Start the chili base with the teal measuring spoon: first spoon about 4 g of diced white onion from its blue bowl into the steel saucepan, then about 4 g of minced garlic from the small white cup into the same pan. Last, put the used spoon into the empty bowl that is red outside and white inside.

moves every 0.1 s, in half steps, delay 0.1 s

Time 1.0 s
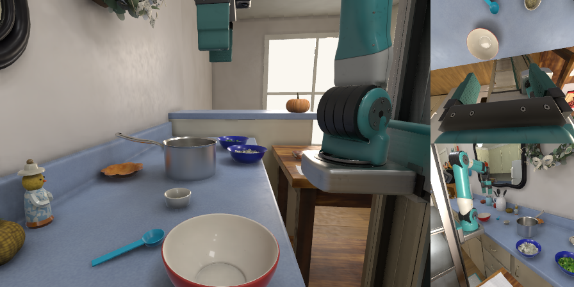C510 R500483341500600500510500600094e570418373

hold
R496510507500508497500
R488526519500518494500
R482540527498528493500
R481546531498534490500
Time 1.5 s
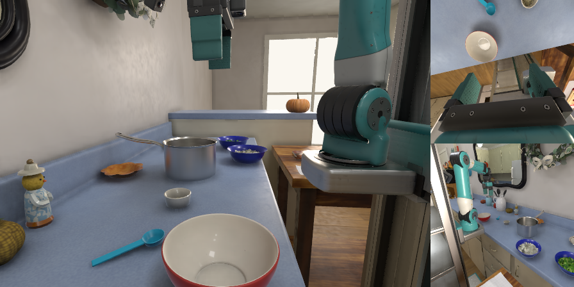C510 R498488344503600499522500598094e567418372

R479550535497536489500
R478550537495536490497
R477550535497536492500
R475550534497536492496
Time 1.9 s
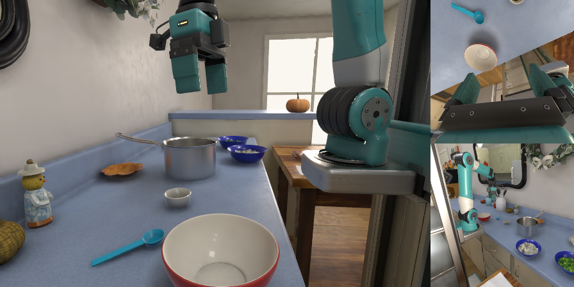C510 R493499352510599494547500588094e558419371

R478550534494536492500
R478550534494536492500
R479548532494534492500
R476548533493536493497
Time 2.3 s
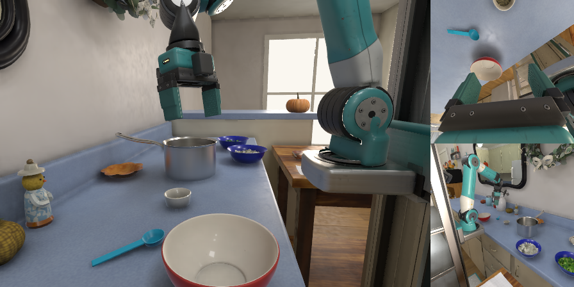C510 R489510359514598487569500572090e548421373

R476548533493536493500
R476548533493536493500
R475550534491536495500
R475550534491536495500
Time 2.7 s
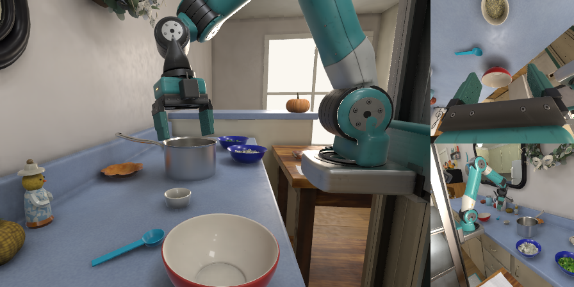C510 R483521367514596476586500551088e537425377

R476550533491534495500
R476550533491534498497
R476562530491534498500
R478578528491532498500
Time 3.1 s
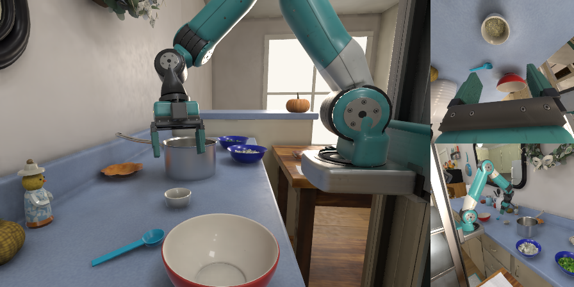C510 R478533374509594467596500527085e527431385

R484578521493522499500
R494562510497510500500
R497540503
R500516500
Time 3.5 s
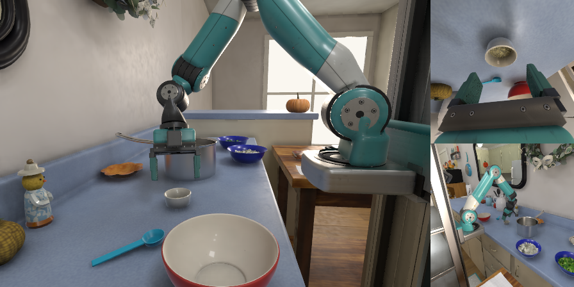C510 R476546377507593463599500517085e518438389

R500502500
R500500500
hold
R500508500
R500522500
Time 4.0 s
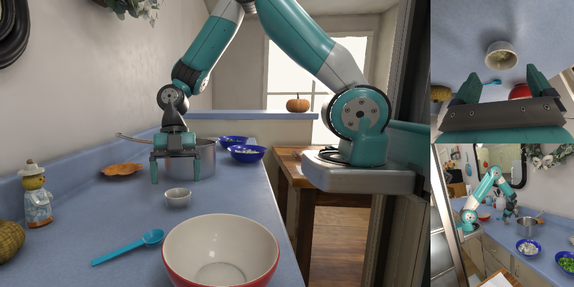C510 R476547377506593463599500517085e518439390

R501534501
R503538500
R501536501
R500532500
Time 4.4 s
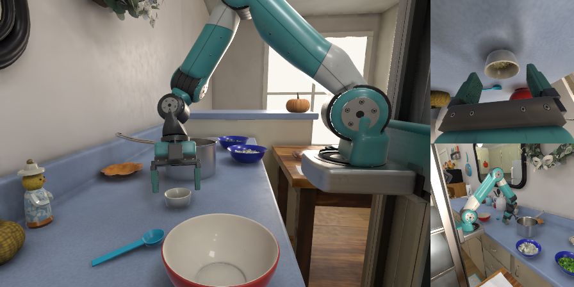C510 R476554377506593463599500517085e513443391

R500522500
R500510500
hold
R500500500500502500472
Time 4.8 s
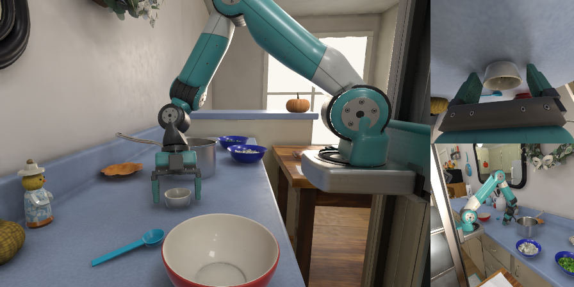C510 R476558377506593463599500517085e511445391

hold
hold
hold
hold
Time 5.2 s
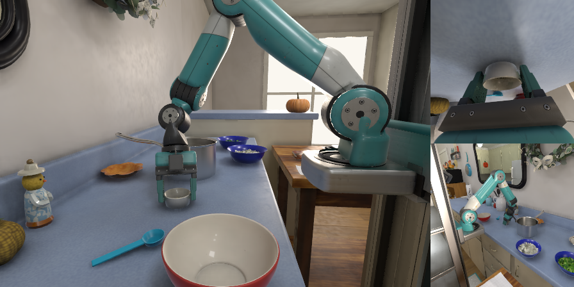C510 R476558377506593463599500516063e511445391

hold
R500482500509500502490
R500468500520500504500
R500466500530500505500
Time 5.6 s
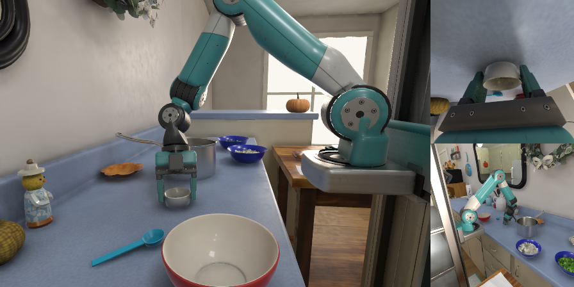C510 R476556377505594467599500516063e514441388

R500474503533500505500
R500476500533500505500
R500476500534500504500
R500476500536500505500
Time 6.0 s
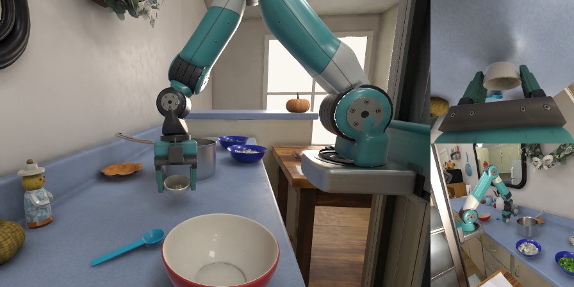C510 R476550377501600491599500516063e520435377

R500478503534500506500
R500478503533500505500
R500478500533500505500
R500478500534500506500
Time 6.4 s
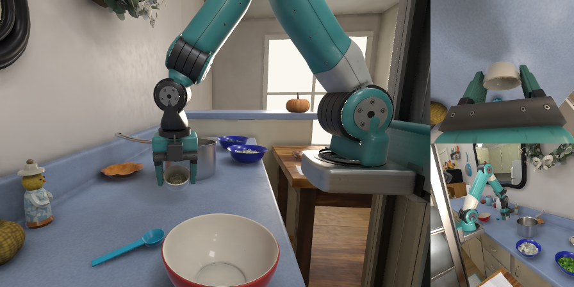C510 R476545378498599516599500516063e524432368

R499476501534500506500
R499476501534500506500
R500478500533500505500
R500478500534500504500
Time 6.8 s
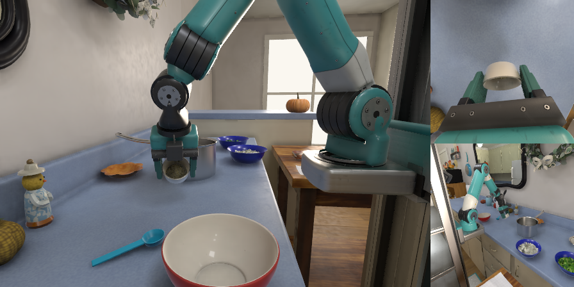C510 R476540378493591541599500516063e525433359

R499478501533500505500
R500480500530500505500
R501482501524500506500
R500490500514500502500
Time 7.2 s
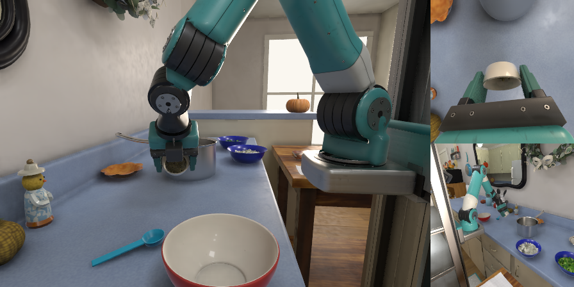C510 R476536378491581558599500516063e524435353

hold
hold
hold
hold
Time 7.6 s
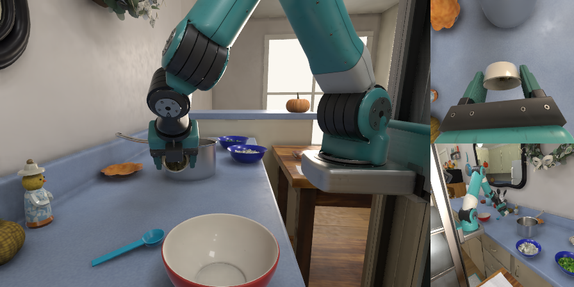C510 R476535378490577563599500516063e523436351

hold
hold
hold
hold
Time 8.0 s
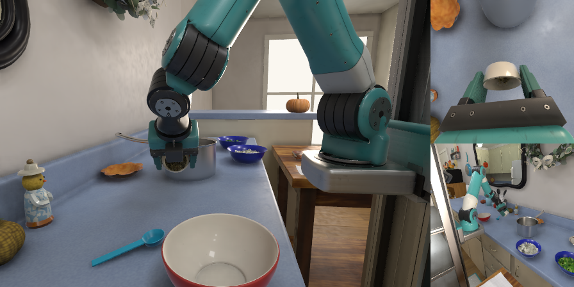C510 R476535378490577563599500516063e523436351

R501500501509500502500
R500500503519500503500
R500500500524500503500
R500498500526500504500
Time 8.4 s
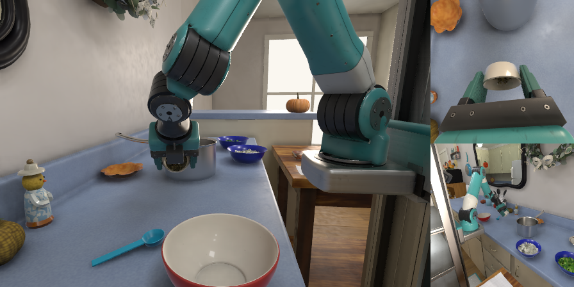C510 R476535378489571570599500516063e521439347

R500500500523500504500
R499500501519500503500
hold
hold
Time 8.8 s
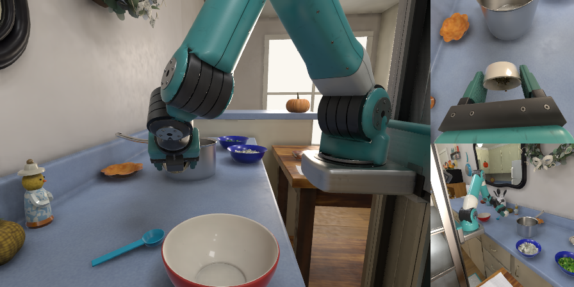C510 R476535378487559580599500516063e518444341

hold
hold
hold
hold
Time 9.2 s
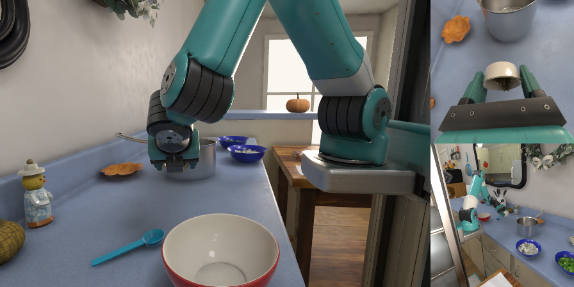C510 R476535379487559580599500516063e518444341

hold
R501506499489500498500
R501514499476500497500
R500518500467500495500
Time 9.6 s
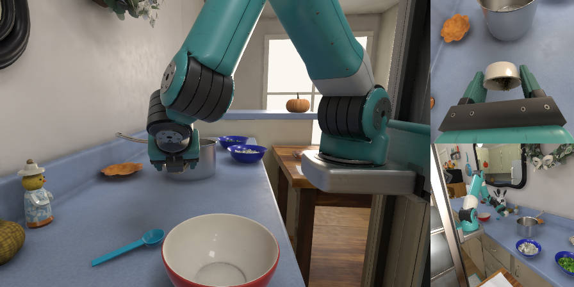C510 R476536378488564576599500516063e519442344

R500520497463500494500
R500520497461500492500
R500520497463498494500
R500520500461500495500
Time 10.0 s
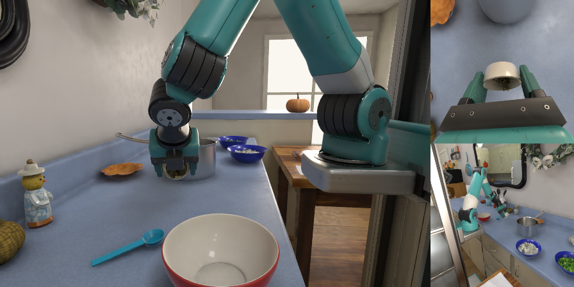C510 R476539378491580559599500516063e521437352

R501520499463500494500
R501520499461500492500
R500520497461500492500
R500518500463500494500
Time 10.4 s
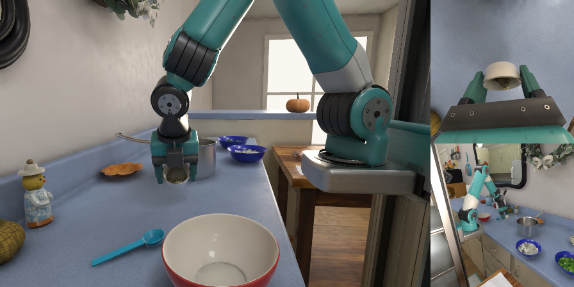C510 R476545378495595531599500516063e522434365

R500520500463500494500
R501520499463500494500
R500520497463500494500
R499518499461500495500
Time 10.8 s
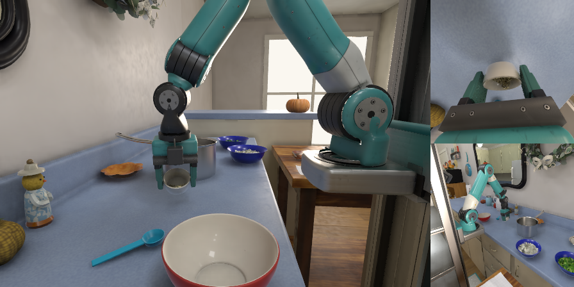C510 R476549377500600504599500516063e520435375

R500520500460500494500
R501520499463500494500
R501524499466500494500
R500528500470500495500
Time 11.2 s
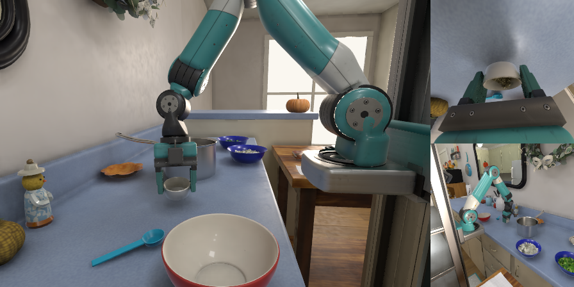C510 R476553377503598479599500516063e516438384

R500528500479500497500
R501518499489500498500
hold
hold
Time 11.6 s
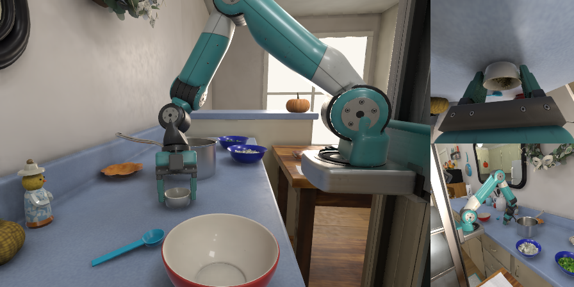C510 R476558377506593463599500516063e511445392

hold
hold
R500500500500500500517
hold
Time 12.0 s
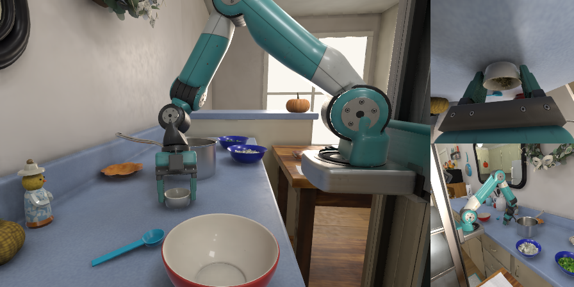C510 R476558377506593463599500516063e511445391

hold
hold
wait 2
R500476503
R499452504500498500500
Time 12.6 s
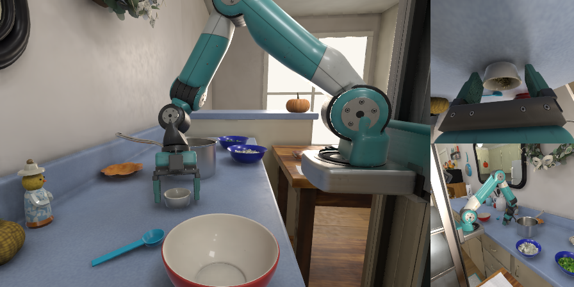C510 R476558377506593463599500516080e512444391

R497440500500490500500
R495444490499480499495
R495462479496472499500
R494488473496466499493
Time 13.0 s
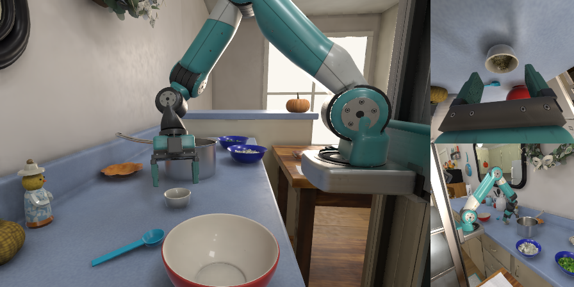C510 R476546376510592463596500526075e517439389

R494500471497462497500
R493502469497462497497
R493502469496464499500
R494502471496464499497
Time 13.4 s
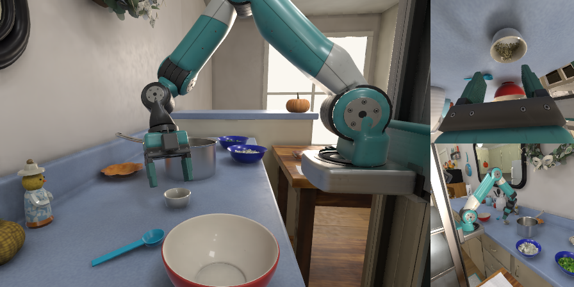C510 R474545370522591465586499552068e513442385

R495502472497462497500
R493502472499462499497
R493500472499464499500
R493502472497464497496
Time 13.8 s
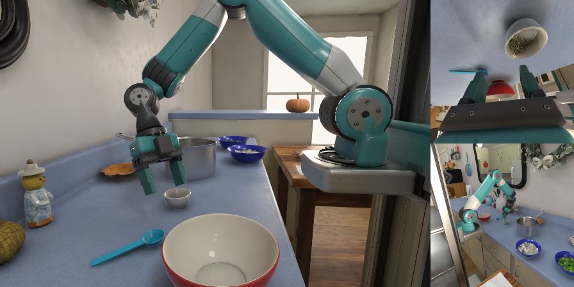C510 R473546364531590470570500571062e510444381

R493502472497464497500
R494502473498464496497
R493500472498464496500
R493500472500464497497
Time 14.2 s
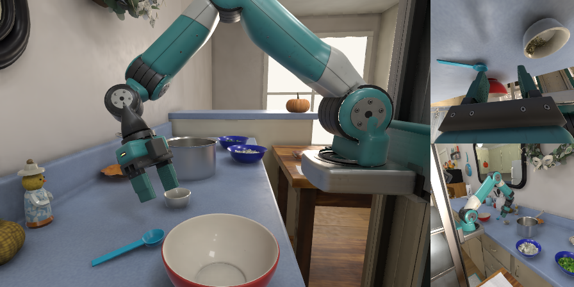C510 R471546358541589479545500589055e505448374

R493502472499464499500
R491502474498464496497
R493502475498462496500
R493500472500462497497
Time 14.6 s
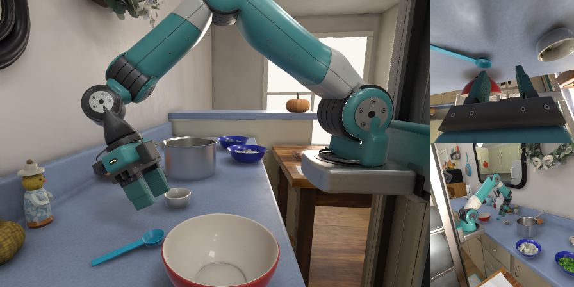C510 R469546352547588491519500598049e502452367

R493500472500464497500
R491502474500464497496
R491502474500464497500
R491502474501464496497
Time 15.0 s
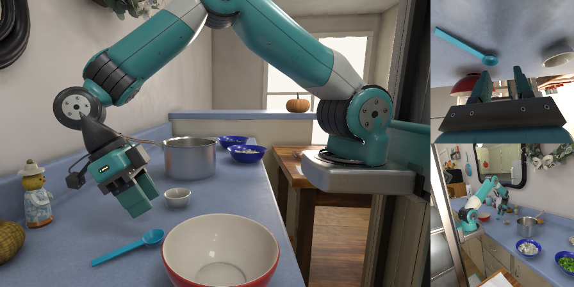C510 R468546346550586504491500600042e501455358

R490502475503462497500
R491500474503462497497
R491500474501464496500
R490502475500464497500
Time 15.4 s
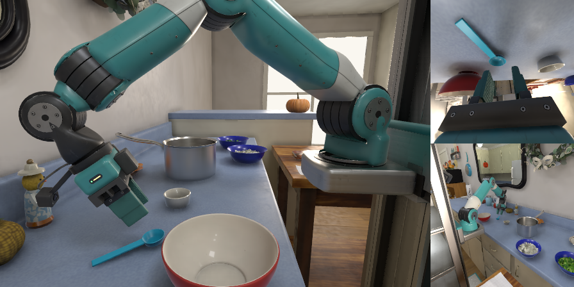C510 R466547340549585519465500594036e501459348

R492502476501466499500
R493500481501472499500
R497502489501484499500
R498502496501494499497
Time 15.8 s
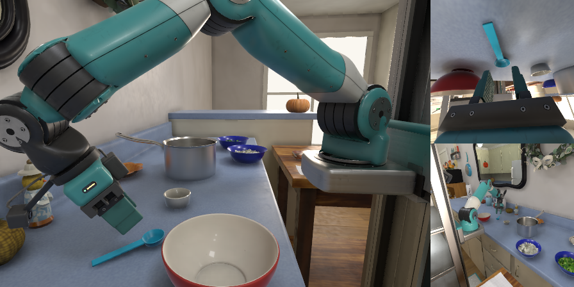C510 R464547336545584530445500583036e502463340

hold
hold
hold
hold
R497514497
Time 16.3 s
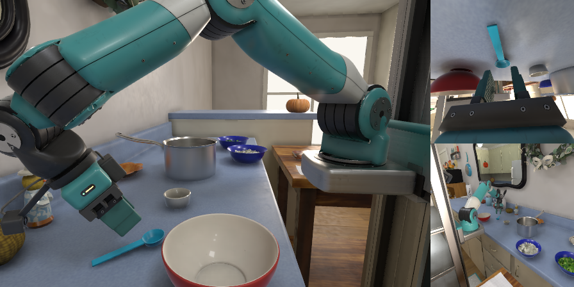C510 R464547336545584531444500583033e502464339

R493528496
R491538495501502499500
R494540495
R496536496
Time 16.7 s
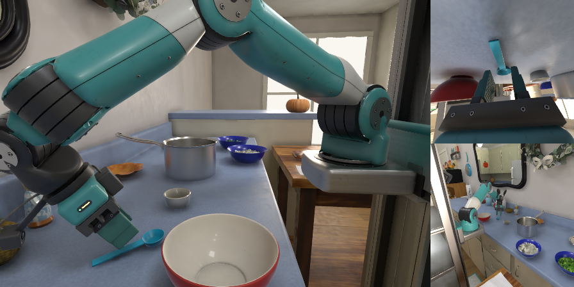C510 R462555335546583531444500583033e499470338

R499526499
R500514500
hold
hold
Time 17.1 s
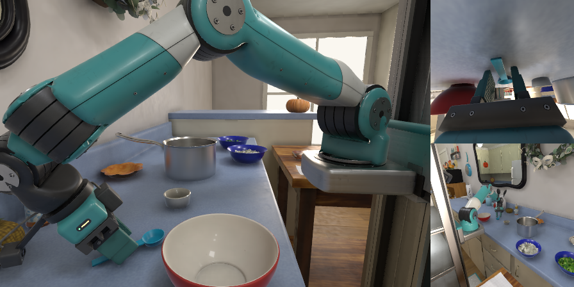C510 R462558334546583531445500583033e498472338

R500498500500500500467
hold
hold
hold
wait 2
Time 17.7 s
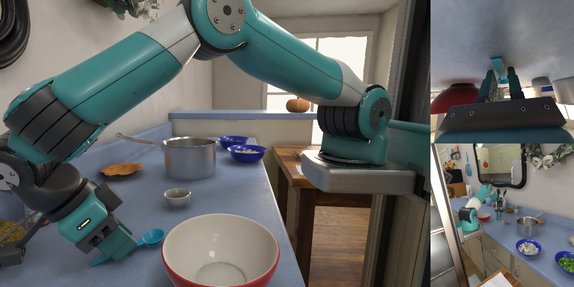C510 R462558334546583531445500583013e498472338

hold
hold
R498480506498504506500
R498456514492510512500
R502438534488516519500
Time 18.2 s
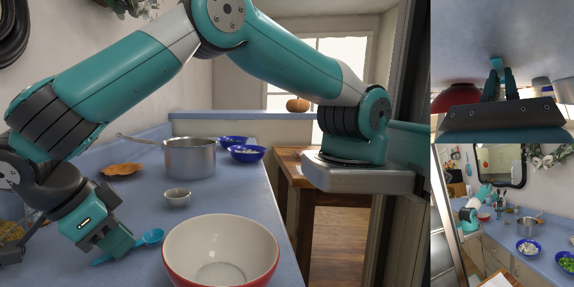C510 R462555335544585529446499584013e500466341

R506432551486522522500
R511438569489526522500
R512448583491528519500
R515452591493530517500
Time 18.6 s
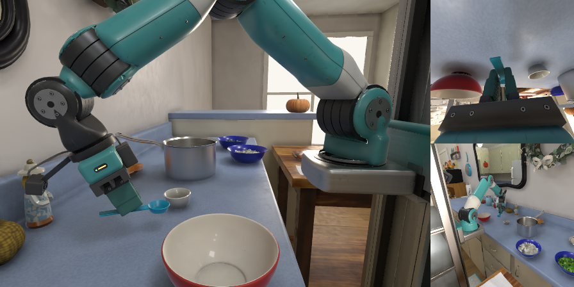C510 R463542348534593515461500592013e509447357

R517456593494528519500
R520456595496528520500
R521456594497530519500
R521456594498530520500
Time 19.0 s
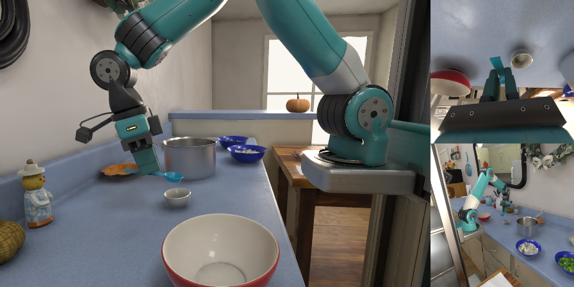C510 R467532368522598504482500598013e520435371

R521456591498530520500
R525460592500530518500
R528464592501528520500
R531466594503530521500
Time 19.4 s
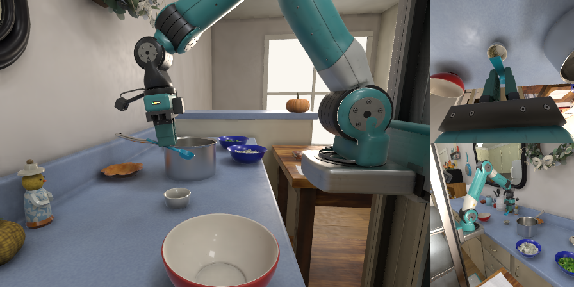C510 R473523388508600499505500600013e534427380

R534468594504530520500
R538470595505530521500
R541474592505530521500
R541478590507530519500
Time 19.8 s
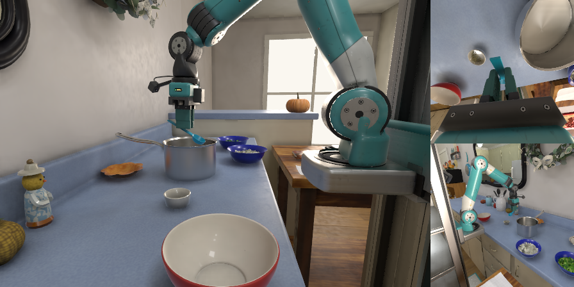C510 R481517408491600502527500596013e546423384

R542478591508532518500
R545480588510530519500
R548484588511530518500
R549486586512530516500
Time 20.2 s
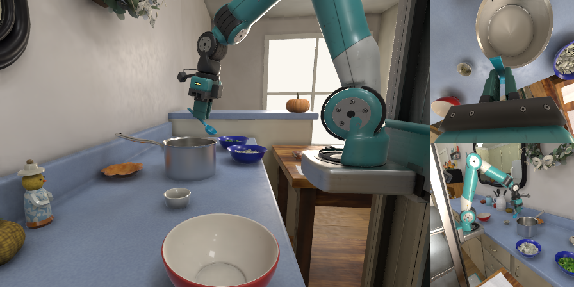C510 R490512428479597511548500588013e556421385

R549488586512530516500
R550490585512530516500
R553492585514530515500
R555494583515530513500
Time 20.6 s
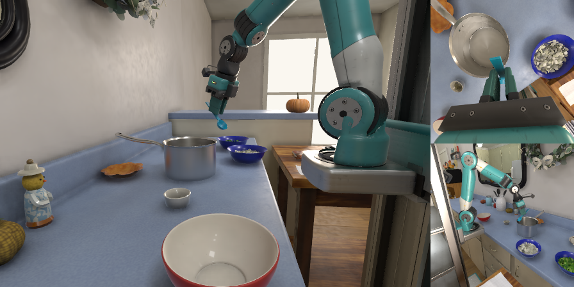C510 R501510446471592526567500574013e560420386

R552494581515530513500
R554496580516532515500
R554498578518530513500
R556500579518530510500
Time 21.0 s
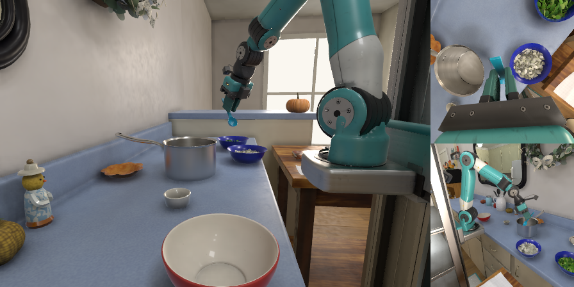C510 R513509464470585543582500557013e562420389

R551500575517530507500
R542498561516524506500
R529500542512516505500
R517500523506510502500
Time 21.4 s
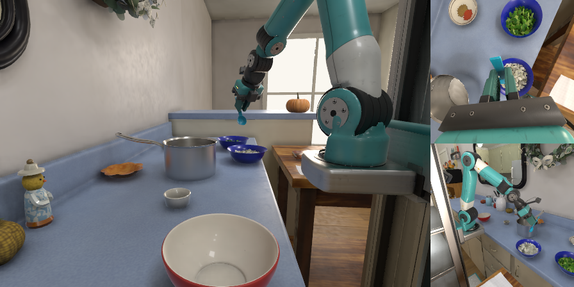C510 R523509477474578557591500542013e562421393

R505500507
hold
hold
R499504499
R499516499e500516500
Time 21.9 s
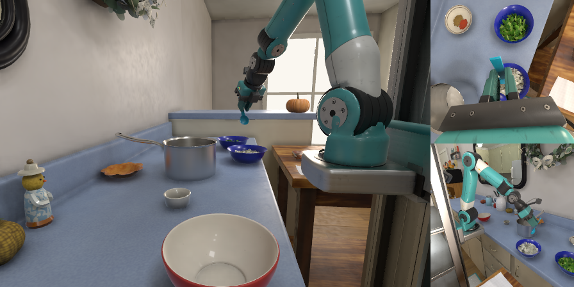C510 R525509480476576560593500538013e561422395

R500532500e501534499
R500544500e500544500
R500552500e498546506
R500552500e499544504
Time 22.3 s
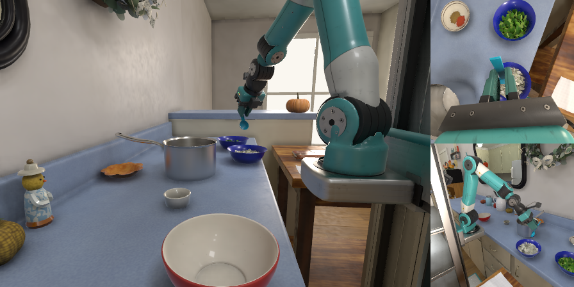C510 R525515480476577560593500538013e561428395

R500546500e499542501
R501538499e501540499
R500538500e501540499
R500532500e502540494
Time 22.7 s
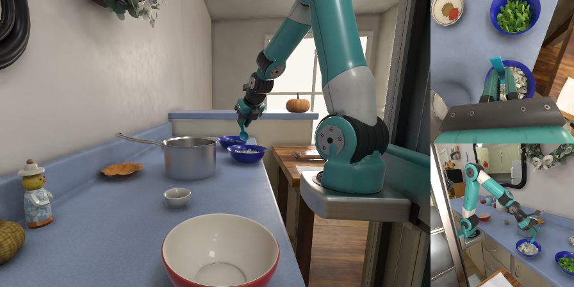C510 R525527480476577560593500538013e561439396

R500518500e505530491
hold
hold
hold
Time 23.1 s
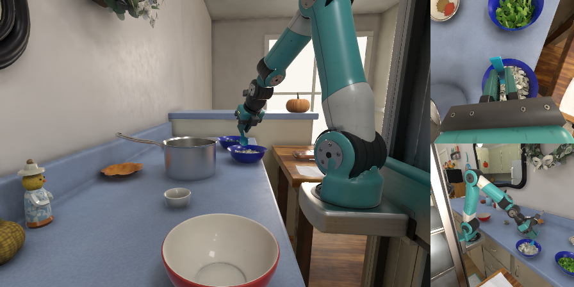C510 R525530480476577560593500538013e562443394

hold
R500504500
R501518501
R504534504
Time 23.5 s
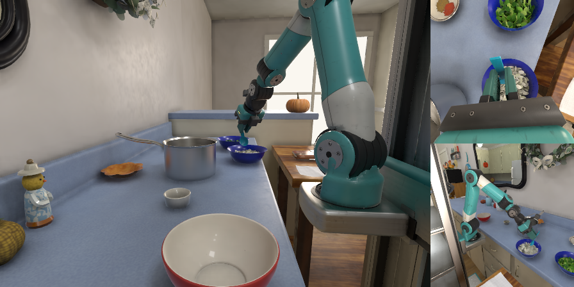C510 R525531480476577560593500538013e562443395

R504540504
R503540500
R501536499
R501534499496500499500
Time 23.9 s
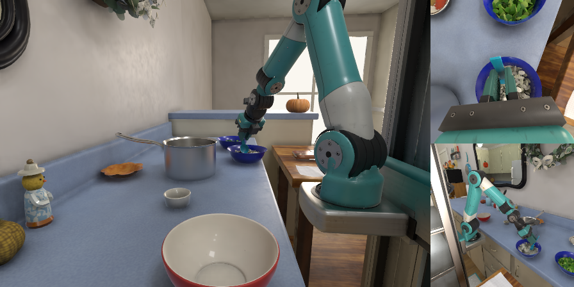C510 R526540481476577560593500538013e559445401

R501528496487500494500
R502520494477500490500
R502518494468500488500
R504516493467500486500
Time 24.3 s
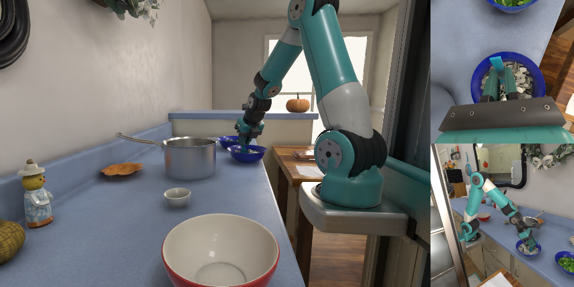C510 R526544480481586548593500538013e558447405

R502512494465500485500
R501510496465500485500
R500512497465500485500
R500510497465500485500
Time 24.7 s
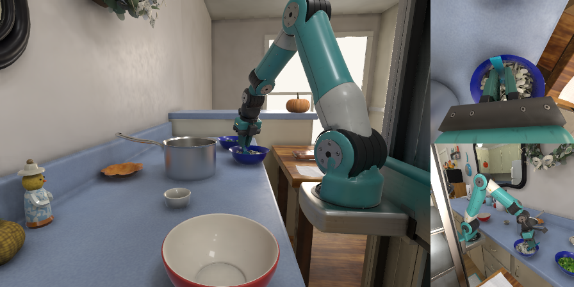C510 R526546479490596524593500538013e555450411

R500508500467500486500
R500506500467500486500
R500504500465500485500
R500502500465500485500
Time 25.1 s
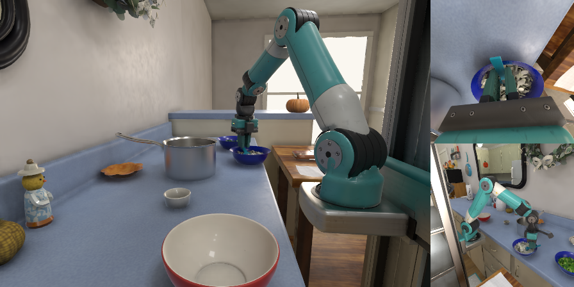C510 R526548479500600499593500538013e552455419

R500498500467500486500
R500492500468500488500
R500484500471500488500
R500474500474500487500
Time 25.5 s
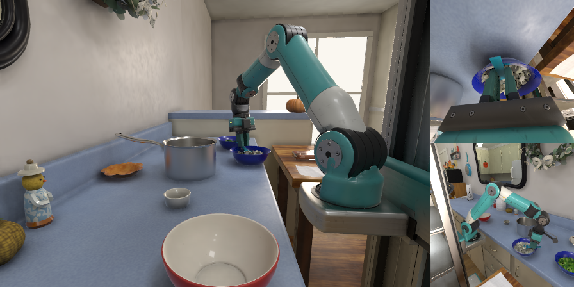C510 R526546479510596476593500538013e549462427

R500468500481500491500
R499470501487500497500
R500478500493500499500
hold
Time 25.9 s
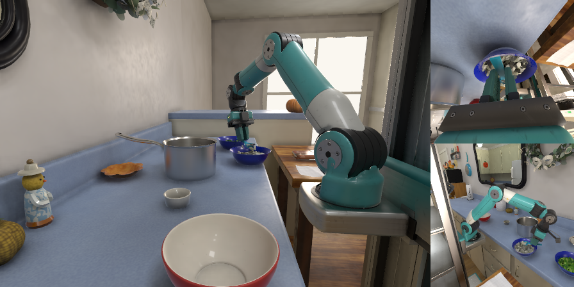C510 R526540480514593466593500538013e548465430

hold
hold
hold
hold
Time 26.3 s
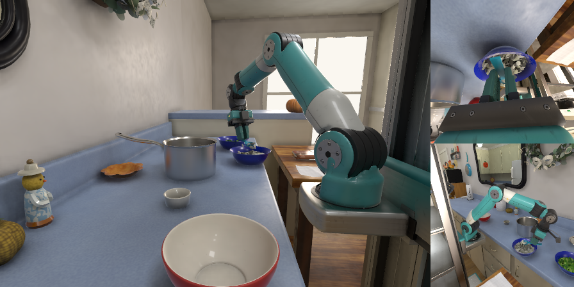C510 R526540479514593465593500538013e548465430

R499488499509498502500
R497472497516498506500
R494460495519496509500
R491456492517496507500
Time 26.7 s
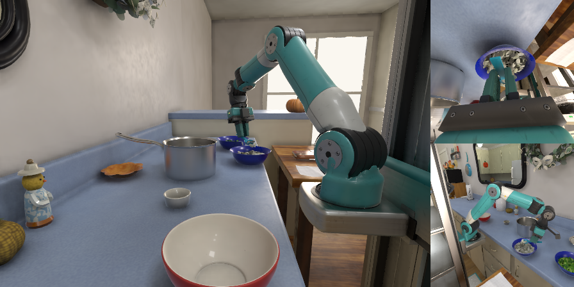C510 R526535479511596474592500539013e549460424

R481452486512494505500
R466452481506490502500
R447460469501484501500
R429470456500480500500
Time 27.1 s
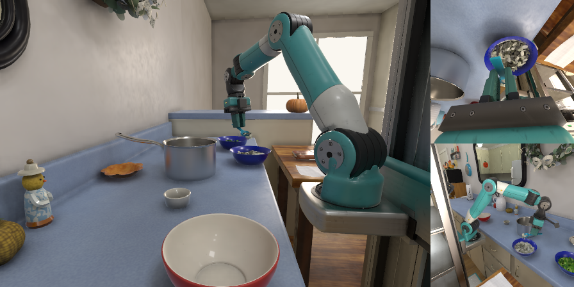C510 R519525475510598481589500546013e548455417

R416478450501476501500
R409484446501474501500
R407488445501474501500
R409490443501474501500
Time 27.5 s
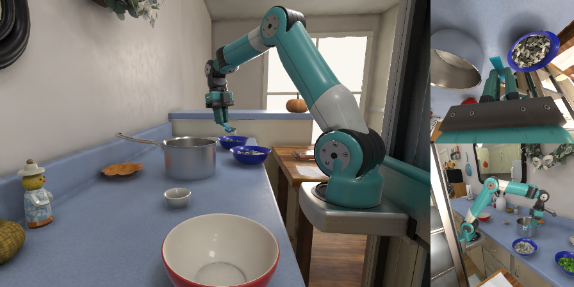C510 R502522465513598484580500560013e543455413

R412490443502474504500
R409490443505474507500
R419488450509478511500
R429486453512480516500
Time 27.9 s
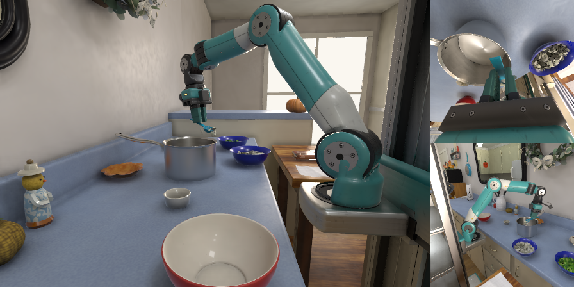C510 R482519453512599489567500574013e534456408

R453482466517486523500
R469478478521492527500
R485476487523496531500
R491478489522496530500
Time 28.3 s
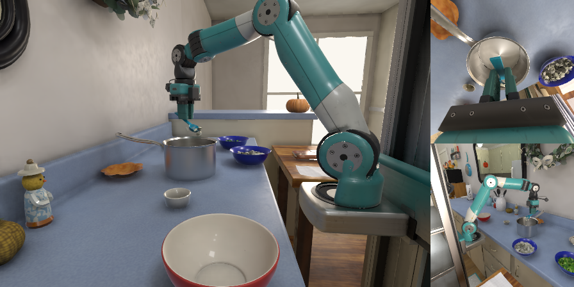C510 R472515446492600506560500580013e538450397

R495478490522496530500
R495480490523498531500
R495478490522498533500
R495480490522498533500
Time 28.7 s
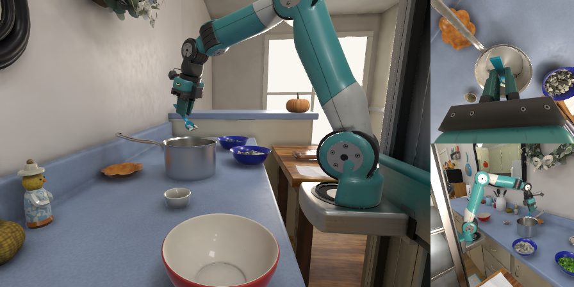C510 R471510444470593522558500582013e548444389

R498482490522498533500
R498482490520498531500
R499482492520498531500
R498484493522498530500
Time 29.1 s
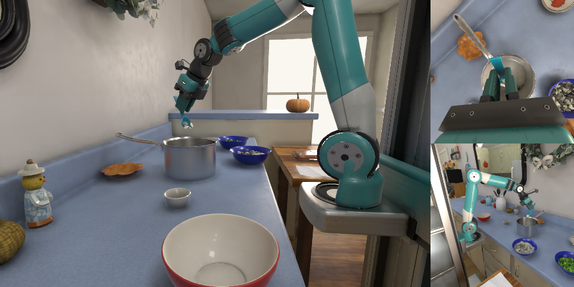C510 R471507442449579535557500582013e557441383

R501484493523498531500
R501486496522500533500
R503486497520500531500
R503486497520500531500
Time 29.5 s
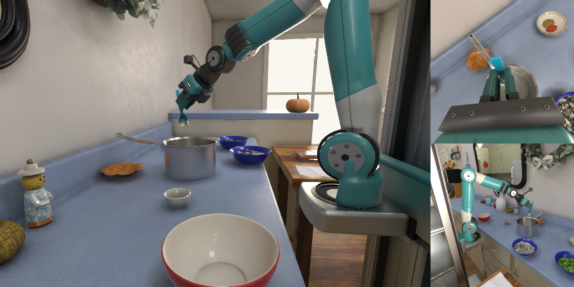C510 R471504441432558546556500583013e563440379

R503488497520500531500
R503490497522500533500
R504490498522500533500
R503490500522500533500
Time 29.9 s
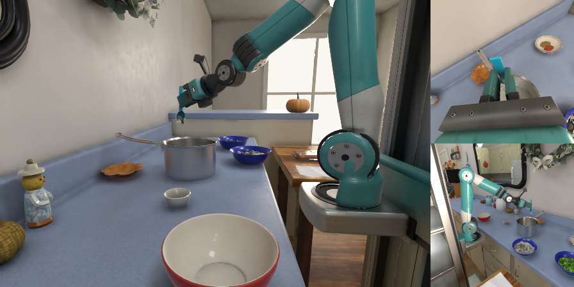C510 R472501440422533553556500583013e564440378

R501492499522500533500
R501494499520500531500
R501496499519500527500
R505496497517500523500
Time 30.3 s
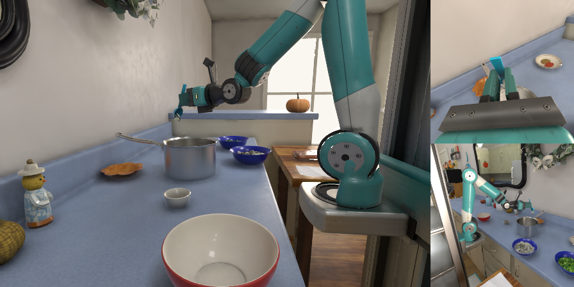C510 R472500440417506556556500583013e559441381

R526496483509500514500
R540498474503500505500
R508498494
R467502522
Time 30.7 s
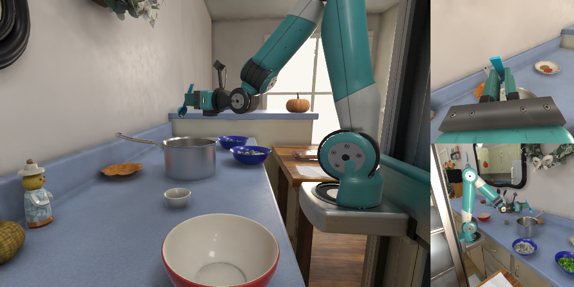C510 R476499437417498556556500583013e560441381

R466502523
hold
R500498500
hold
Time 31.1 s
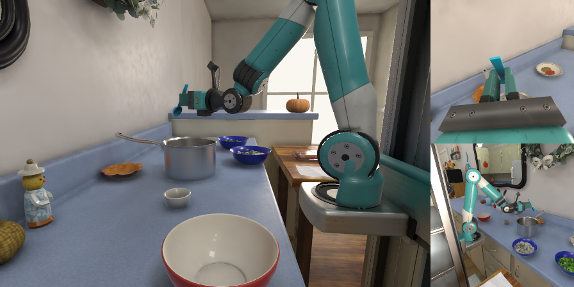C510 R472500440417498556556500583013e556442383

hold
hold
hold
hold
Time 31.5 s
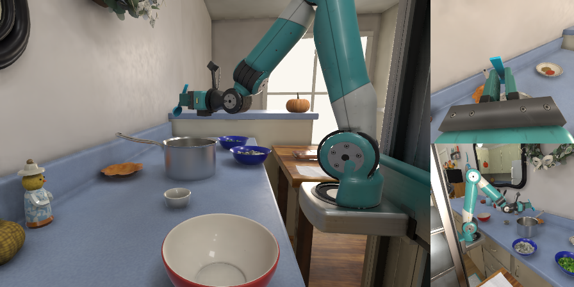C510 R472500440417498556556500583013e556442383

hold
hold
R500500500494500489500
R501502499486500480500
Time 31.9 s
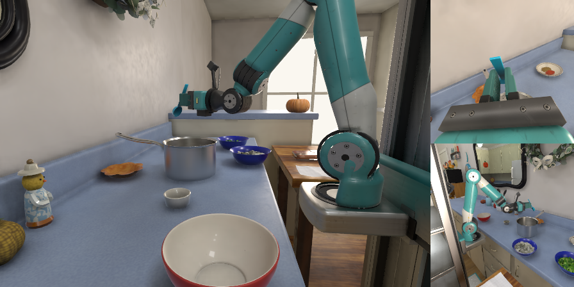C510 R472500440417502556556500583013e557441382

R504502493481502473500
R502506489480504469500
R502508480478506467500
R498512472478512470500
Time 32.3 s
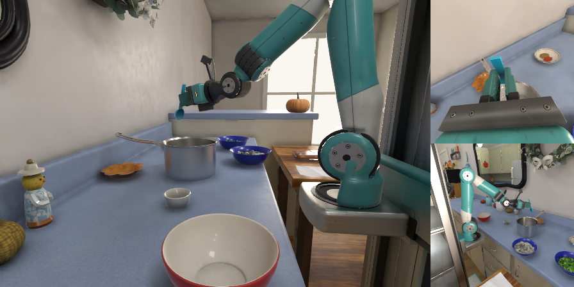C510 R472501437422528556558500581013e565440377

R498512460479518473500
R496514451479522476500
R497514449480524477500
R497518446479524479500
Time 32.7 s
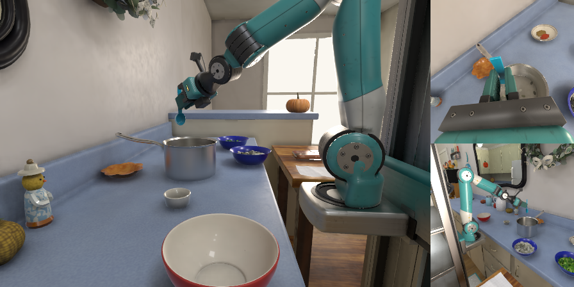C510 R472504427438550560570500572013e565440375

R500520446478524480500
R501526442478526480500
R501532439479528481500
R502536438481528486500
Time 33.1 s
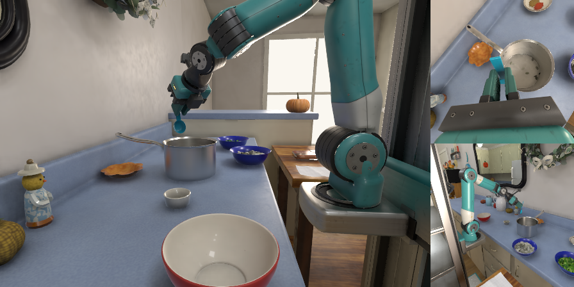C510 R472509415458568561582500557013e558441373

R504544432481530488500
R507550426482532490500
R508558419485534492500
R511562419486534495500
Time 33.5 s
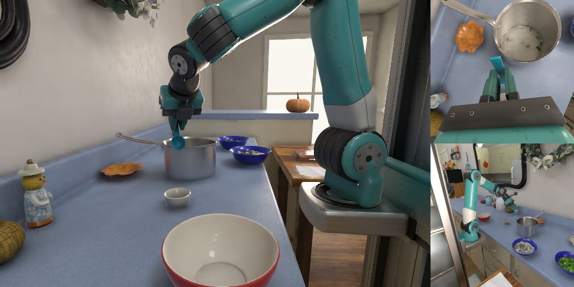C510 R473520399478577559594500535013e547443368

R511566427487530497500
R509568439491526498500
R506564460494516498500
R503552481496508499500
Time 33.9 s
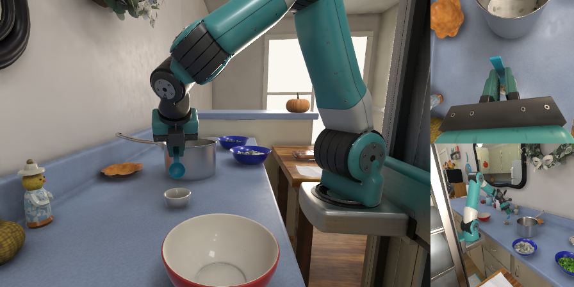C510 R475534386490582557598499517013e537447362

R501528496
hold
hold
hold
hold
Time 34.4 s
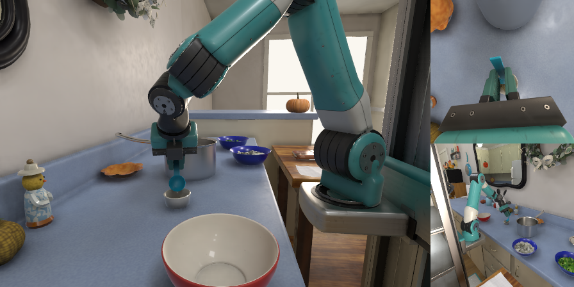C510 R475538385491582556599500516013e535448361

R503508500500512500500
R506518500497526500500
R506524500497532500500
R507522501501530499500
R504518496514522499500
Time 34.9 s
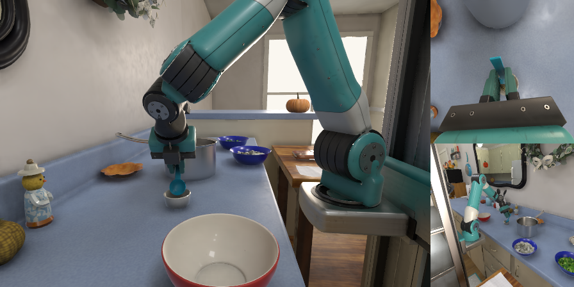C510 R476541385501583556600500498013e529451360

R502512489525512498500
R500506484531504498500
R499502486531500498500
R499500483520500499500
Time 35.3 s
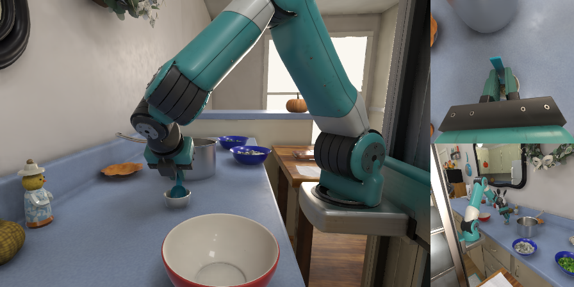C510 R477543383507573568599500490013e524456353

R497500482507500498500
R497500482
R499500480
R499498483
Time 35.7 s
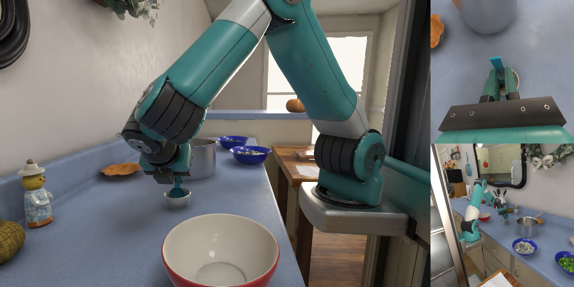C510 R476544380508567574599500490013e521460348

R498500487499500501500
R500502497489500501500
R500502506477500501500
R501502514468500503500
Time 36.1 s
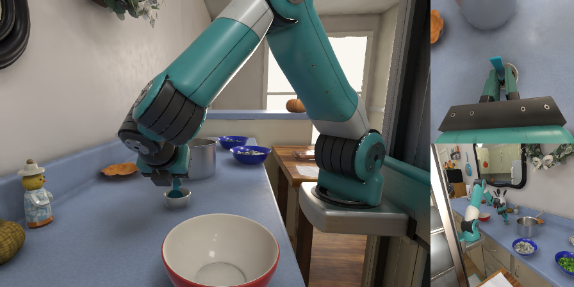C510 R476544377507571570599500490013e523458350

R502502515462500504500
R502504513462500504500
R501506511462500504500
R501508511462500504500
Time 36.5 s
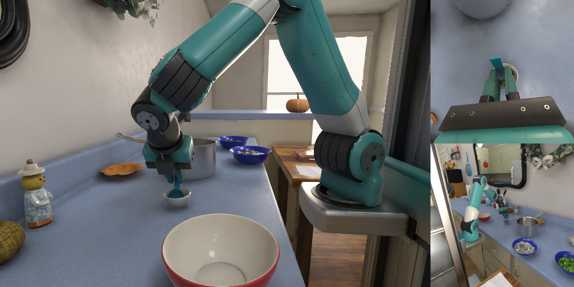C510 R476545380505587549599500490013e530451361

R501506514462498504500
R498502517473486503500
R496496520486472501500
R490494515500466500500
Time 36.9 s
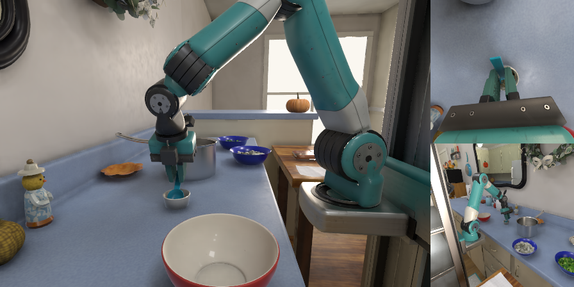C510 R476546383502596530600500494013e534448368

R489494509507464501500
R490494502514464502500
R492494501517466505500
R490496496519466506500
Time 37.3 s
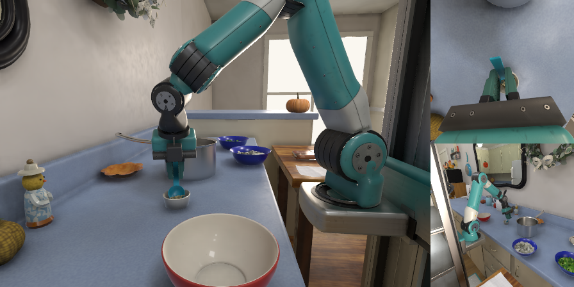C510 R474544385492594534597500524013e536447368

R493496496519468506500
R494496495517468507500
R494496495516468509500
R496496496516470509500
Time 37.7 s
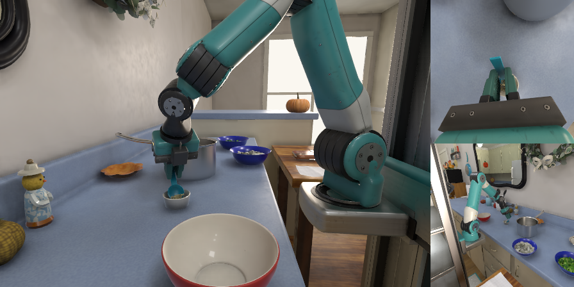C510 R472543385478588542589500547013e538446365

R496498496513472509500
R498498496509482505500
hold
R500500500
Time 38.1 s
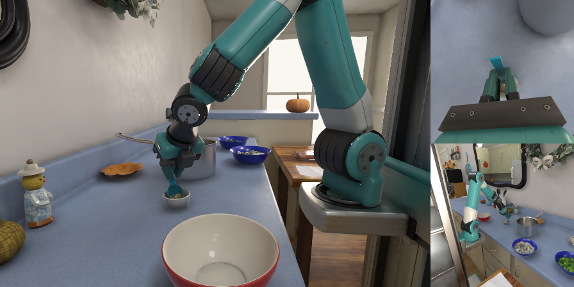C510 R472543384466583545579499561013e540446364

hold
hold
hold
hold
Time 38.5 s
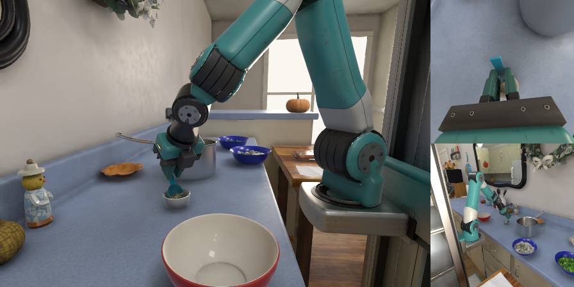C510 R472543384466583545580499561013e540446365

R502502494510500509500
R506504487522500517500
R507504483527500521500
R509502487525500520500
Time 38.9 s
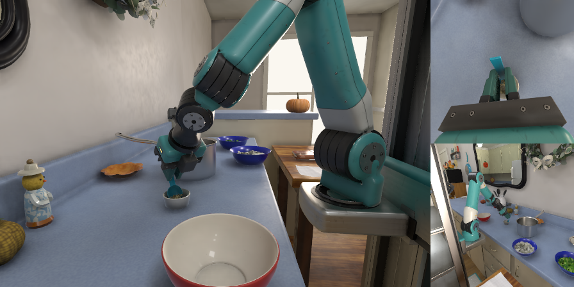C510 R472544382460575553580500561013e537448359

R509500487518500513500
R510500485
R513500485500500500500
R513500485
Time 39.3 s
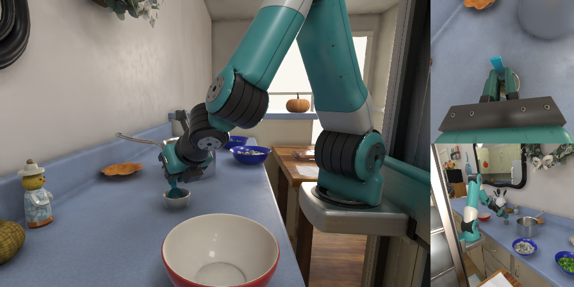C510 R474544379455566560580500561013e537449354

R509500487
R508500488499500499500
R503502497491500492500
R498502506481500486500
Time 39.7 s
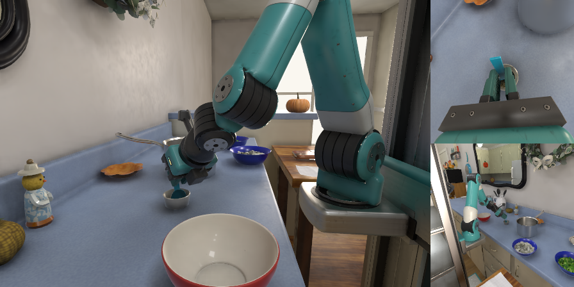C510 R477544376455567559579500561013e538448354

R492502512475500480500
R492502512472500478500
R491506510470500476500
R492506509469500478500
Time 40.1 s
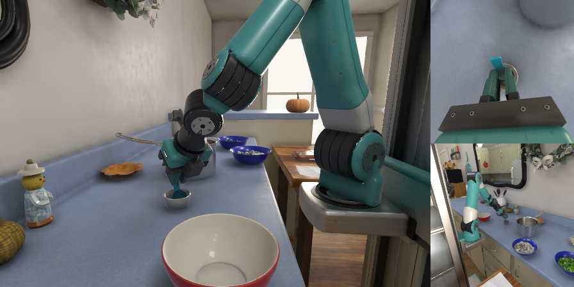C510 R475544378466583545580499561013e541446363

R492508509469500478500
R491506510469500478500
R489508512469500475500
R491508513469500475500
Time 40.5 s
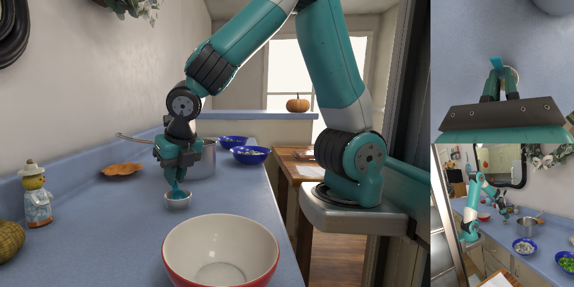C510 R473546381482595524580500561013e538446370

R492508512467500476500
R494506510469500478500
R493502507473500479500
R493496507476500482500
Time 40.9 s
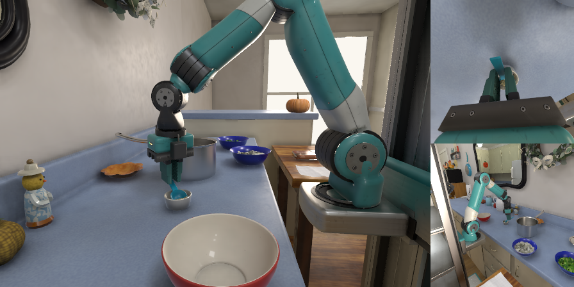C510 R472547383497600504579500561013e534448376

R493494507478500483500
R493494507476500482500
R495496506476500482500
R498494506479500484500
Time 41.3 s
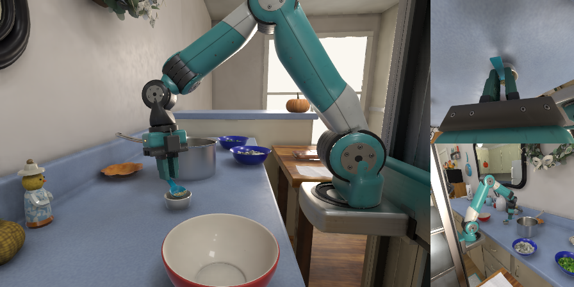C510 R470546385513598484579500561013e526453384

R499496504487500491500
R499500501
hold
hold
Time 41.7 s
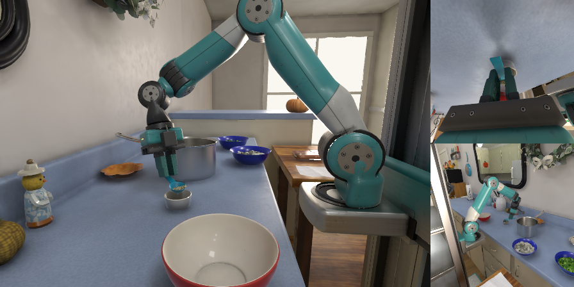C510 R470546385518595476579500561013e524455387

hold
hold
hold
hold
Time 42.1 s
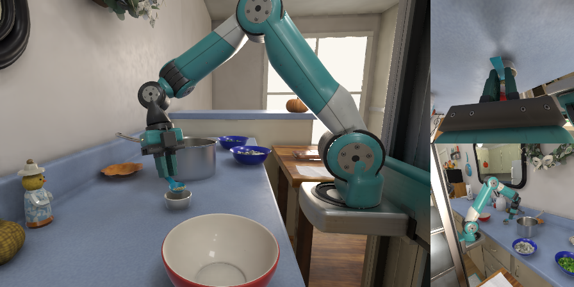C510 R470546385518595476579500561013e524455387

hold
R499476507503498500500
R498450514506494502500
R497426527509488508500
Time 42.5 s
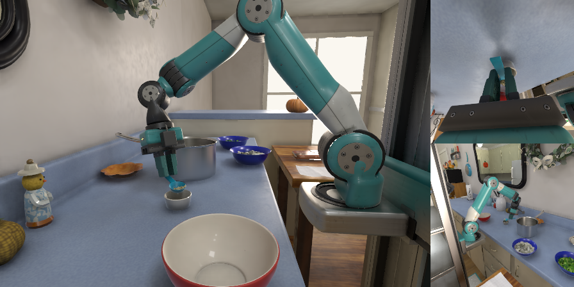C510 R470542386518596478579500562013e526453386

R495414541512484511500
R495416560512480511500
R494430573510480509500
R494450585509480508500
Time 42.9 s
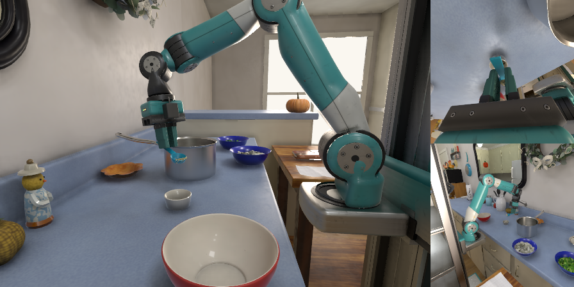C510 R469525397513598487570500571013e533449386

R494468594506480508500
R495482599508480509500
R496484601511482512500
R499484595514484518500
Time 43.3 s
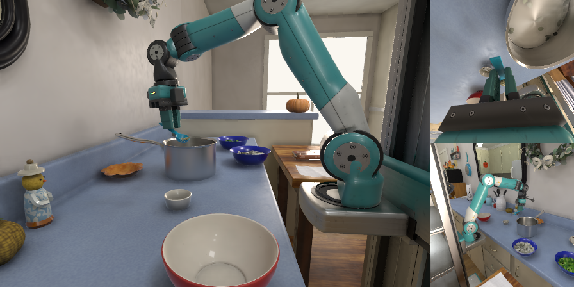C510 R468518417507600494559501581013e534450391

R500486591515488522500
R501482568519492527500
R502480549520496531500
R503476530522500533500
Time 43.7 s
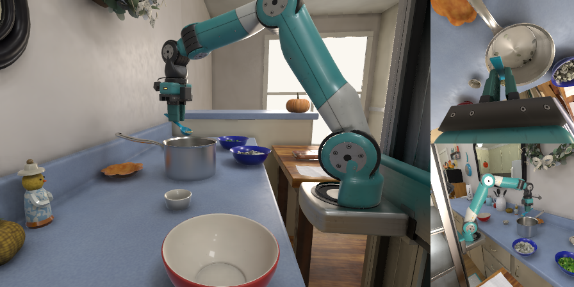C510 R468515434490599506552500585013e540448392

R503478518522504533500
R505478512519504533500
R505480512519502533500
R505482510520502531500
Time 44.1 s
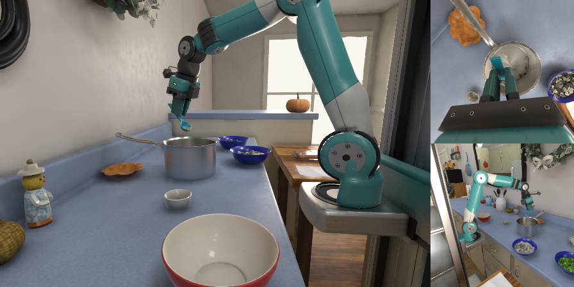C510 R469510439467592521554500584013e550443387

R505482507522504533500
R505482507522504533500
R506482505520502531500
R506484502520500531500
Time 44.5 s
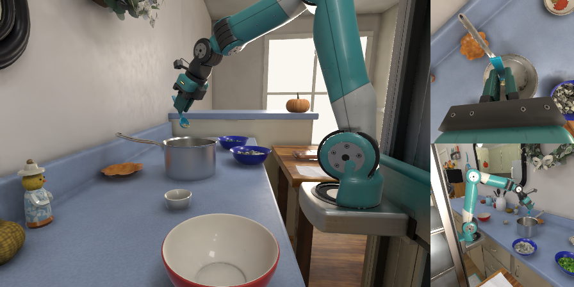C510 R470506440447577536556500583013e558441381

R504484501522500533500
R504486501522500533500
R503488500520500531500
R504488498520500531500
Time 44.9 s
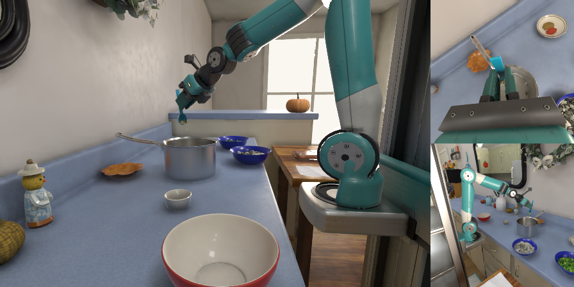C510 R471503441431555546556500583013e564440378

R503488497522500533500
R504490498522500533500
R501492499520500531500
R501492499522500533500
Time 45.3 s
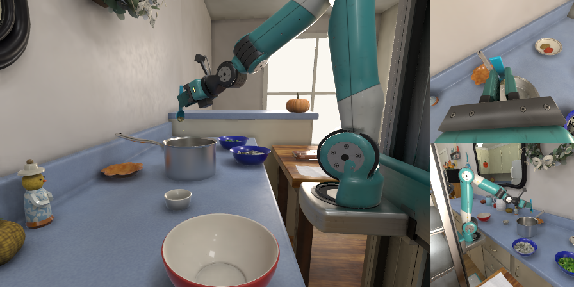C510 R472501440421530553556500583013e563440378

R501494499520500531500
R503496500517500529500
R505496497516500525500
R526496483
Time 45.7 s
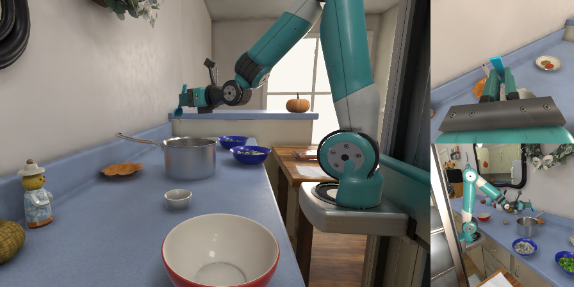C510 R472500440417504556556500583013e557441382

R540498474
R508498494501500501500
R466502520
R467502522
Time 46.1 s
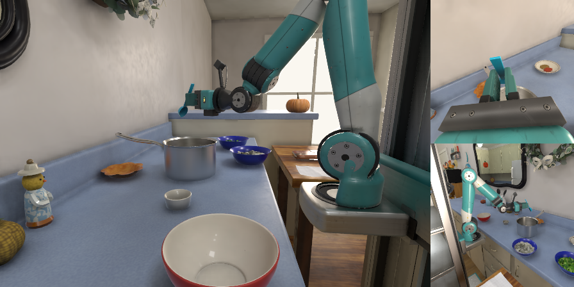C510 R475500438417499556556500583013e558441382

R488500508
R499498501
hold
hold
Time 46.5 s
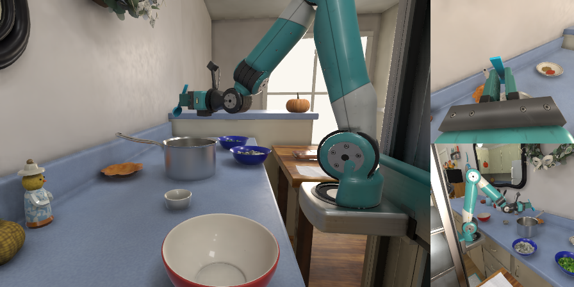C510 R472500440417499556556500583013e556442383

hold
hold
R501500499492500491500
R503502497488500481500
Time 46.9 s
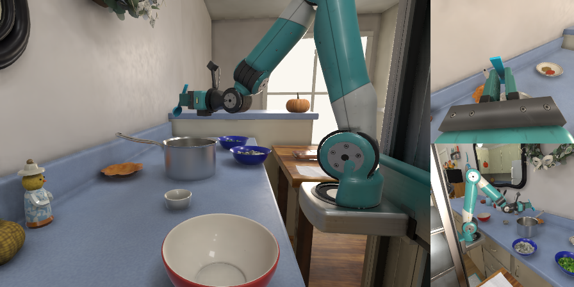C510 R472500440417500556556500583013e558441382

R502502494483500474500
R501506493481502470500
R502506483481504470500
R500508473480506471500
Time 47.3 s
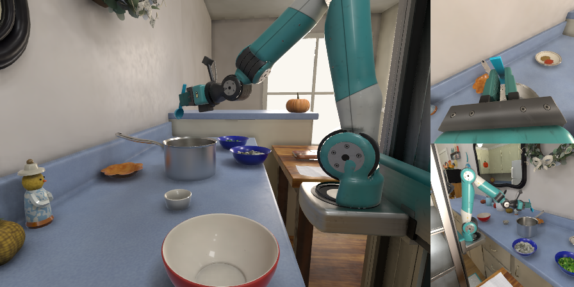C510 R472501438420523555556499583013e564440377

R498510460480508471500
R494514449480510471500
R495516442479512473500
R496520441479514476500
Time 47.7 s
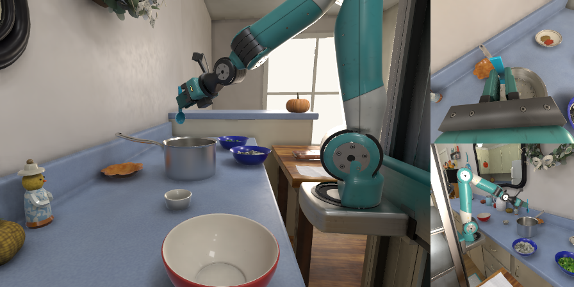C510 R472503429431547554562500579013e567440374

R497524434479516476500
R497530431479514476500
R498536426480516477500
R500542422480516480500
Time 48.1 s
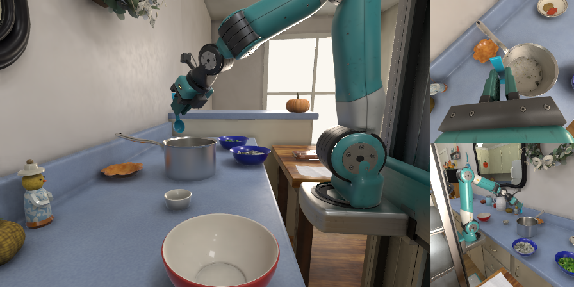C510 R471509415447567552570500571013e563440373

R501550418482516484500
R504554418487516488500
R505556419490516491500
R507558423491516492500
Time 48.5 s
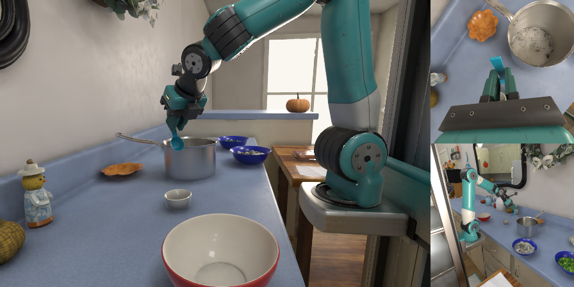C510 R471520397461578549579500562013e554442370

R504562432491514495500
R504564445493512496500
R504558466496506496500
R500546484497502497500
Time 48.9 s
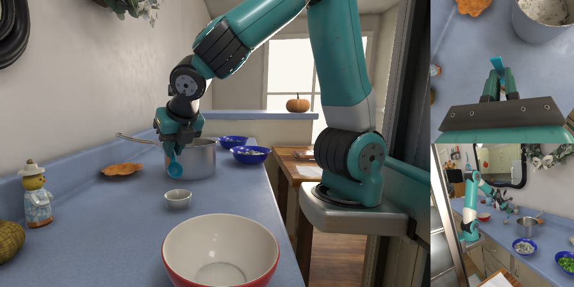C510 R472531384469581549584500554013e546444365

R501526496
hold
R500500500
hold
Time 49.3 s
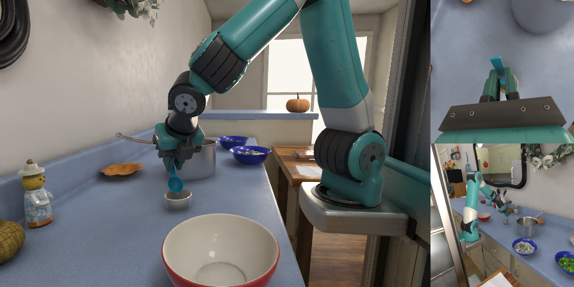C510 R473538382470582548585500553013e542445364

R500502500
R500514500
R501528499
R504528496510500506500
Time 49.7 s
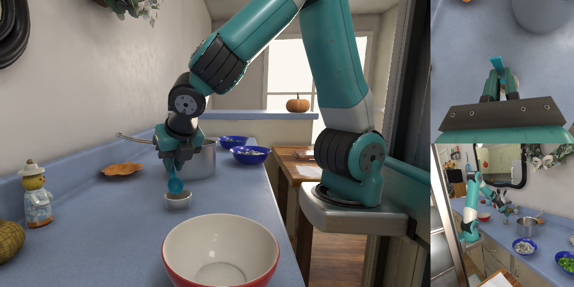C510 R472540382470582548585500553013e540446363

R505520491521500513500
R508512488527500518500
R509504487525500517500
R508500485516500509500
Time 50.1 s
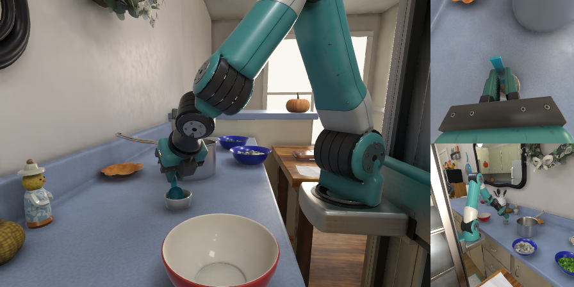C510 R474544380462571559585500553013e536449355

R508500485
R510500485501500501500
R512500484
R510500485
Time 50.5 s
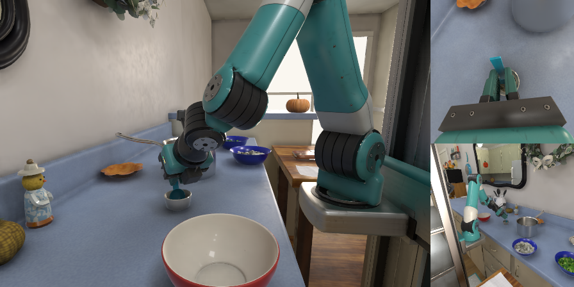C510 R476544377460567563585500553013e536450352

R508500488499500499500
R503500497490500494500
R495502506479500487500
R492502512473500482500
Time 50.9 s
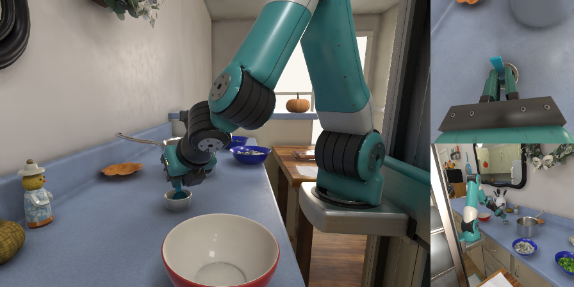C510 R477544376462571560585500553013e538448355

R492502512469500481500
R494504510469500481500
R494506510468500479500
R494508510468500479500
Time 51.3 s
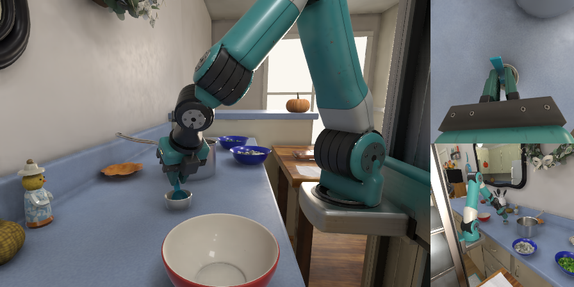C510 R475545378474587542585499553013e540446364

R492506512469498481500
R487502512478486486500
R482496514490472494500
R483492507503466503500
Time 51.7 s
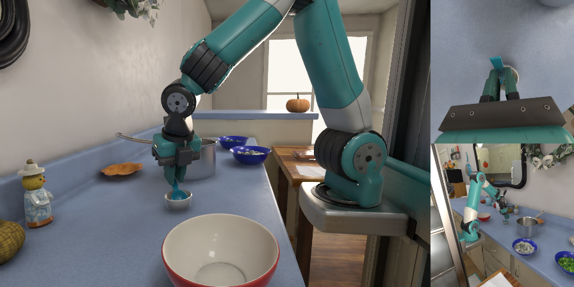C510 R473546381483596523580500560013e539446370

R487492499510468509500
R491494495512468513500
R494496495514468518500
R497494495514470518500
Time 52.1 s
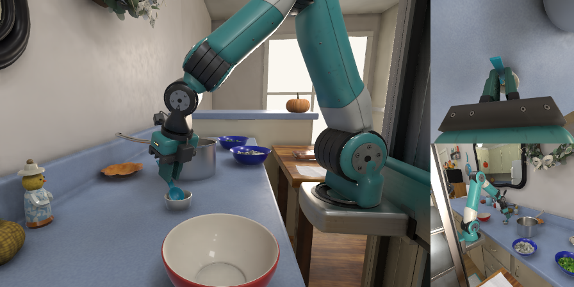C510 R470544381471593524563500577013e542445369

R498496493512470519500
R498496493510470519500
R500496494509474516500
R500498497506484511500
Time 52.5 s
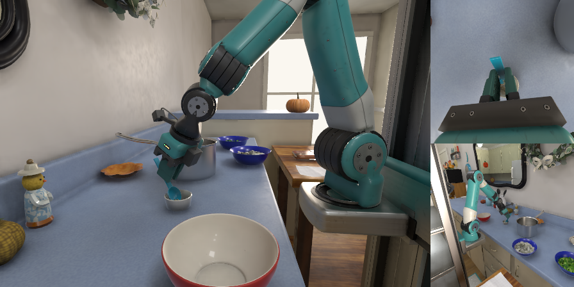C510 R470543379453585523544500590013e546443369

hold
hold
hold
hold
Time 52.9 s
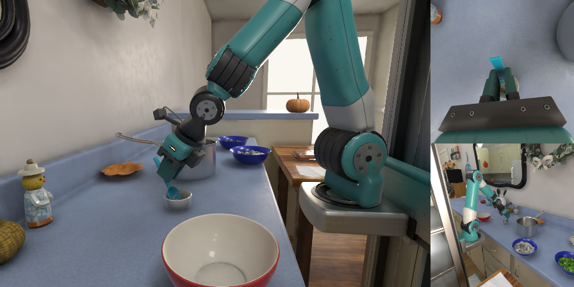C510 R470543379449583523540500592013e546443369

hold
R507502495505500512500
R512504492510500522500
R509502492508500521500
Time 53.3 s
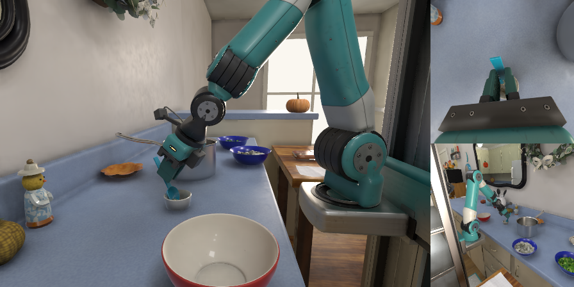C510 R471543378444579525540500592013e547443368

R505504497505500512500
R508502497503500505500
R514502494
R518500492
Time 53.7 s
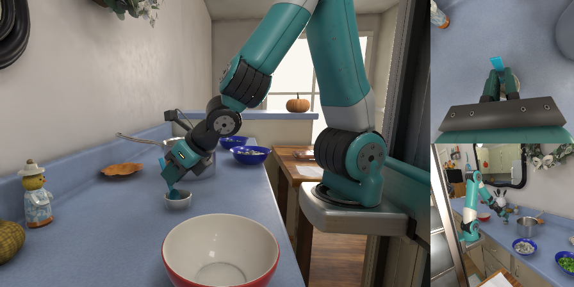C510 R473544377438573527540500592013e547443366

R519500493
R517500493
R514500494
R508500497499500499500
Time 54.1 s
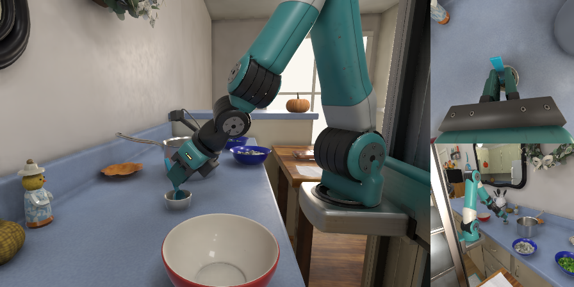C510 R476544376438573527540500592013e549443366

R501500499497500495500
R495500503493500483500
R489502503488500471500
R488504505485500465500
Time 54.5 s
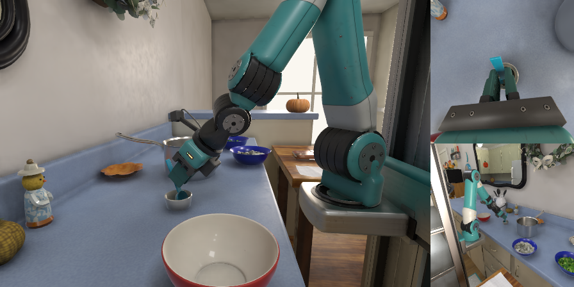C510 R476544376444579525540500592013e550443368

R489506503485500465500
R489508506485500465500
R488508505484500464500
R486508506484500464500
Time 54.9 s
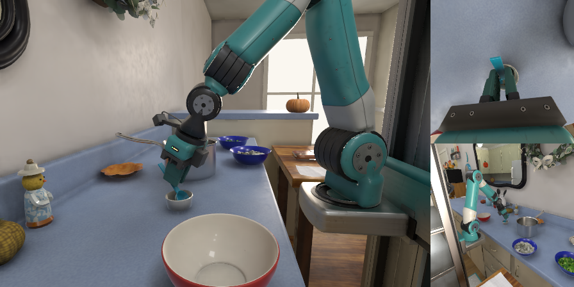C510 R474546377467593515540500592013e544444371

R486508506484500464500
R488508505484500464500
R488506505485500463500
R490502505488500468500
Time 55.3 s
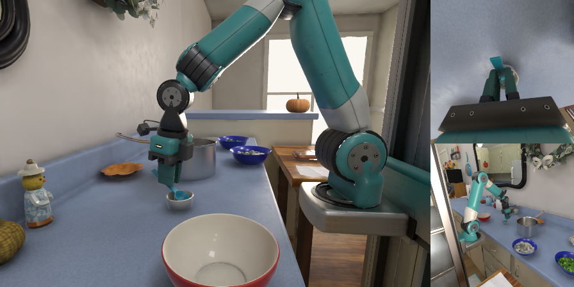C510 R471547378494600503540500592013e533449375

R492496503489500474500
R492494503489500474500
R492496503487500472500
R492496503487500472500
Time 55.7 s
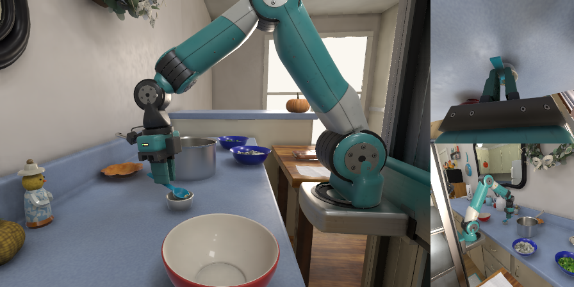C510 R469546379515599494540500592013e524453378

R493496505490500475500
R496496502495500485500
hold
hold
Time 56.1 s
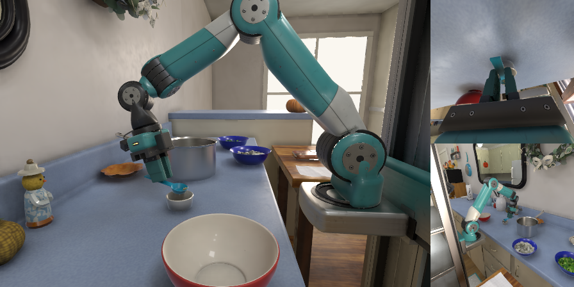C510 R468546379529595488540500592013e519457380

hold
hold
hold
R501478508502502504500
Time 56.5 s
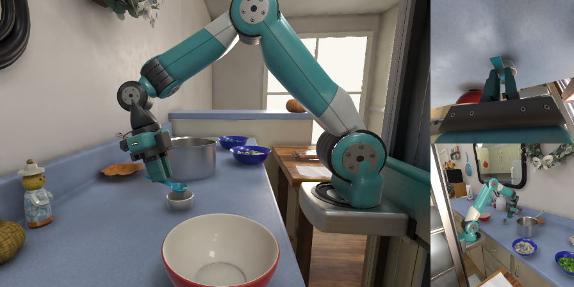C510 R468546379529595488540500592013e519457380

R501452520503504508500
R502424534505504512500
R500414548506504514500
R500418567506506514500
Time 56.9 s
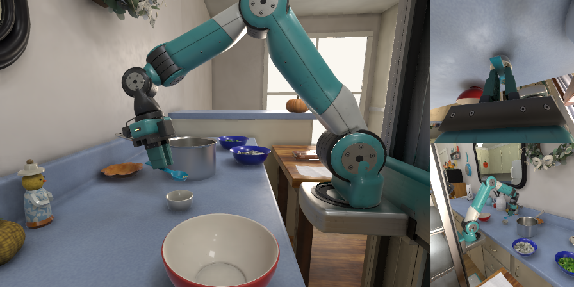C510 R468536384523597489542500591013e525453381

R499434582506508511500
R500452596505506510500
R499470603506506508500
R498480608506506508500
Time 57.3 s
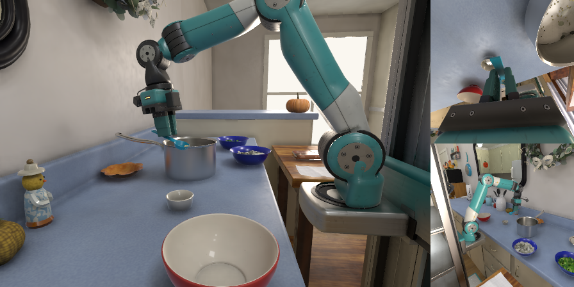C510 R468521401514599492546501589013e533449385

R498484608508506512500
R499486609511506518500
R500486599513506522500
R501482581517504526500
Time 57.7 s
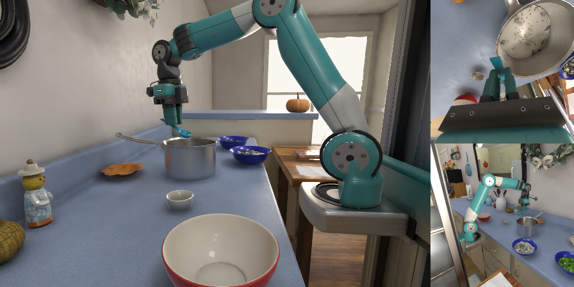C510 R468517427502600498550500586013e535450393

R502480558519504530500
R502478534522504533500
R503478521520504534500
R505478512520504534500
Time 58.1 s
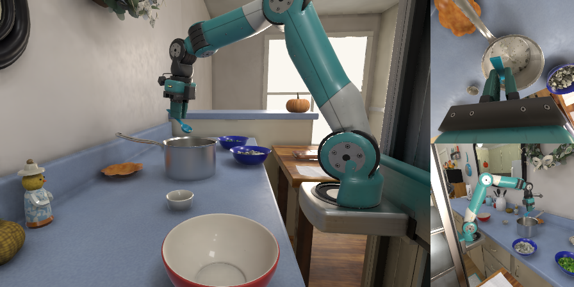C510 R468513438483598511553500585013e541447392

R505480512520504534500
R505480510522502533500
R505480510522502533500
R505480507522502533500
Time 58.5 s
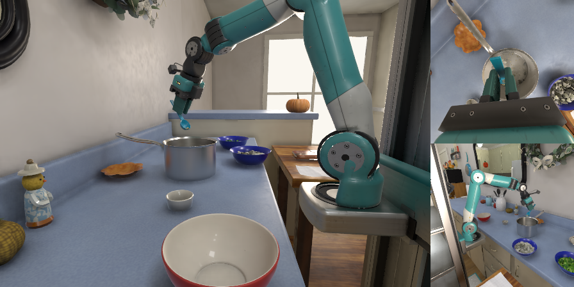C510 R469508441458586528555500584013e554442385

R506482505522502533500
R504484504522502533500
R503486503522502533500
R503486500522500533500
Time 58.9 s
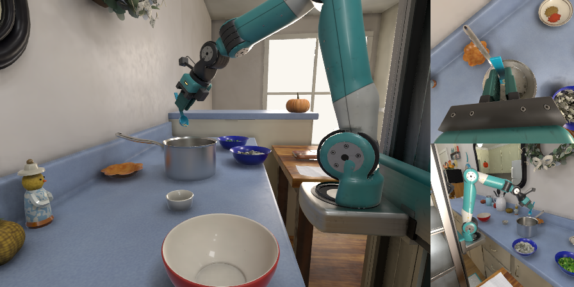C510 R470505442439568541556500583013e561441380

R504486498520500531500
R504486498520500531500
R504490498522500533500
R503490497522500533500
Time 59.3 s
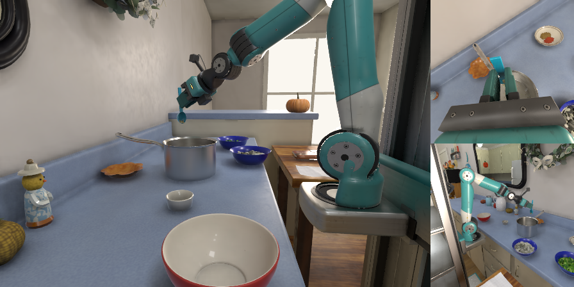C510 R471502441426545550556500583013e564440378

R503490497522500533500
R501492499522500533500
R501494499523500531500
R501496499520500529500
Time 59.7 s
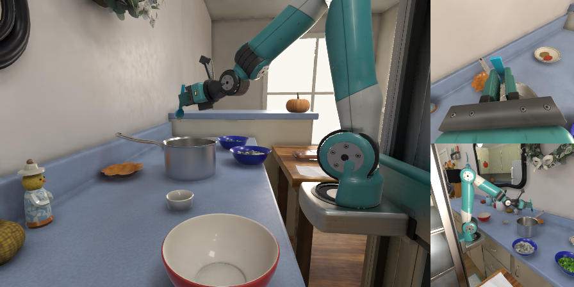C510 R472500441419517556556500583013e560441381

R505496497516500525500
R525496484509500514500
R540498474
R509498492501500501500
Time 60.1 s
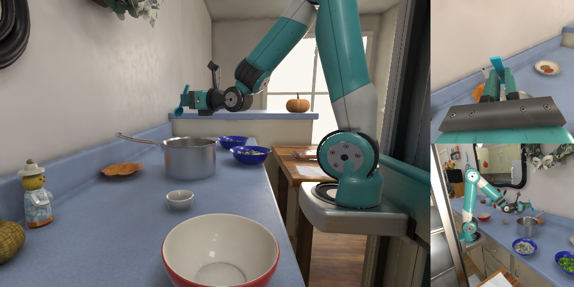C510 R475500439417500556556500583013e560441381

R467500522
R466502523
R489500509
hold
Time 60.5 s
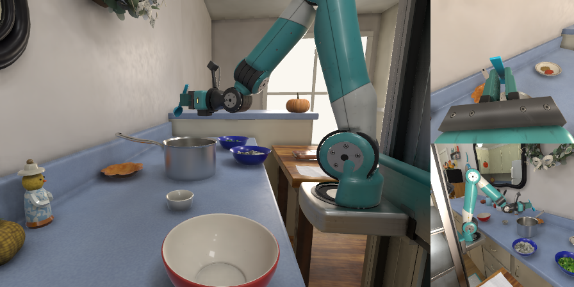C510 R472500441417500556556500583013e556442383

hold
hold
hold
hold
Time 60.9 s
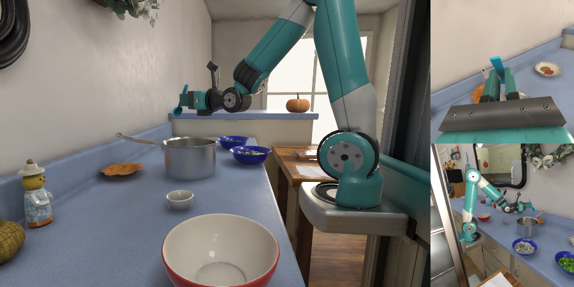C510 R472500441417500556556500583013e556442383

hold
R500500497492500491500
R501500496485500478500
R504502493480502471500
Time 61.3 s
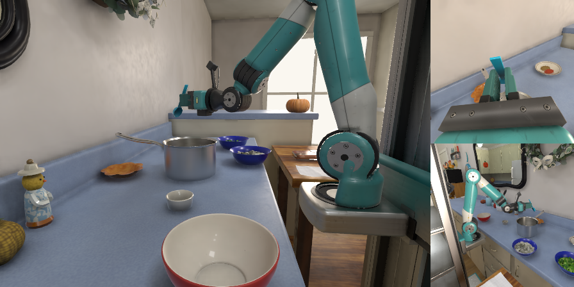C510 R472500441417503556556500583013e557441383

R502506489480502469500
R500508476478502467500
R499510465478504467500
R498514448477506469500
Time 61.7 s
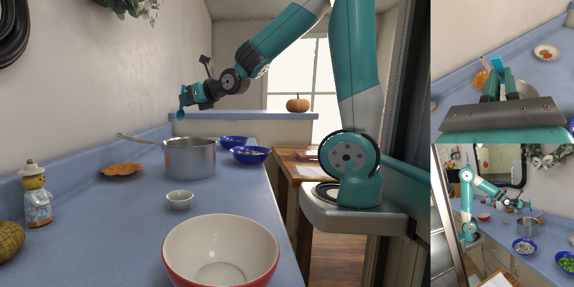C510 R472501438422530555557500582013e565440377

R496518432477508469500
R495522424477510469500
R497526422477510469500
R498536415477510472500
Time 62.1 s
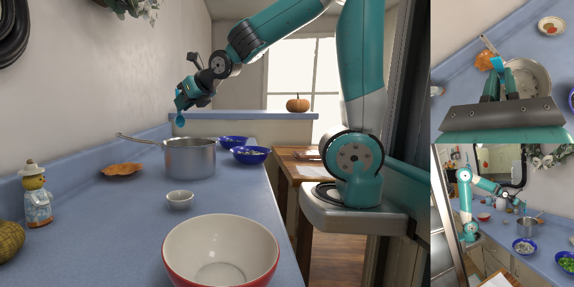C510 R471505422437558551563500578013e567440374

R500544409477510474500
R502550408482512478500
R504554408483512483500
R504560408488510487500
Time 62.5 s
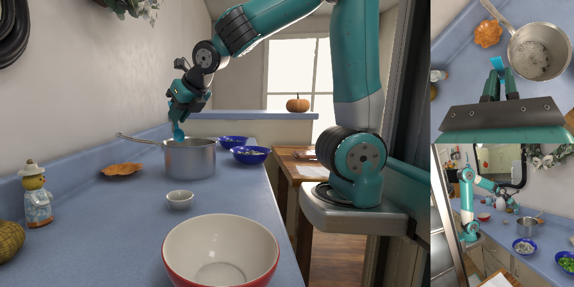C510 R472515403453575545569500572013e560440372

R506560412491510489500
R505566419491508492500
R506568433493508493500
R503562457
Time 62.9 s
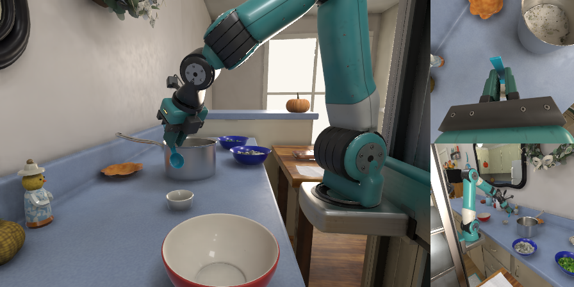C510 R473529385461582543574500567013e551442367

R502550480
R501528496497500500500
R501510499
hold
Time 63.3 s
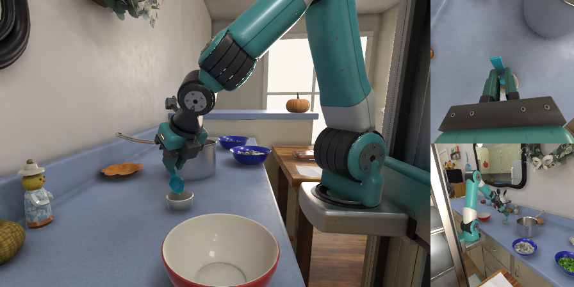C510 R473537381463583542575500566013e546444365

hold
R500514500
R501528499501500501500
R504530496509500508500
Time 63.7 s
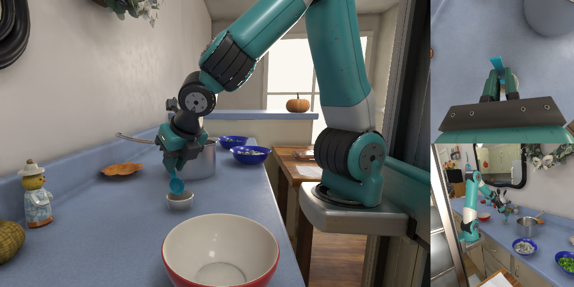C510 R473540380463583542575500566013e544444365

R507520493518500516500
R506512490522500520500
R509504490521500519500
R511500488513500512500
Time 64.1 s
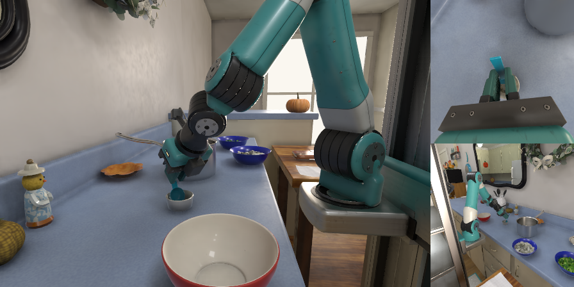C510 R474544379454572552575500566013e539447357

R512500487
R512500487
R513500485
R512500487
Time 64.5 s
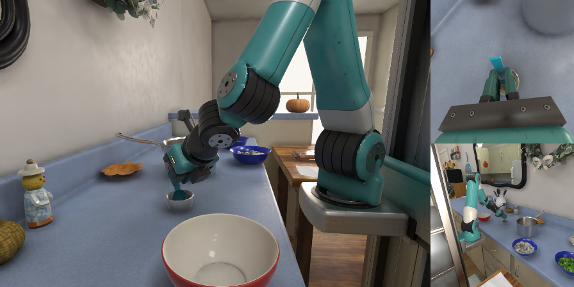C510 R477544376452568555575500566013e540447355

R509500490499500499500
R503500497493500493500
R497500503485500487500
R492502509479500481500
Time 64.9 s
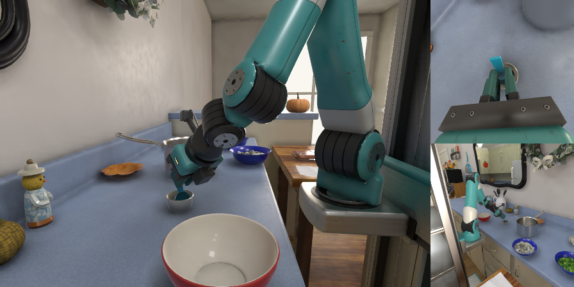C510 R478544374453570553575500566013e542447355

R491504510475500477500
R492506509472500475500
R492506509472500475500
R492506509472500475500
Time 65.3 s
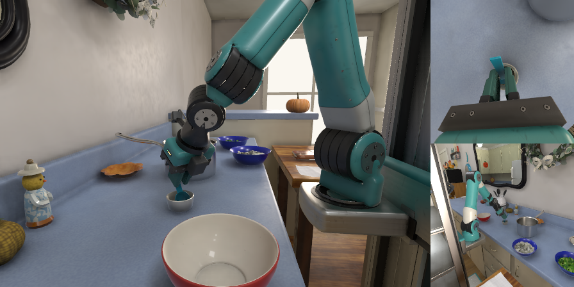C510 R477545376468587537575500566013e543445365

R491508510470500473500
R489508512470500473500
R489508512470500473500
R491506510470500473500
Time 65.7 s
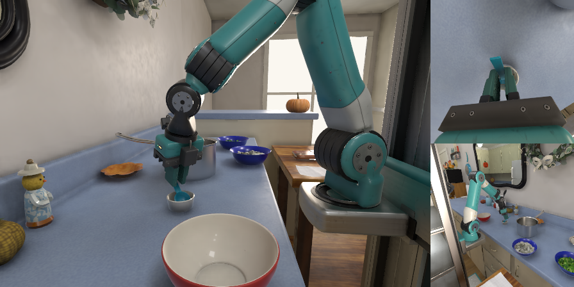C510 R474546379486598517575500566013e539446371

R492506509472500475500
R492502509475500477500
R493498507478500480500
R495494506478500480500
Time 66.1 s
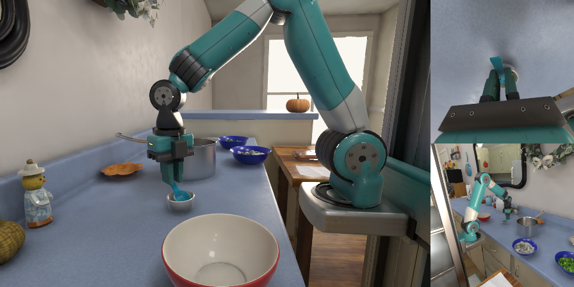C510 R473547381504600496575500566013e531449378

R495494506478500480500
R495494506479500481500
R495496506481500483500
R497498503488500489500
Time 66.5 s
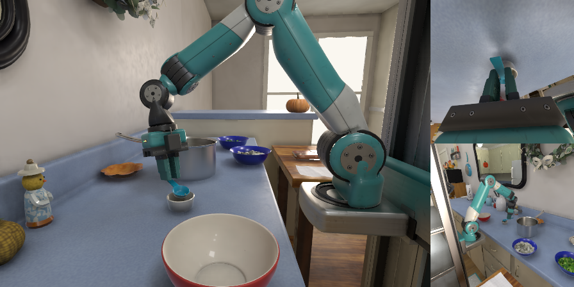C510 R472546382518596480575500566013e525454384

R499500501
hold
hold
hold
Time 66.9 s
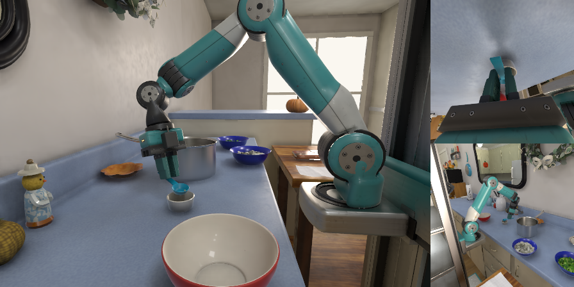C510 R471546382521595477575500566013e524454385

hold
R504498501504510504500
R507496504510520509500
R512492505515528510500
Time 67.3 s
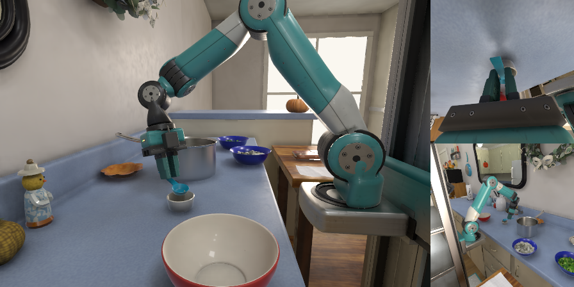C510 R472545383516596479580500560013e527453384

R512494505516530512500
R510494504518530510500
R511494502519530509500
R511494502519532509500
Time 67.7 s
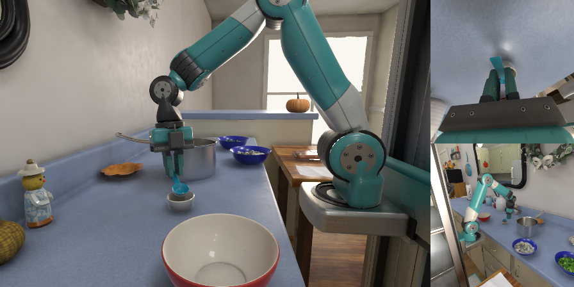C510 R475544384505599489591500541013e534448380

R511494499520532507500
R511494499522530506500
R511494499522530506500
R510496498520530504500
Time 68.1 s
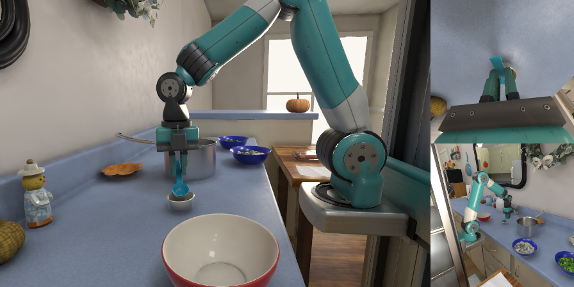C510 R477543384499600504598500518013e539446375

R510496495520530502500
R511496494521532500500
R510494495521532500500
R508496494520530499500
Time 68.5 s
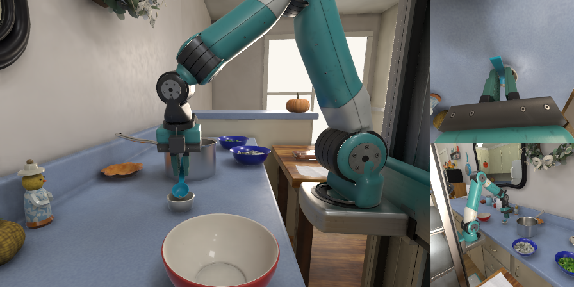C510 R479542383501598520600500494013e540445371

R508498494521530497500
R508500494522530496500
R508498494521530495500
R508500494519530493500
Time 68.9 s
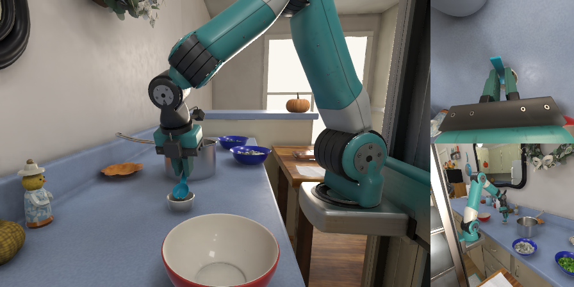C510 R481541381510594534596500472013e536447366

R510502495519530493500
R507502495521530492500
R507502495519532490500
R504504496516528491500
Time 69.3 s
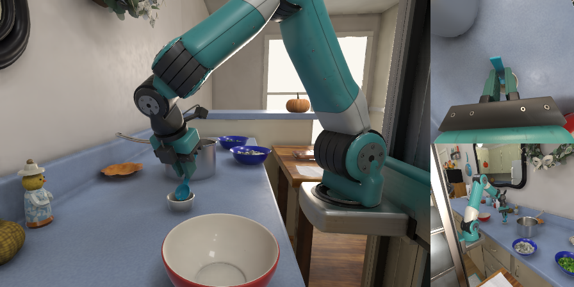C510 R483542380524587543587500451013e528452361

R503504497515522489500
R498506496519512488500
R495508493523504486500
R494508492522500485500
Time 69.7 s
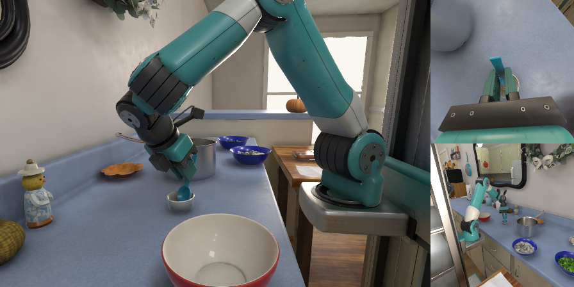C510 R482543379537577551581500441013e519459355

R494506492516500488500
R494504489509500492500
R492502485
R491500484
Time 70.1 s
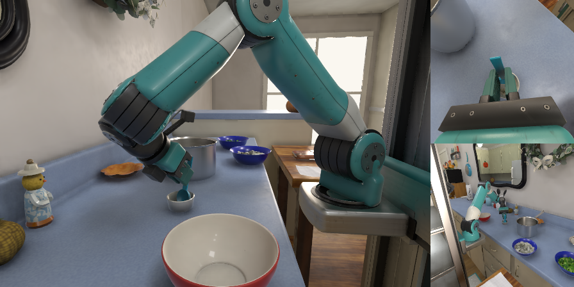C510 R481544377541571557581500441013e514465351

R489500485
R489500488
R491500489
R495498493496500504500
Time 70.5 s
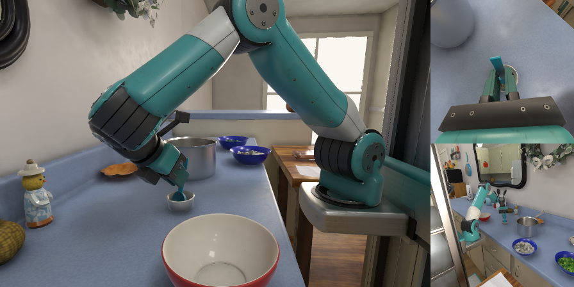C510 R479544374541571557581500441013e511468348

R501498501491500508500
R505500510480500514500
R505504512473500519500
R509504511470500522500
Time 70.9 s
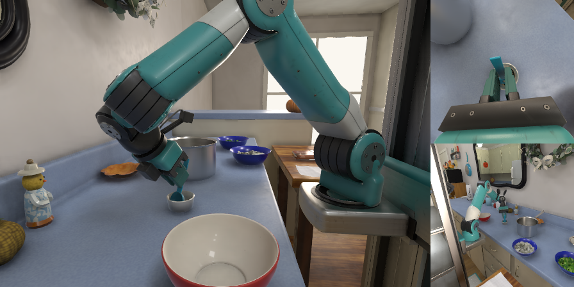C510 R479544375534581548581500441013e519459355

R507506507469500523500
R506506508466500523500
R509508511466500523500
R509508511467498522500
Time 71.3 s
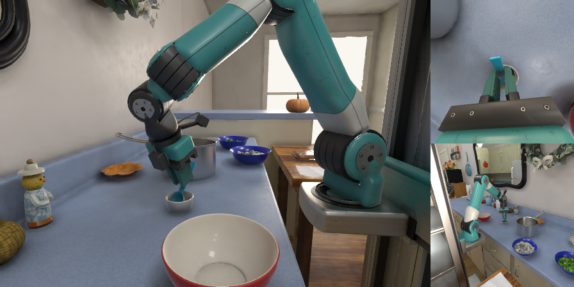C510 R481546377521593530581500441013e528452364

R509506511466498523500
R508506512466500523500
R509504511467500522500
R508498509470500522500
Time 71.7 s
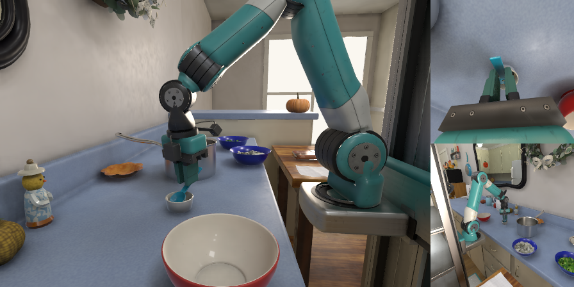C510 R483547380503600503581500442013e540445375

R508492509471500520500
R506488511473500519500
R505488510474500517500
R503492505484500512500
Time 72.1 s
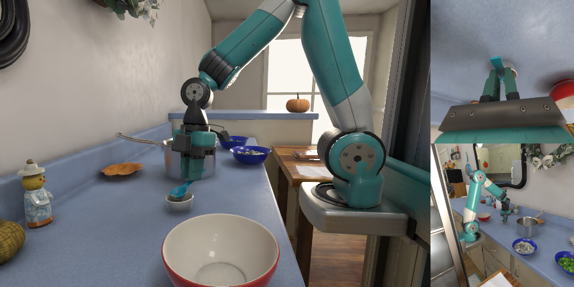C510 R484545382488598483581500442013e547443380

hold
hold
hold
hold
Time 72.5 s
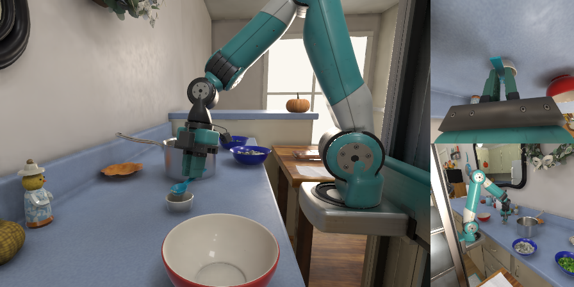C510 R485545382486597480581500442013e547443380

hold
R498476509501492499500
R494450519501482499500
R491430532501472499500
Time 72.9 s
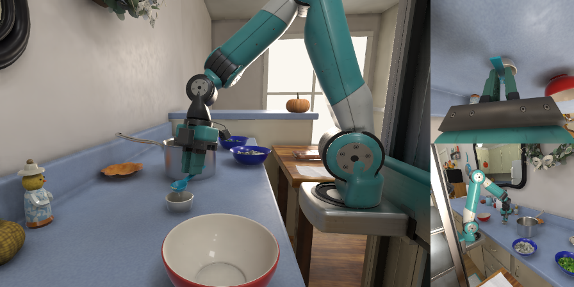C510 R484540384487597480585500447013e549443380

R486422543503464497500
R485428556505462497500
R483440568505462497500
R483458579504462498500
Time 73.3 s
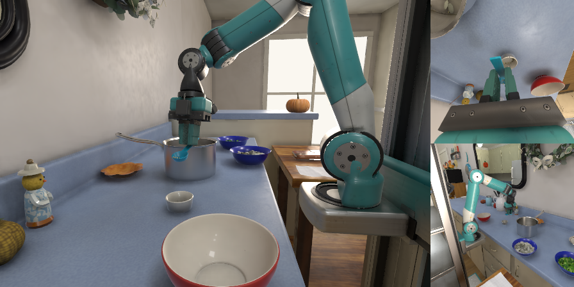C510 R481524396495598481596500472013e550443383

R483472589506460500500
R481482593506460500500
R481486590506462500500
R482490586508464499500
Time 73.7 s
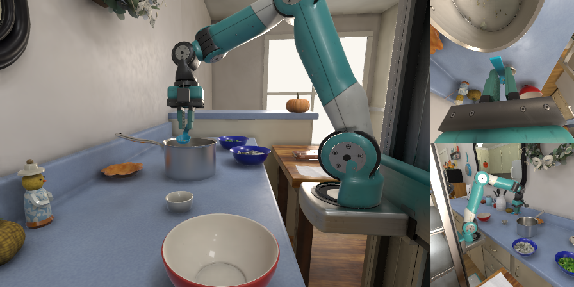C510 R477519415500599483600500501013e543446391

R483490579513464501500
R483490570514464502500
R485492565514464505500
R485492556517464505500
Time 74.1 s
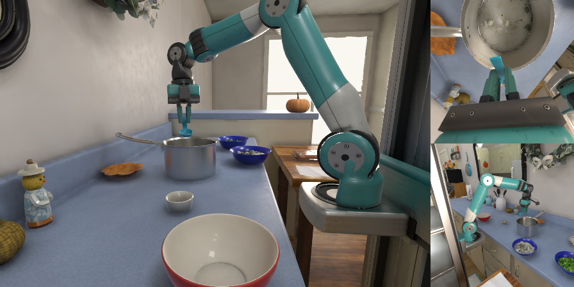C510 R474517431502600493596500528013e538450396

R487488545520466507500
R488486532523470510500
R490484523526472513500
R492484515526472515500
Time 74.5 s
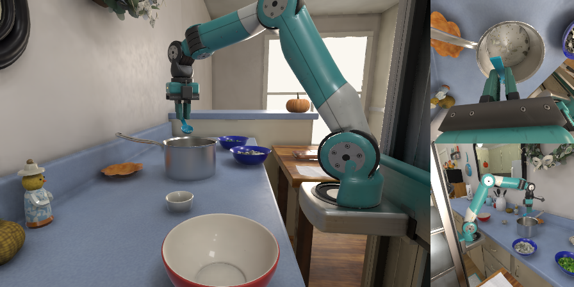C510 R471514439495600509587500550013e538449393

R495484509525474517500
R495484503525476517500
R496482502525478520500
R497482500524478521500
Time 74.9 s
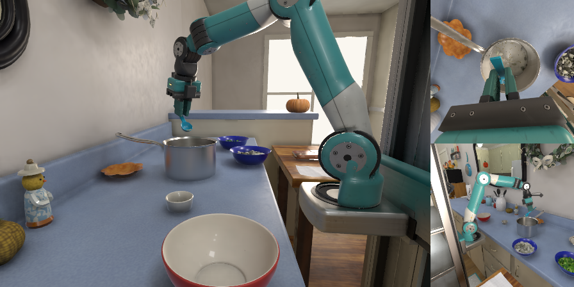C510 R470511441479595525576500565013e545445388

R499484499523476523500
R500486500523478523500
R501484501521480524500
R501484501521482527500
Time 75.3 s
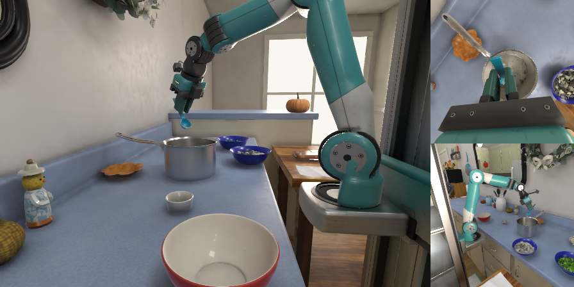C510 R470508441459584535564500576013e554442384

R503484500522486530500
R504486498522488530500
R504486501522492530500
R503486500520494531500
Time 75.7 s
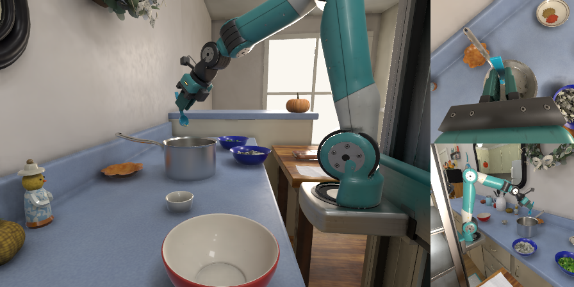C510 R471504441439566543557500582013e561441380

R503486497522496533500
R504486498522498533500
R504488498522500533500
R504490498522500533500
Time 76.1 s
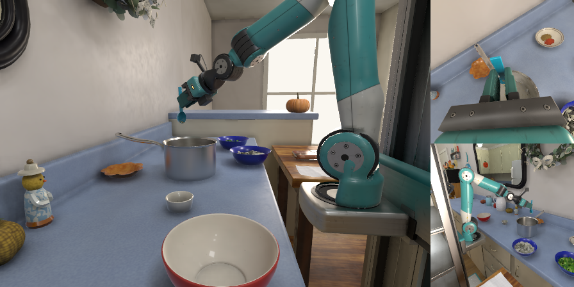C510 R472502441425542551556500583013e564440378

R503492497522500533500
R501492499522500533500
R501492499523500534500
R501494499519500530500
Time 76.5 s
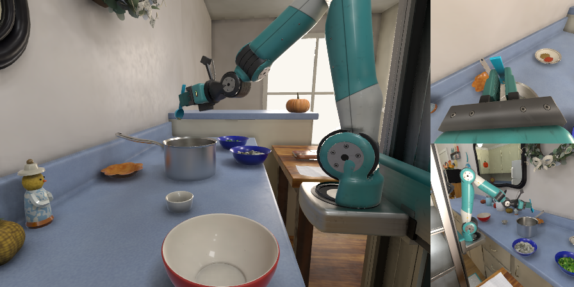C510 R472500440418518555556500583013e563440379

R505496497516500525500
R526498483511500515500
R540500474
R508498494
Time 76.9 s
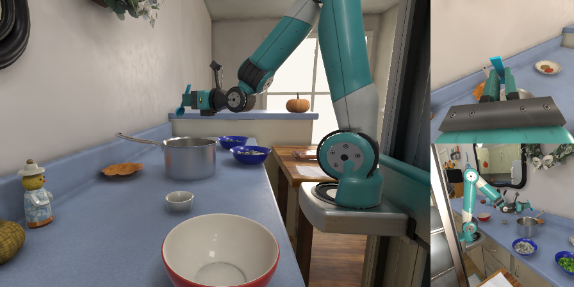C510 R477500437417500556556500583013e561441380

R467500522
R464502522
R488498508
hold
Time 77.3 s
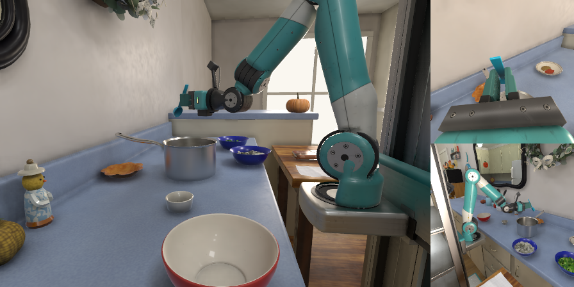C510 R472500440417500556556500583013e557441383

hold
hold
hold
hold
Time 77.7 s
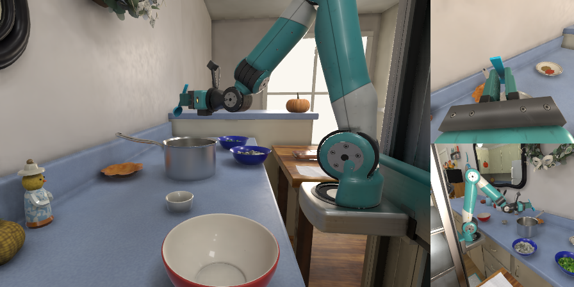C510 R472500440417500556556500583013e557441383

hold
hold
R501500499492500491500
R503502497486500480500
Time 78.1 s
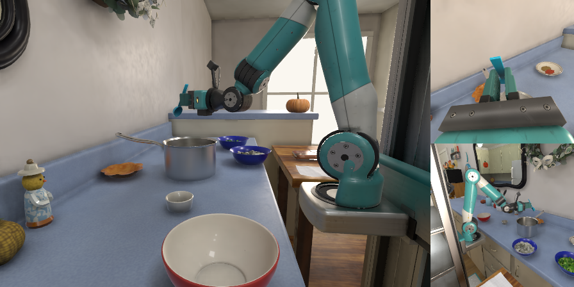C510 R472500440417503556556500583013e558441382

R504502493481500473500
R502504489480500469500
R506504476480500469500
R506506463480498469500
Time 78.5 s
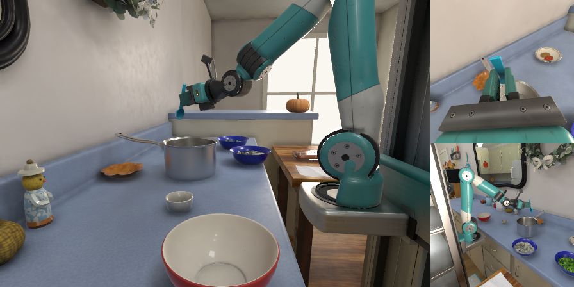C510 R473500438420526554556500583013e564440378

R508508443480496469500
R507510426480494469500
R508510416480494469500
R508510416481496467500
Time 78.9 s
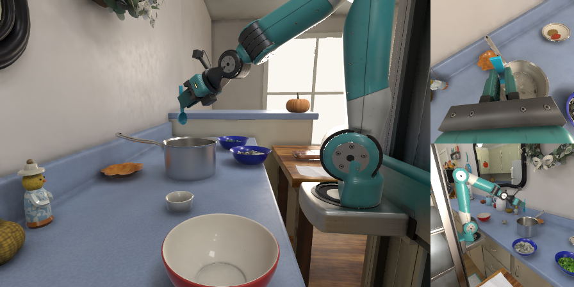C510 R474502425427551546553500585013e572440373

R509512412480496466500
R509516409480494466500
R511518406481494467500
R511518406483494468500
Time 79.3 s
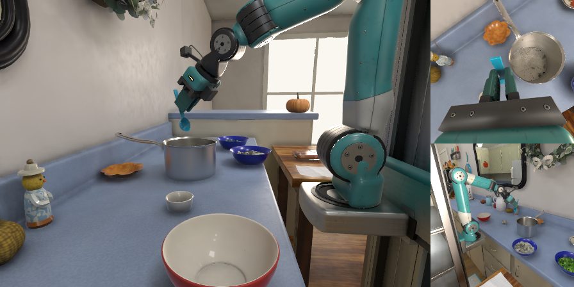C510 R477505403443575533550500587013e576440372

R514520403483494468500
R517522400483494468500
R520522402486494471500
R521524401486494474500
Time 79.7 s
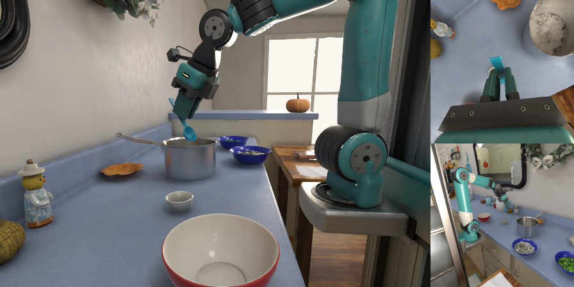C510 R480509382460589521546500589013e573440373

R521526398487494475500
R522526399487494475500
R524526401489494477500
R527526398489494477500
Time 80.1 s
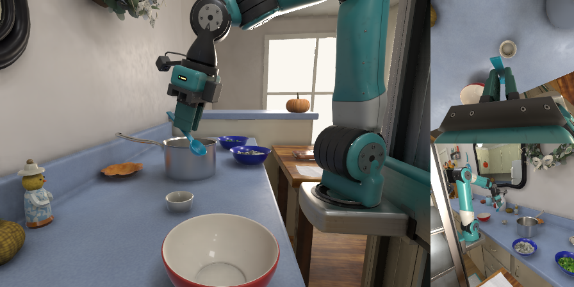C510 R485515360476596512542499591013e568440372

R527528398490494478500
R525528399489494479500
R527528398489494479500
R528528396490494478500
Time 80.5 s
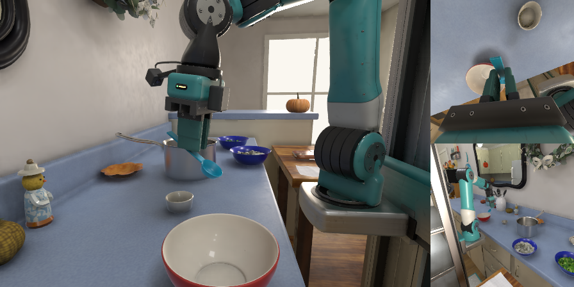C510 R491520338491600504538500592013e560441367

R528532399490496478500
R524536409490496481500
R516540437492496488500
R508542467495498493500
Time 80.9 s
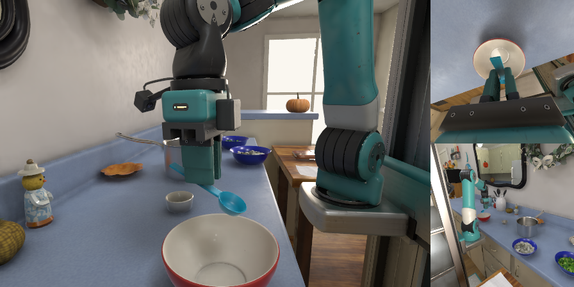C510 R496527320504600499535499594013e552443360

R502528489
hold
hold
hold
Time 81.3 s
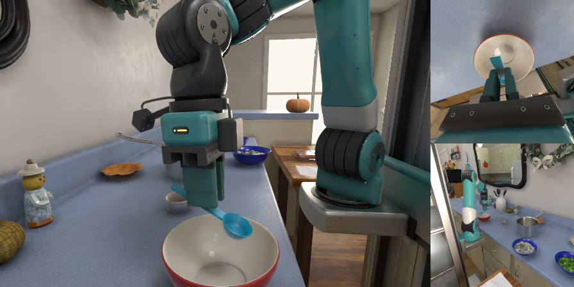C510 R497531318506600498535500594013e550444359

R500518500
R500538500
R500552500
R500558503
R500554503
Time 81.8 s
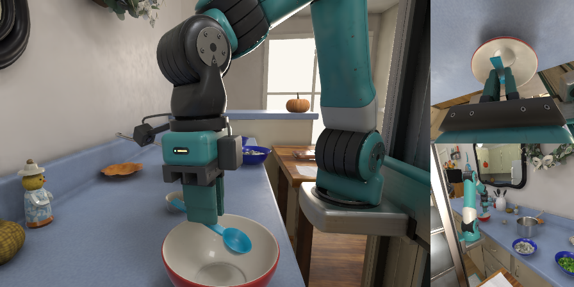C510 R497539318506600498535500594013e545445356

R501544501
R500532500
R500522500
R500512500
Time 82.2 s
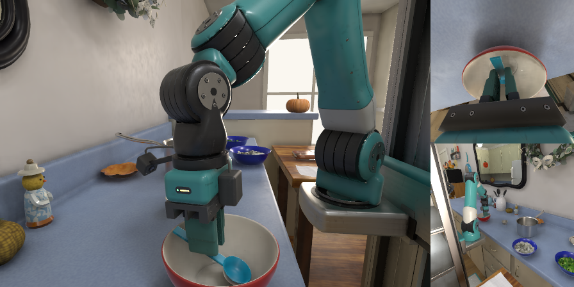C510 R497548319506600498535500594013e542447353

hold
hold
R500500500500500500517
hold
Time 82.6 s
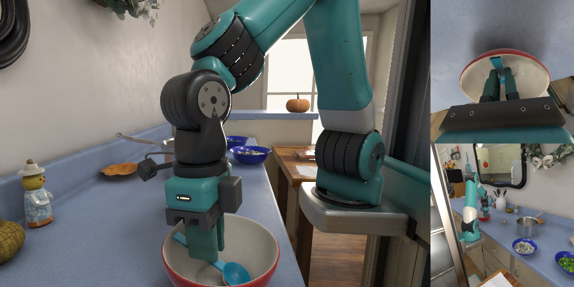C510 R497549319506600498535500594014e542447353

hold
hold
R500496500
R501478499
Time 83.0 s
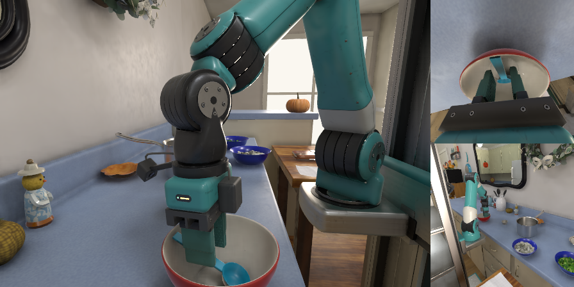C510 R497549319506600498535500594030e542447353

R504456498
R508434497
R511420497
R515410495
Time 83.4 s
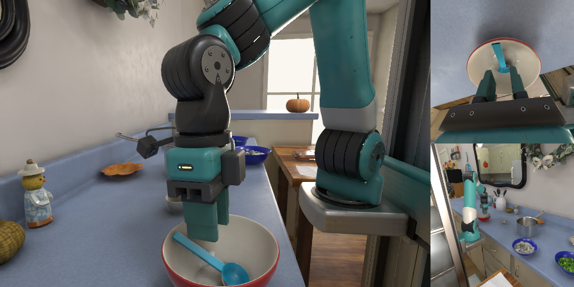C510 R498536318506600498535500594030e549444358

R519406493
R515424495
R511446497
R505472497
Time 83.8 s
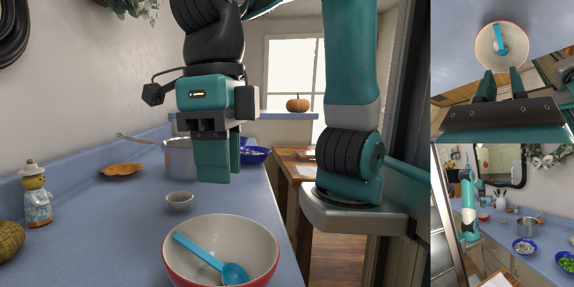C510 R501519317505600498535500594030e557442362

hold
hold
hold
hold
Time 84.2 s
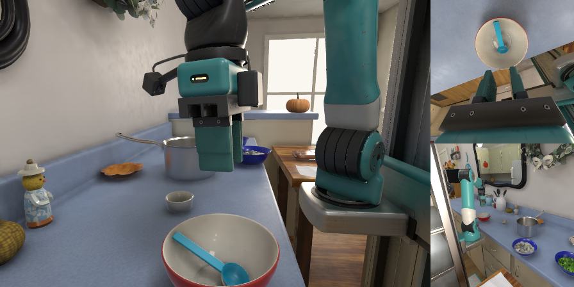C510 R502518317506600498535500594030e557442363

hold
hold
hold
hold
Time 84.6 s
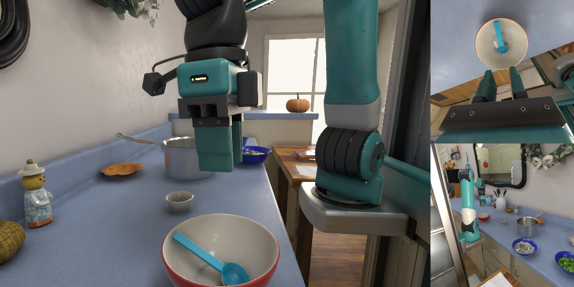C510 R502518317506600498535500594030e557442363

hold
hold
hold
hold
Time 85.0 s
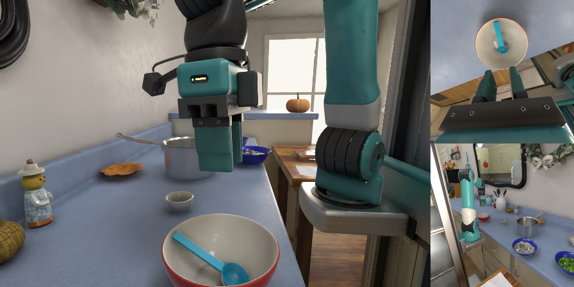C510 R502518317506600498535500594030e557442363

done
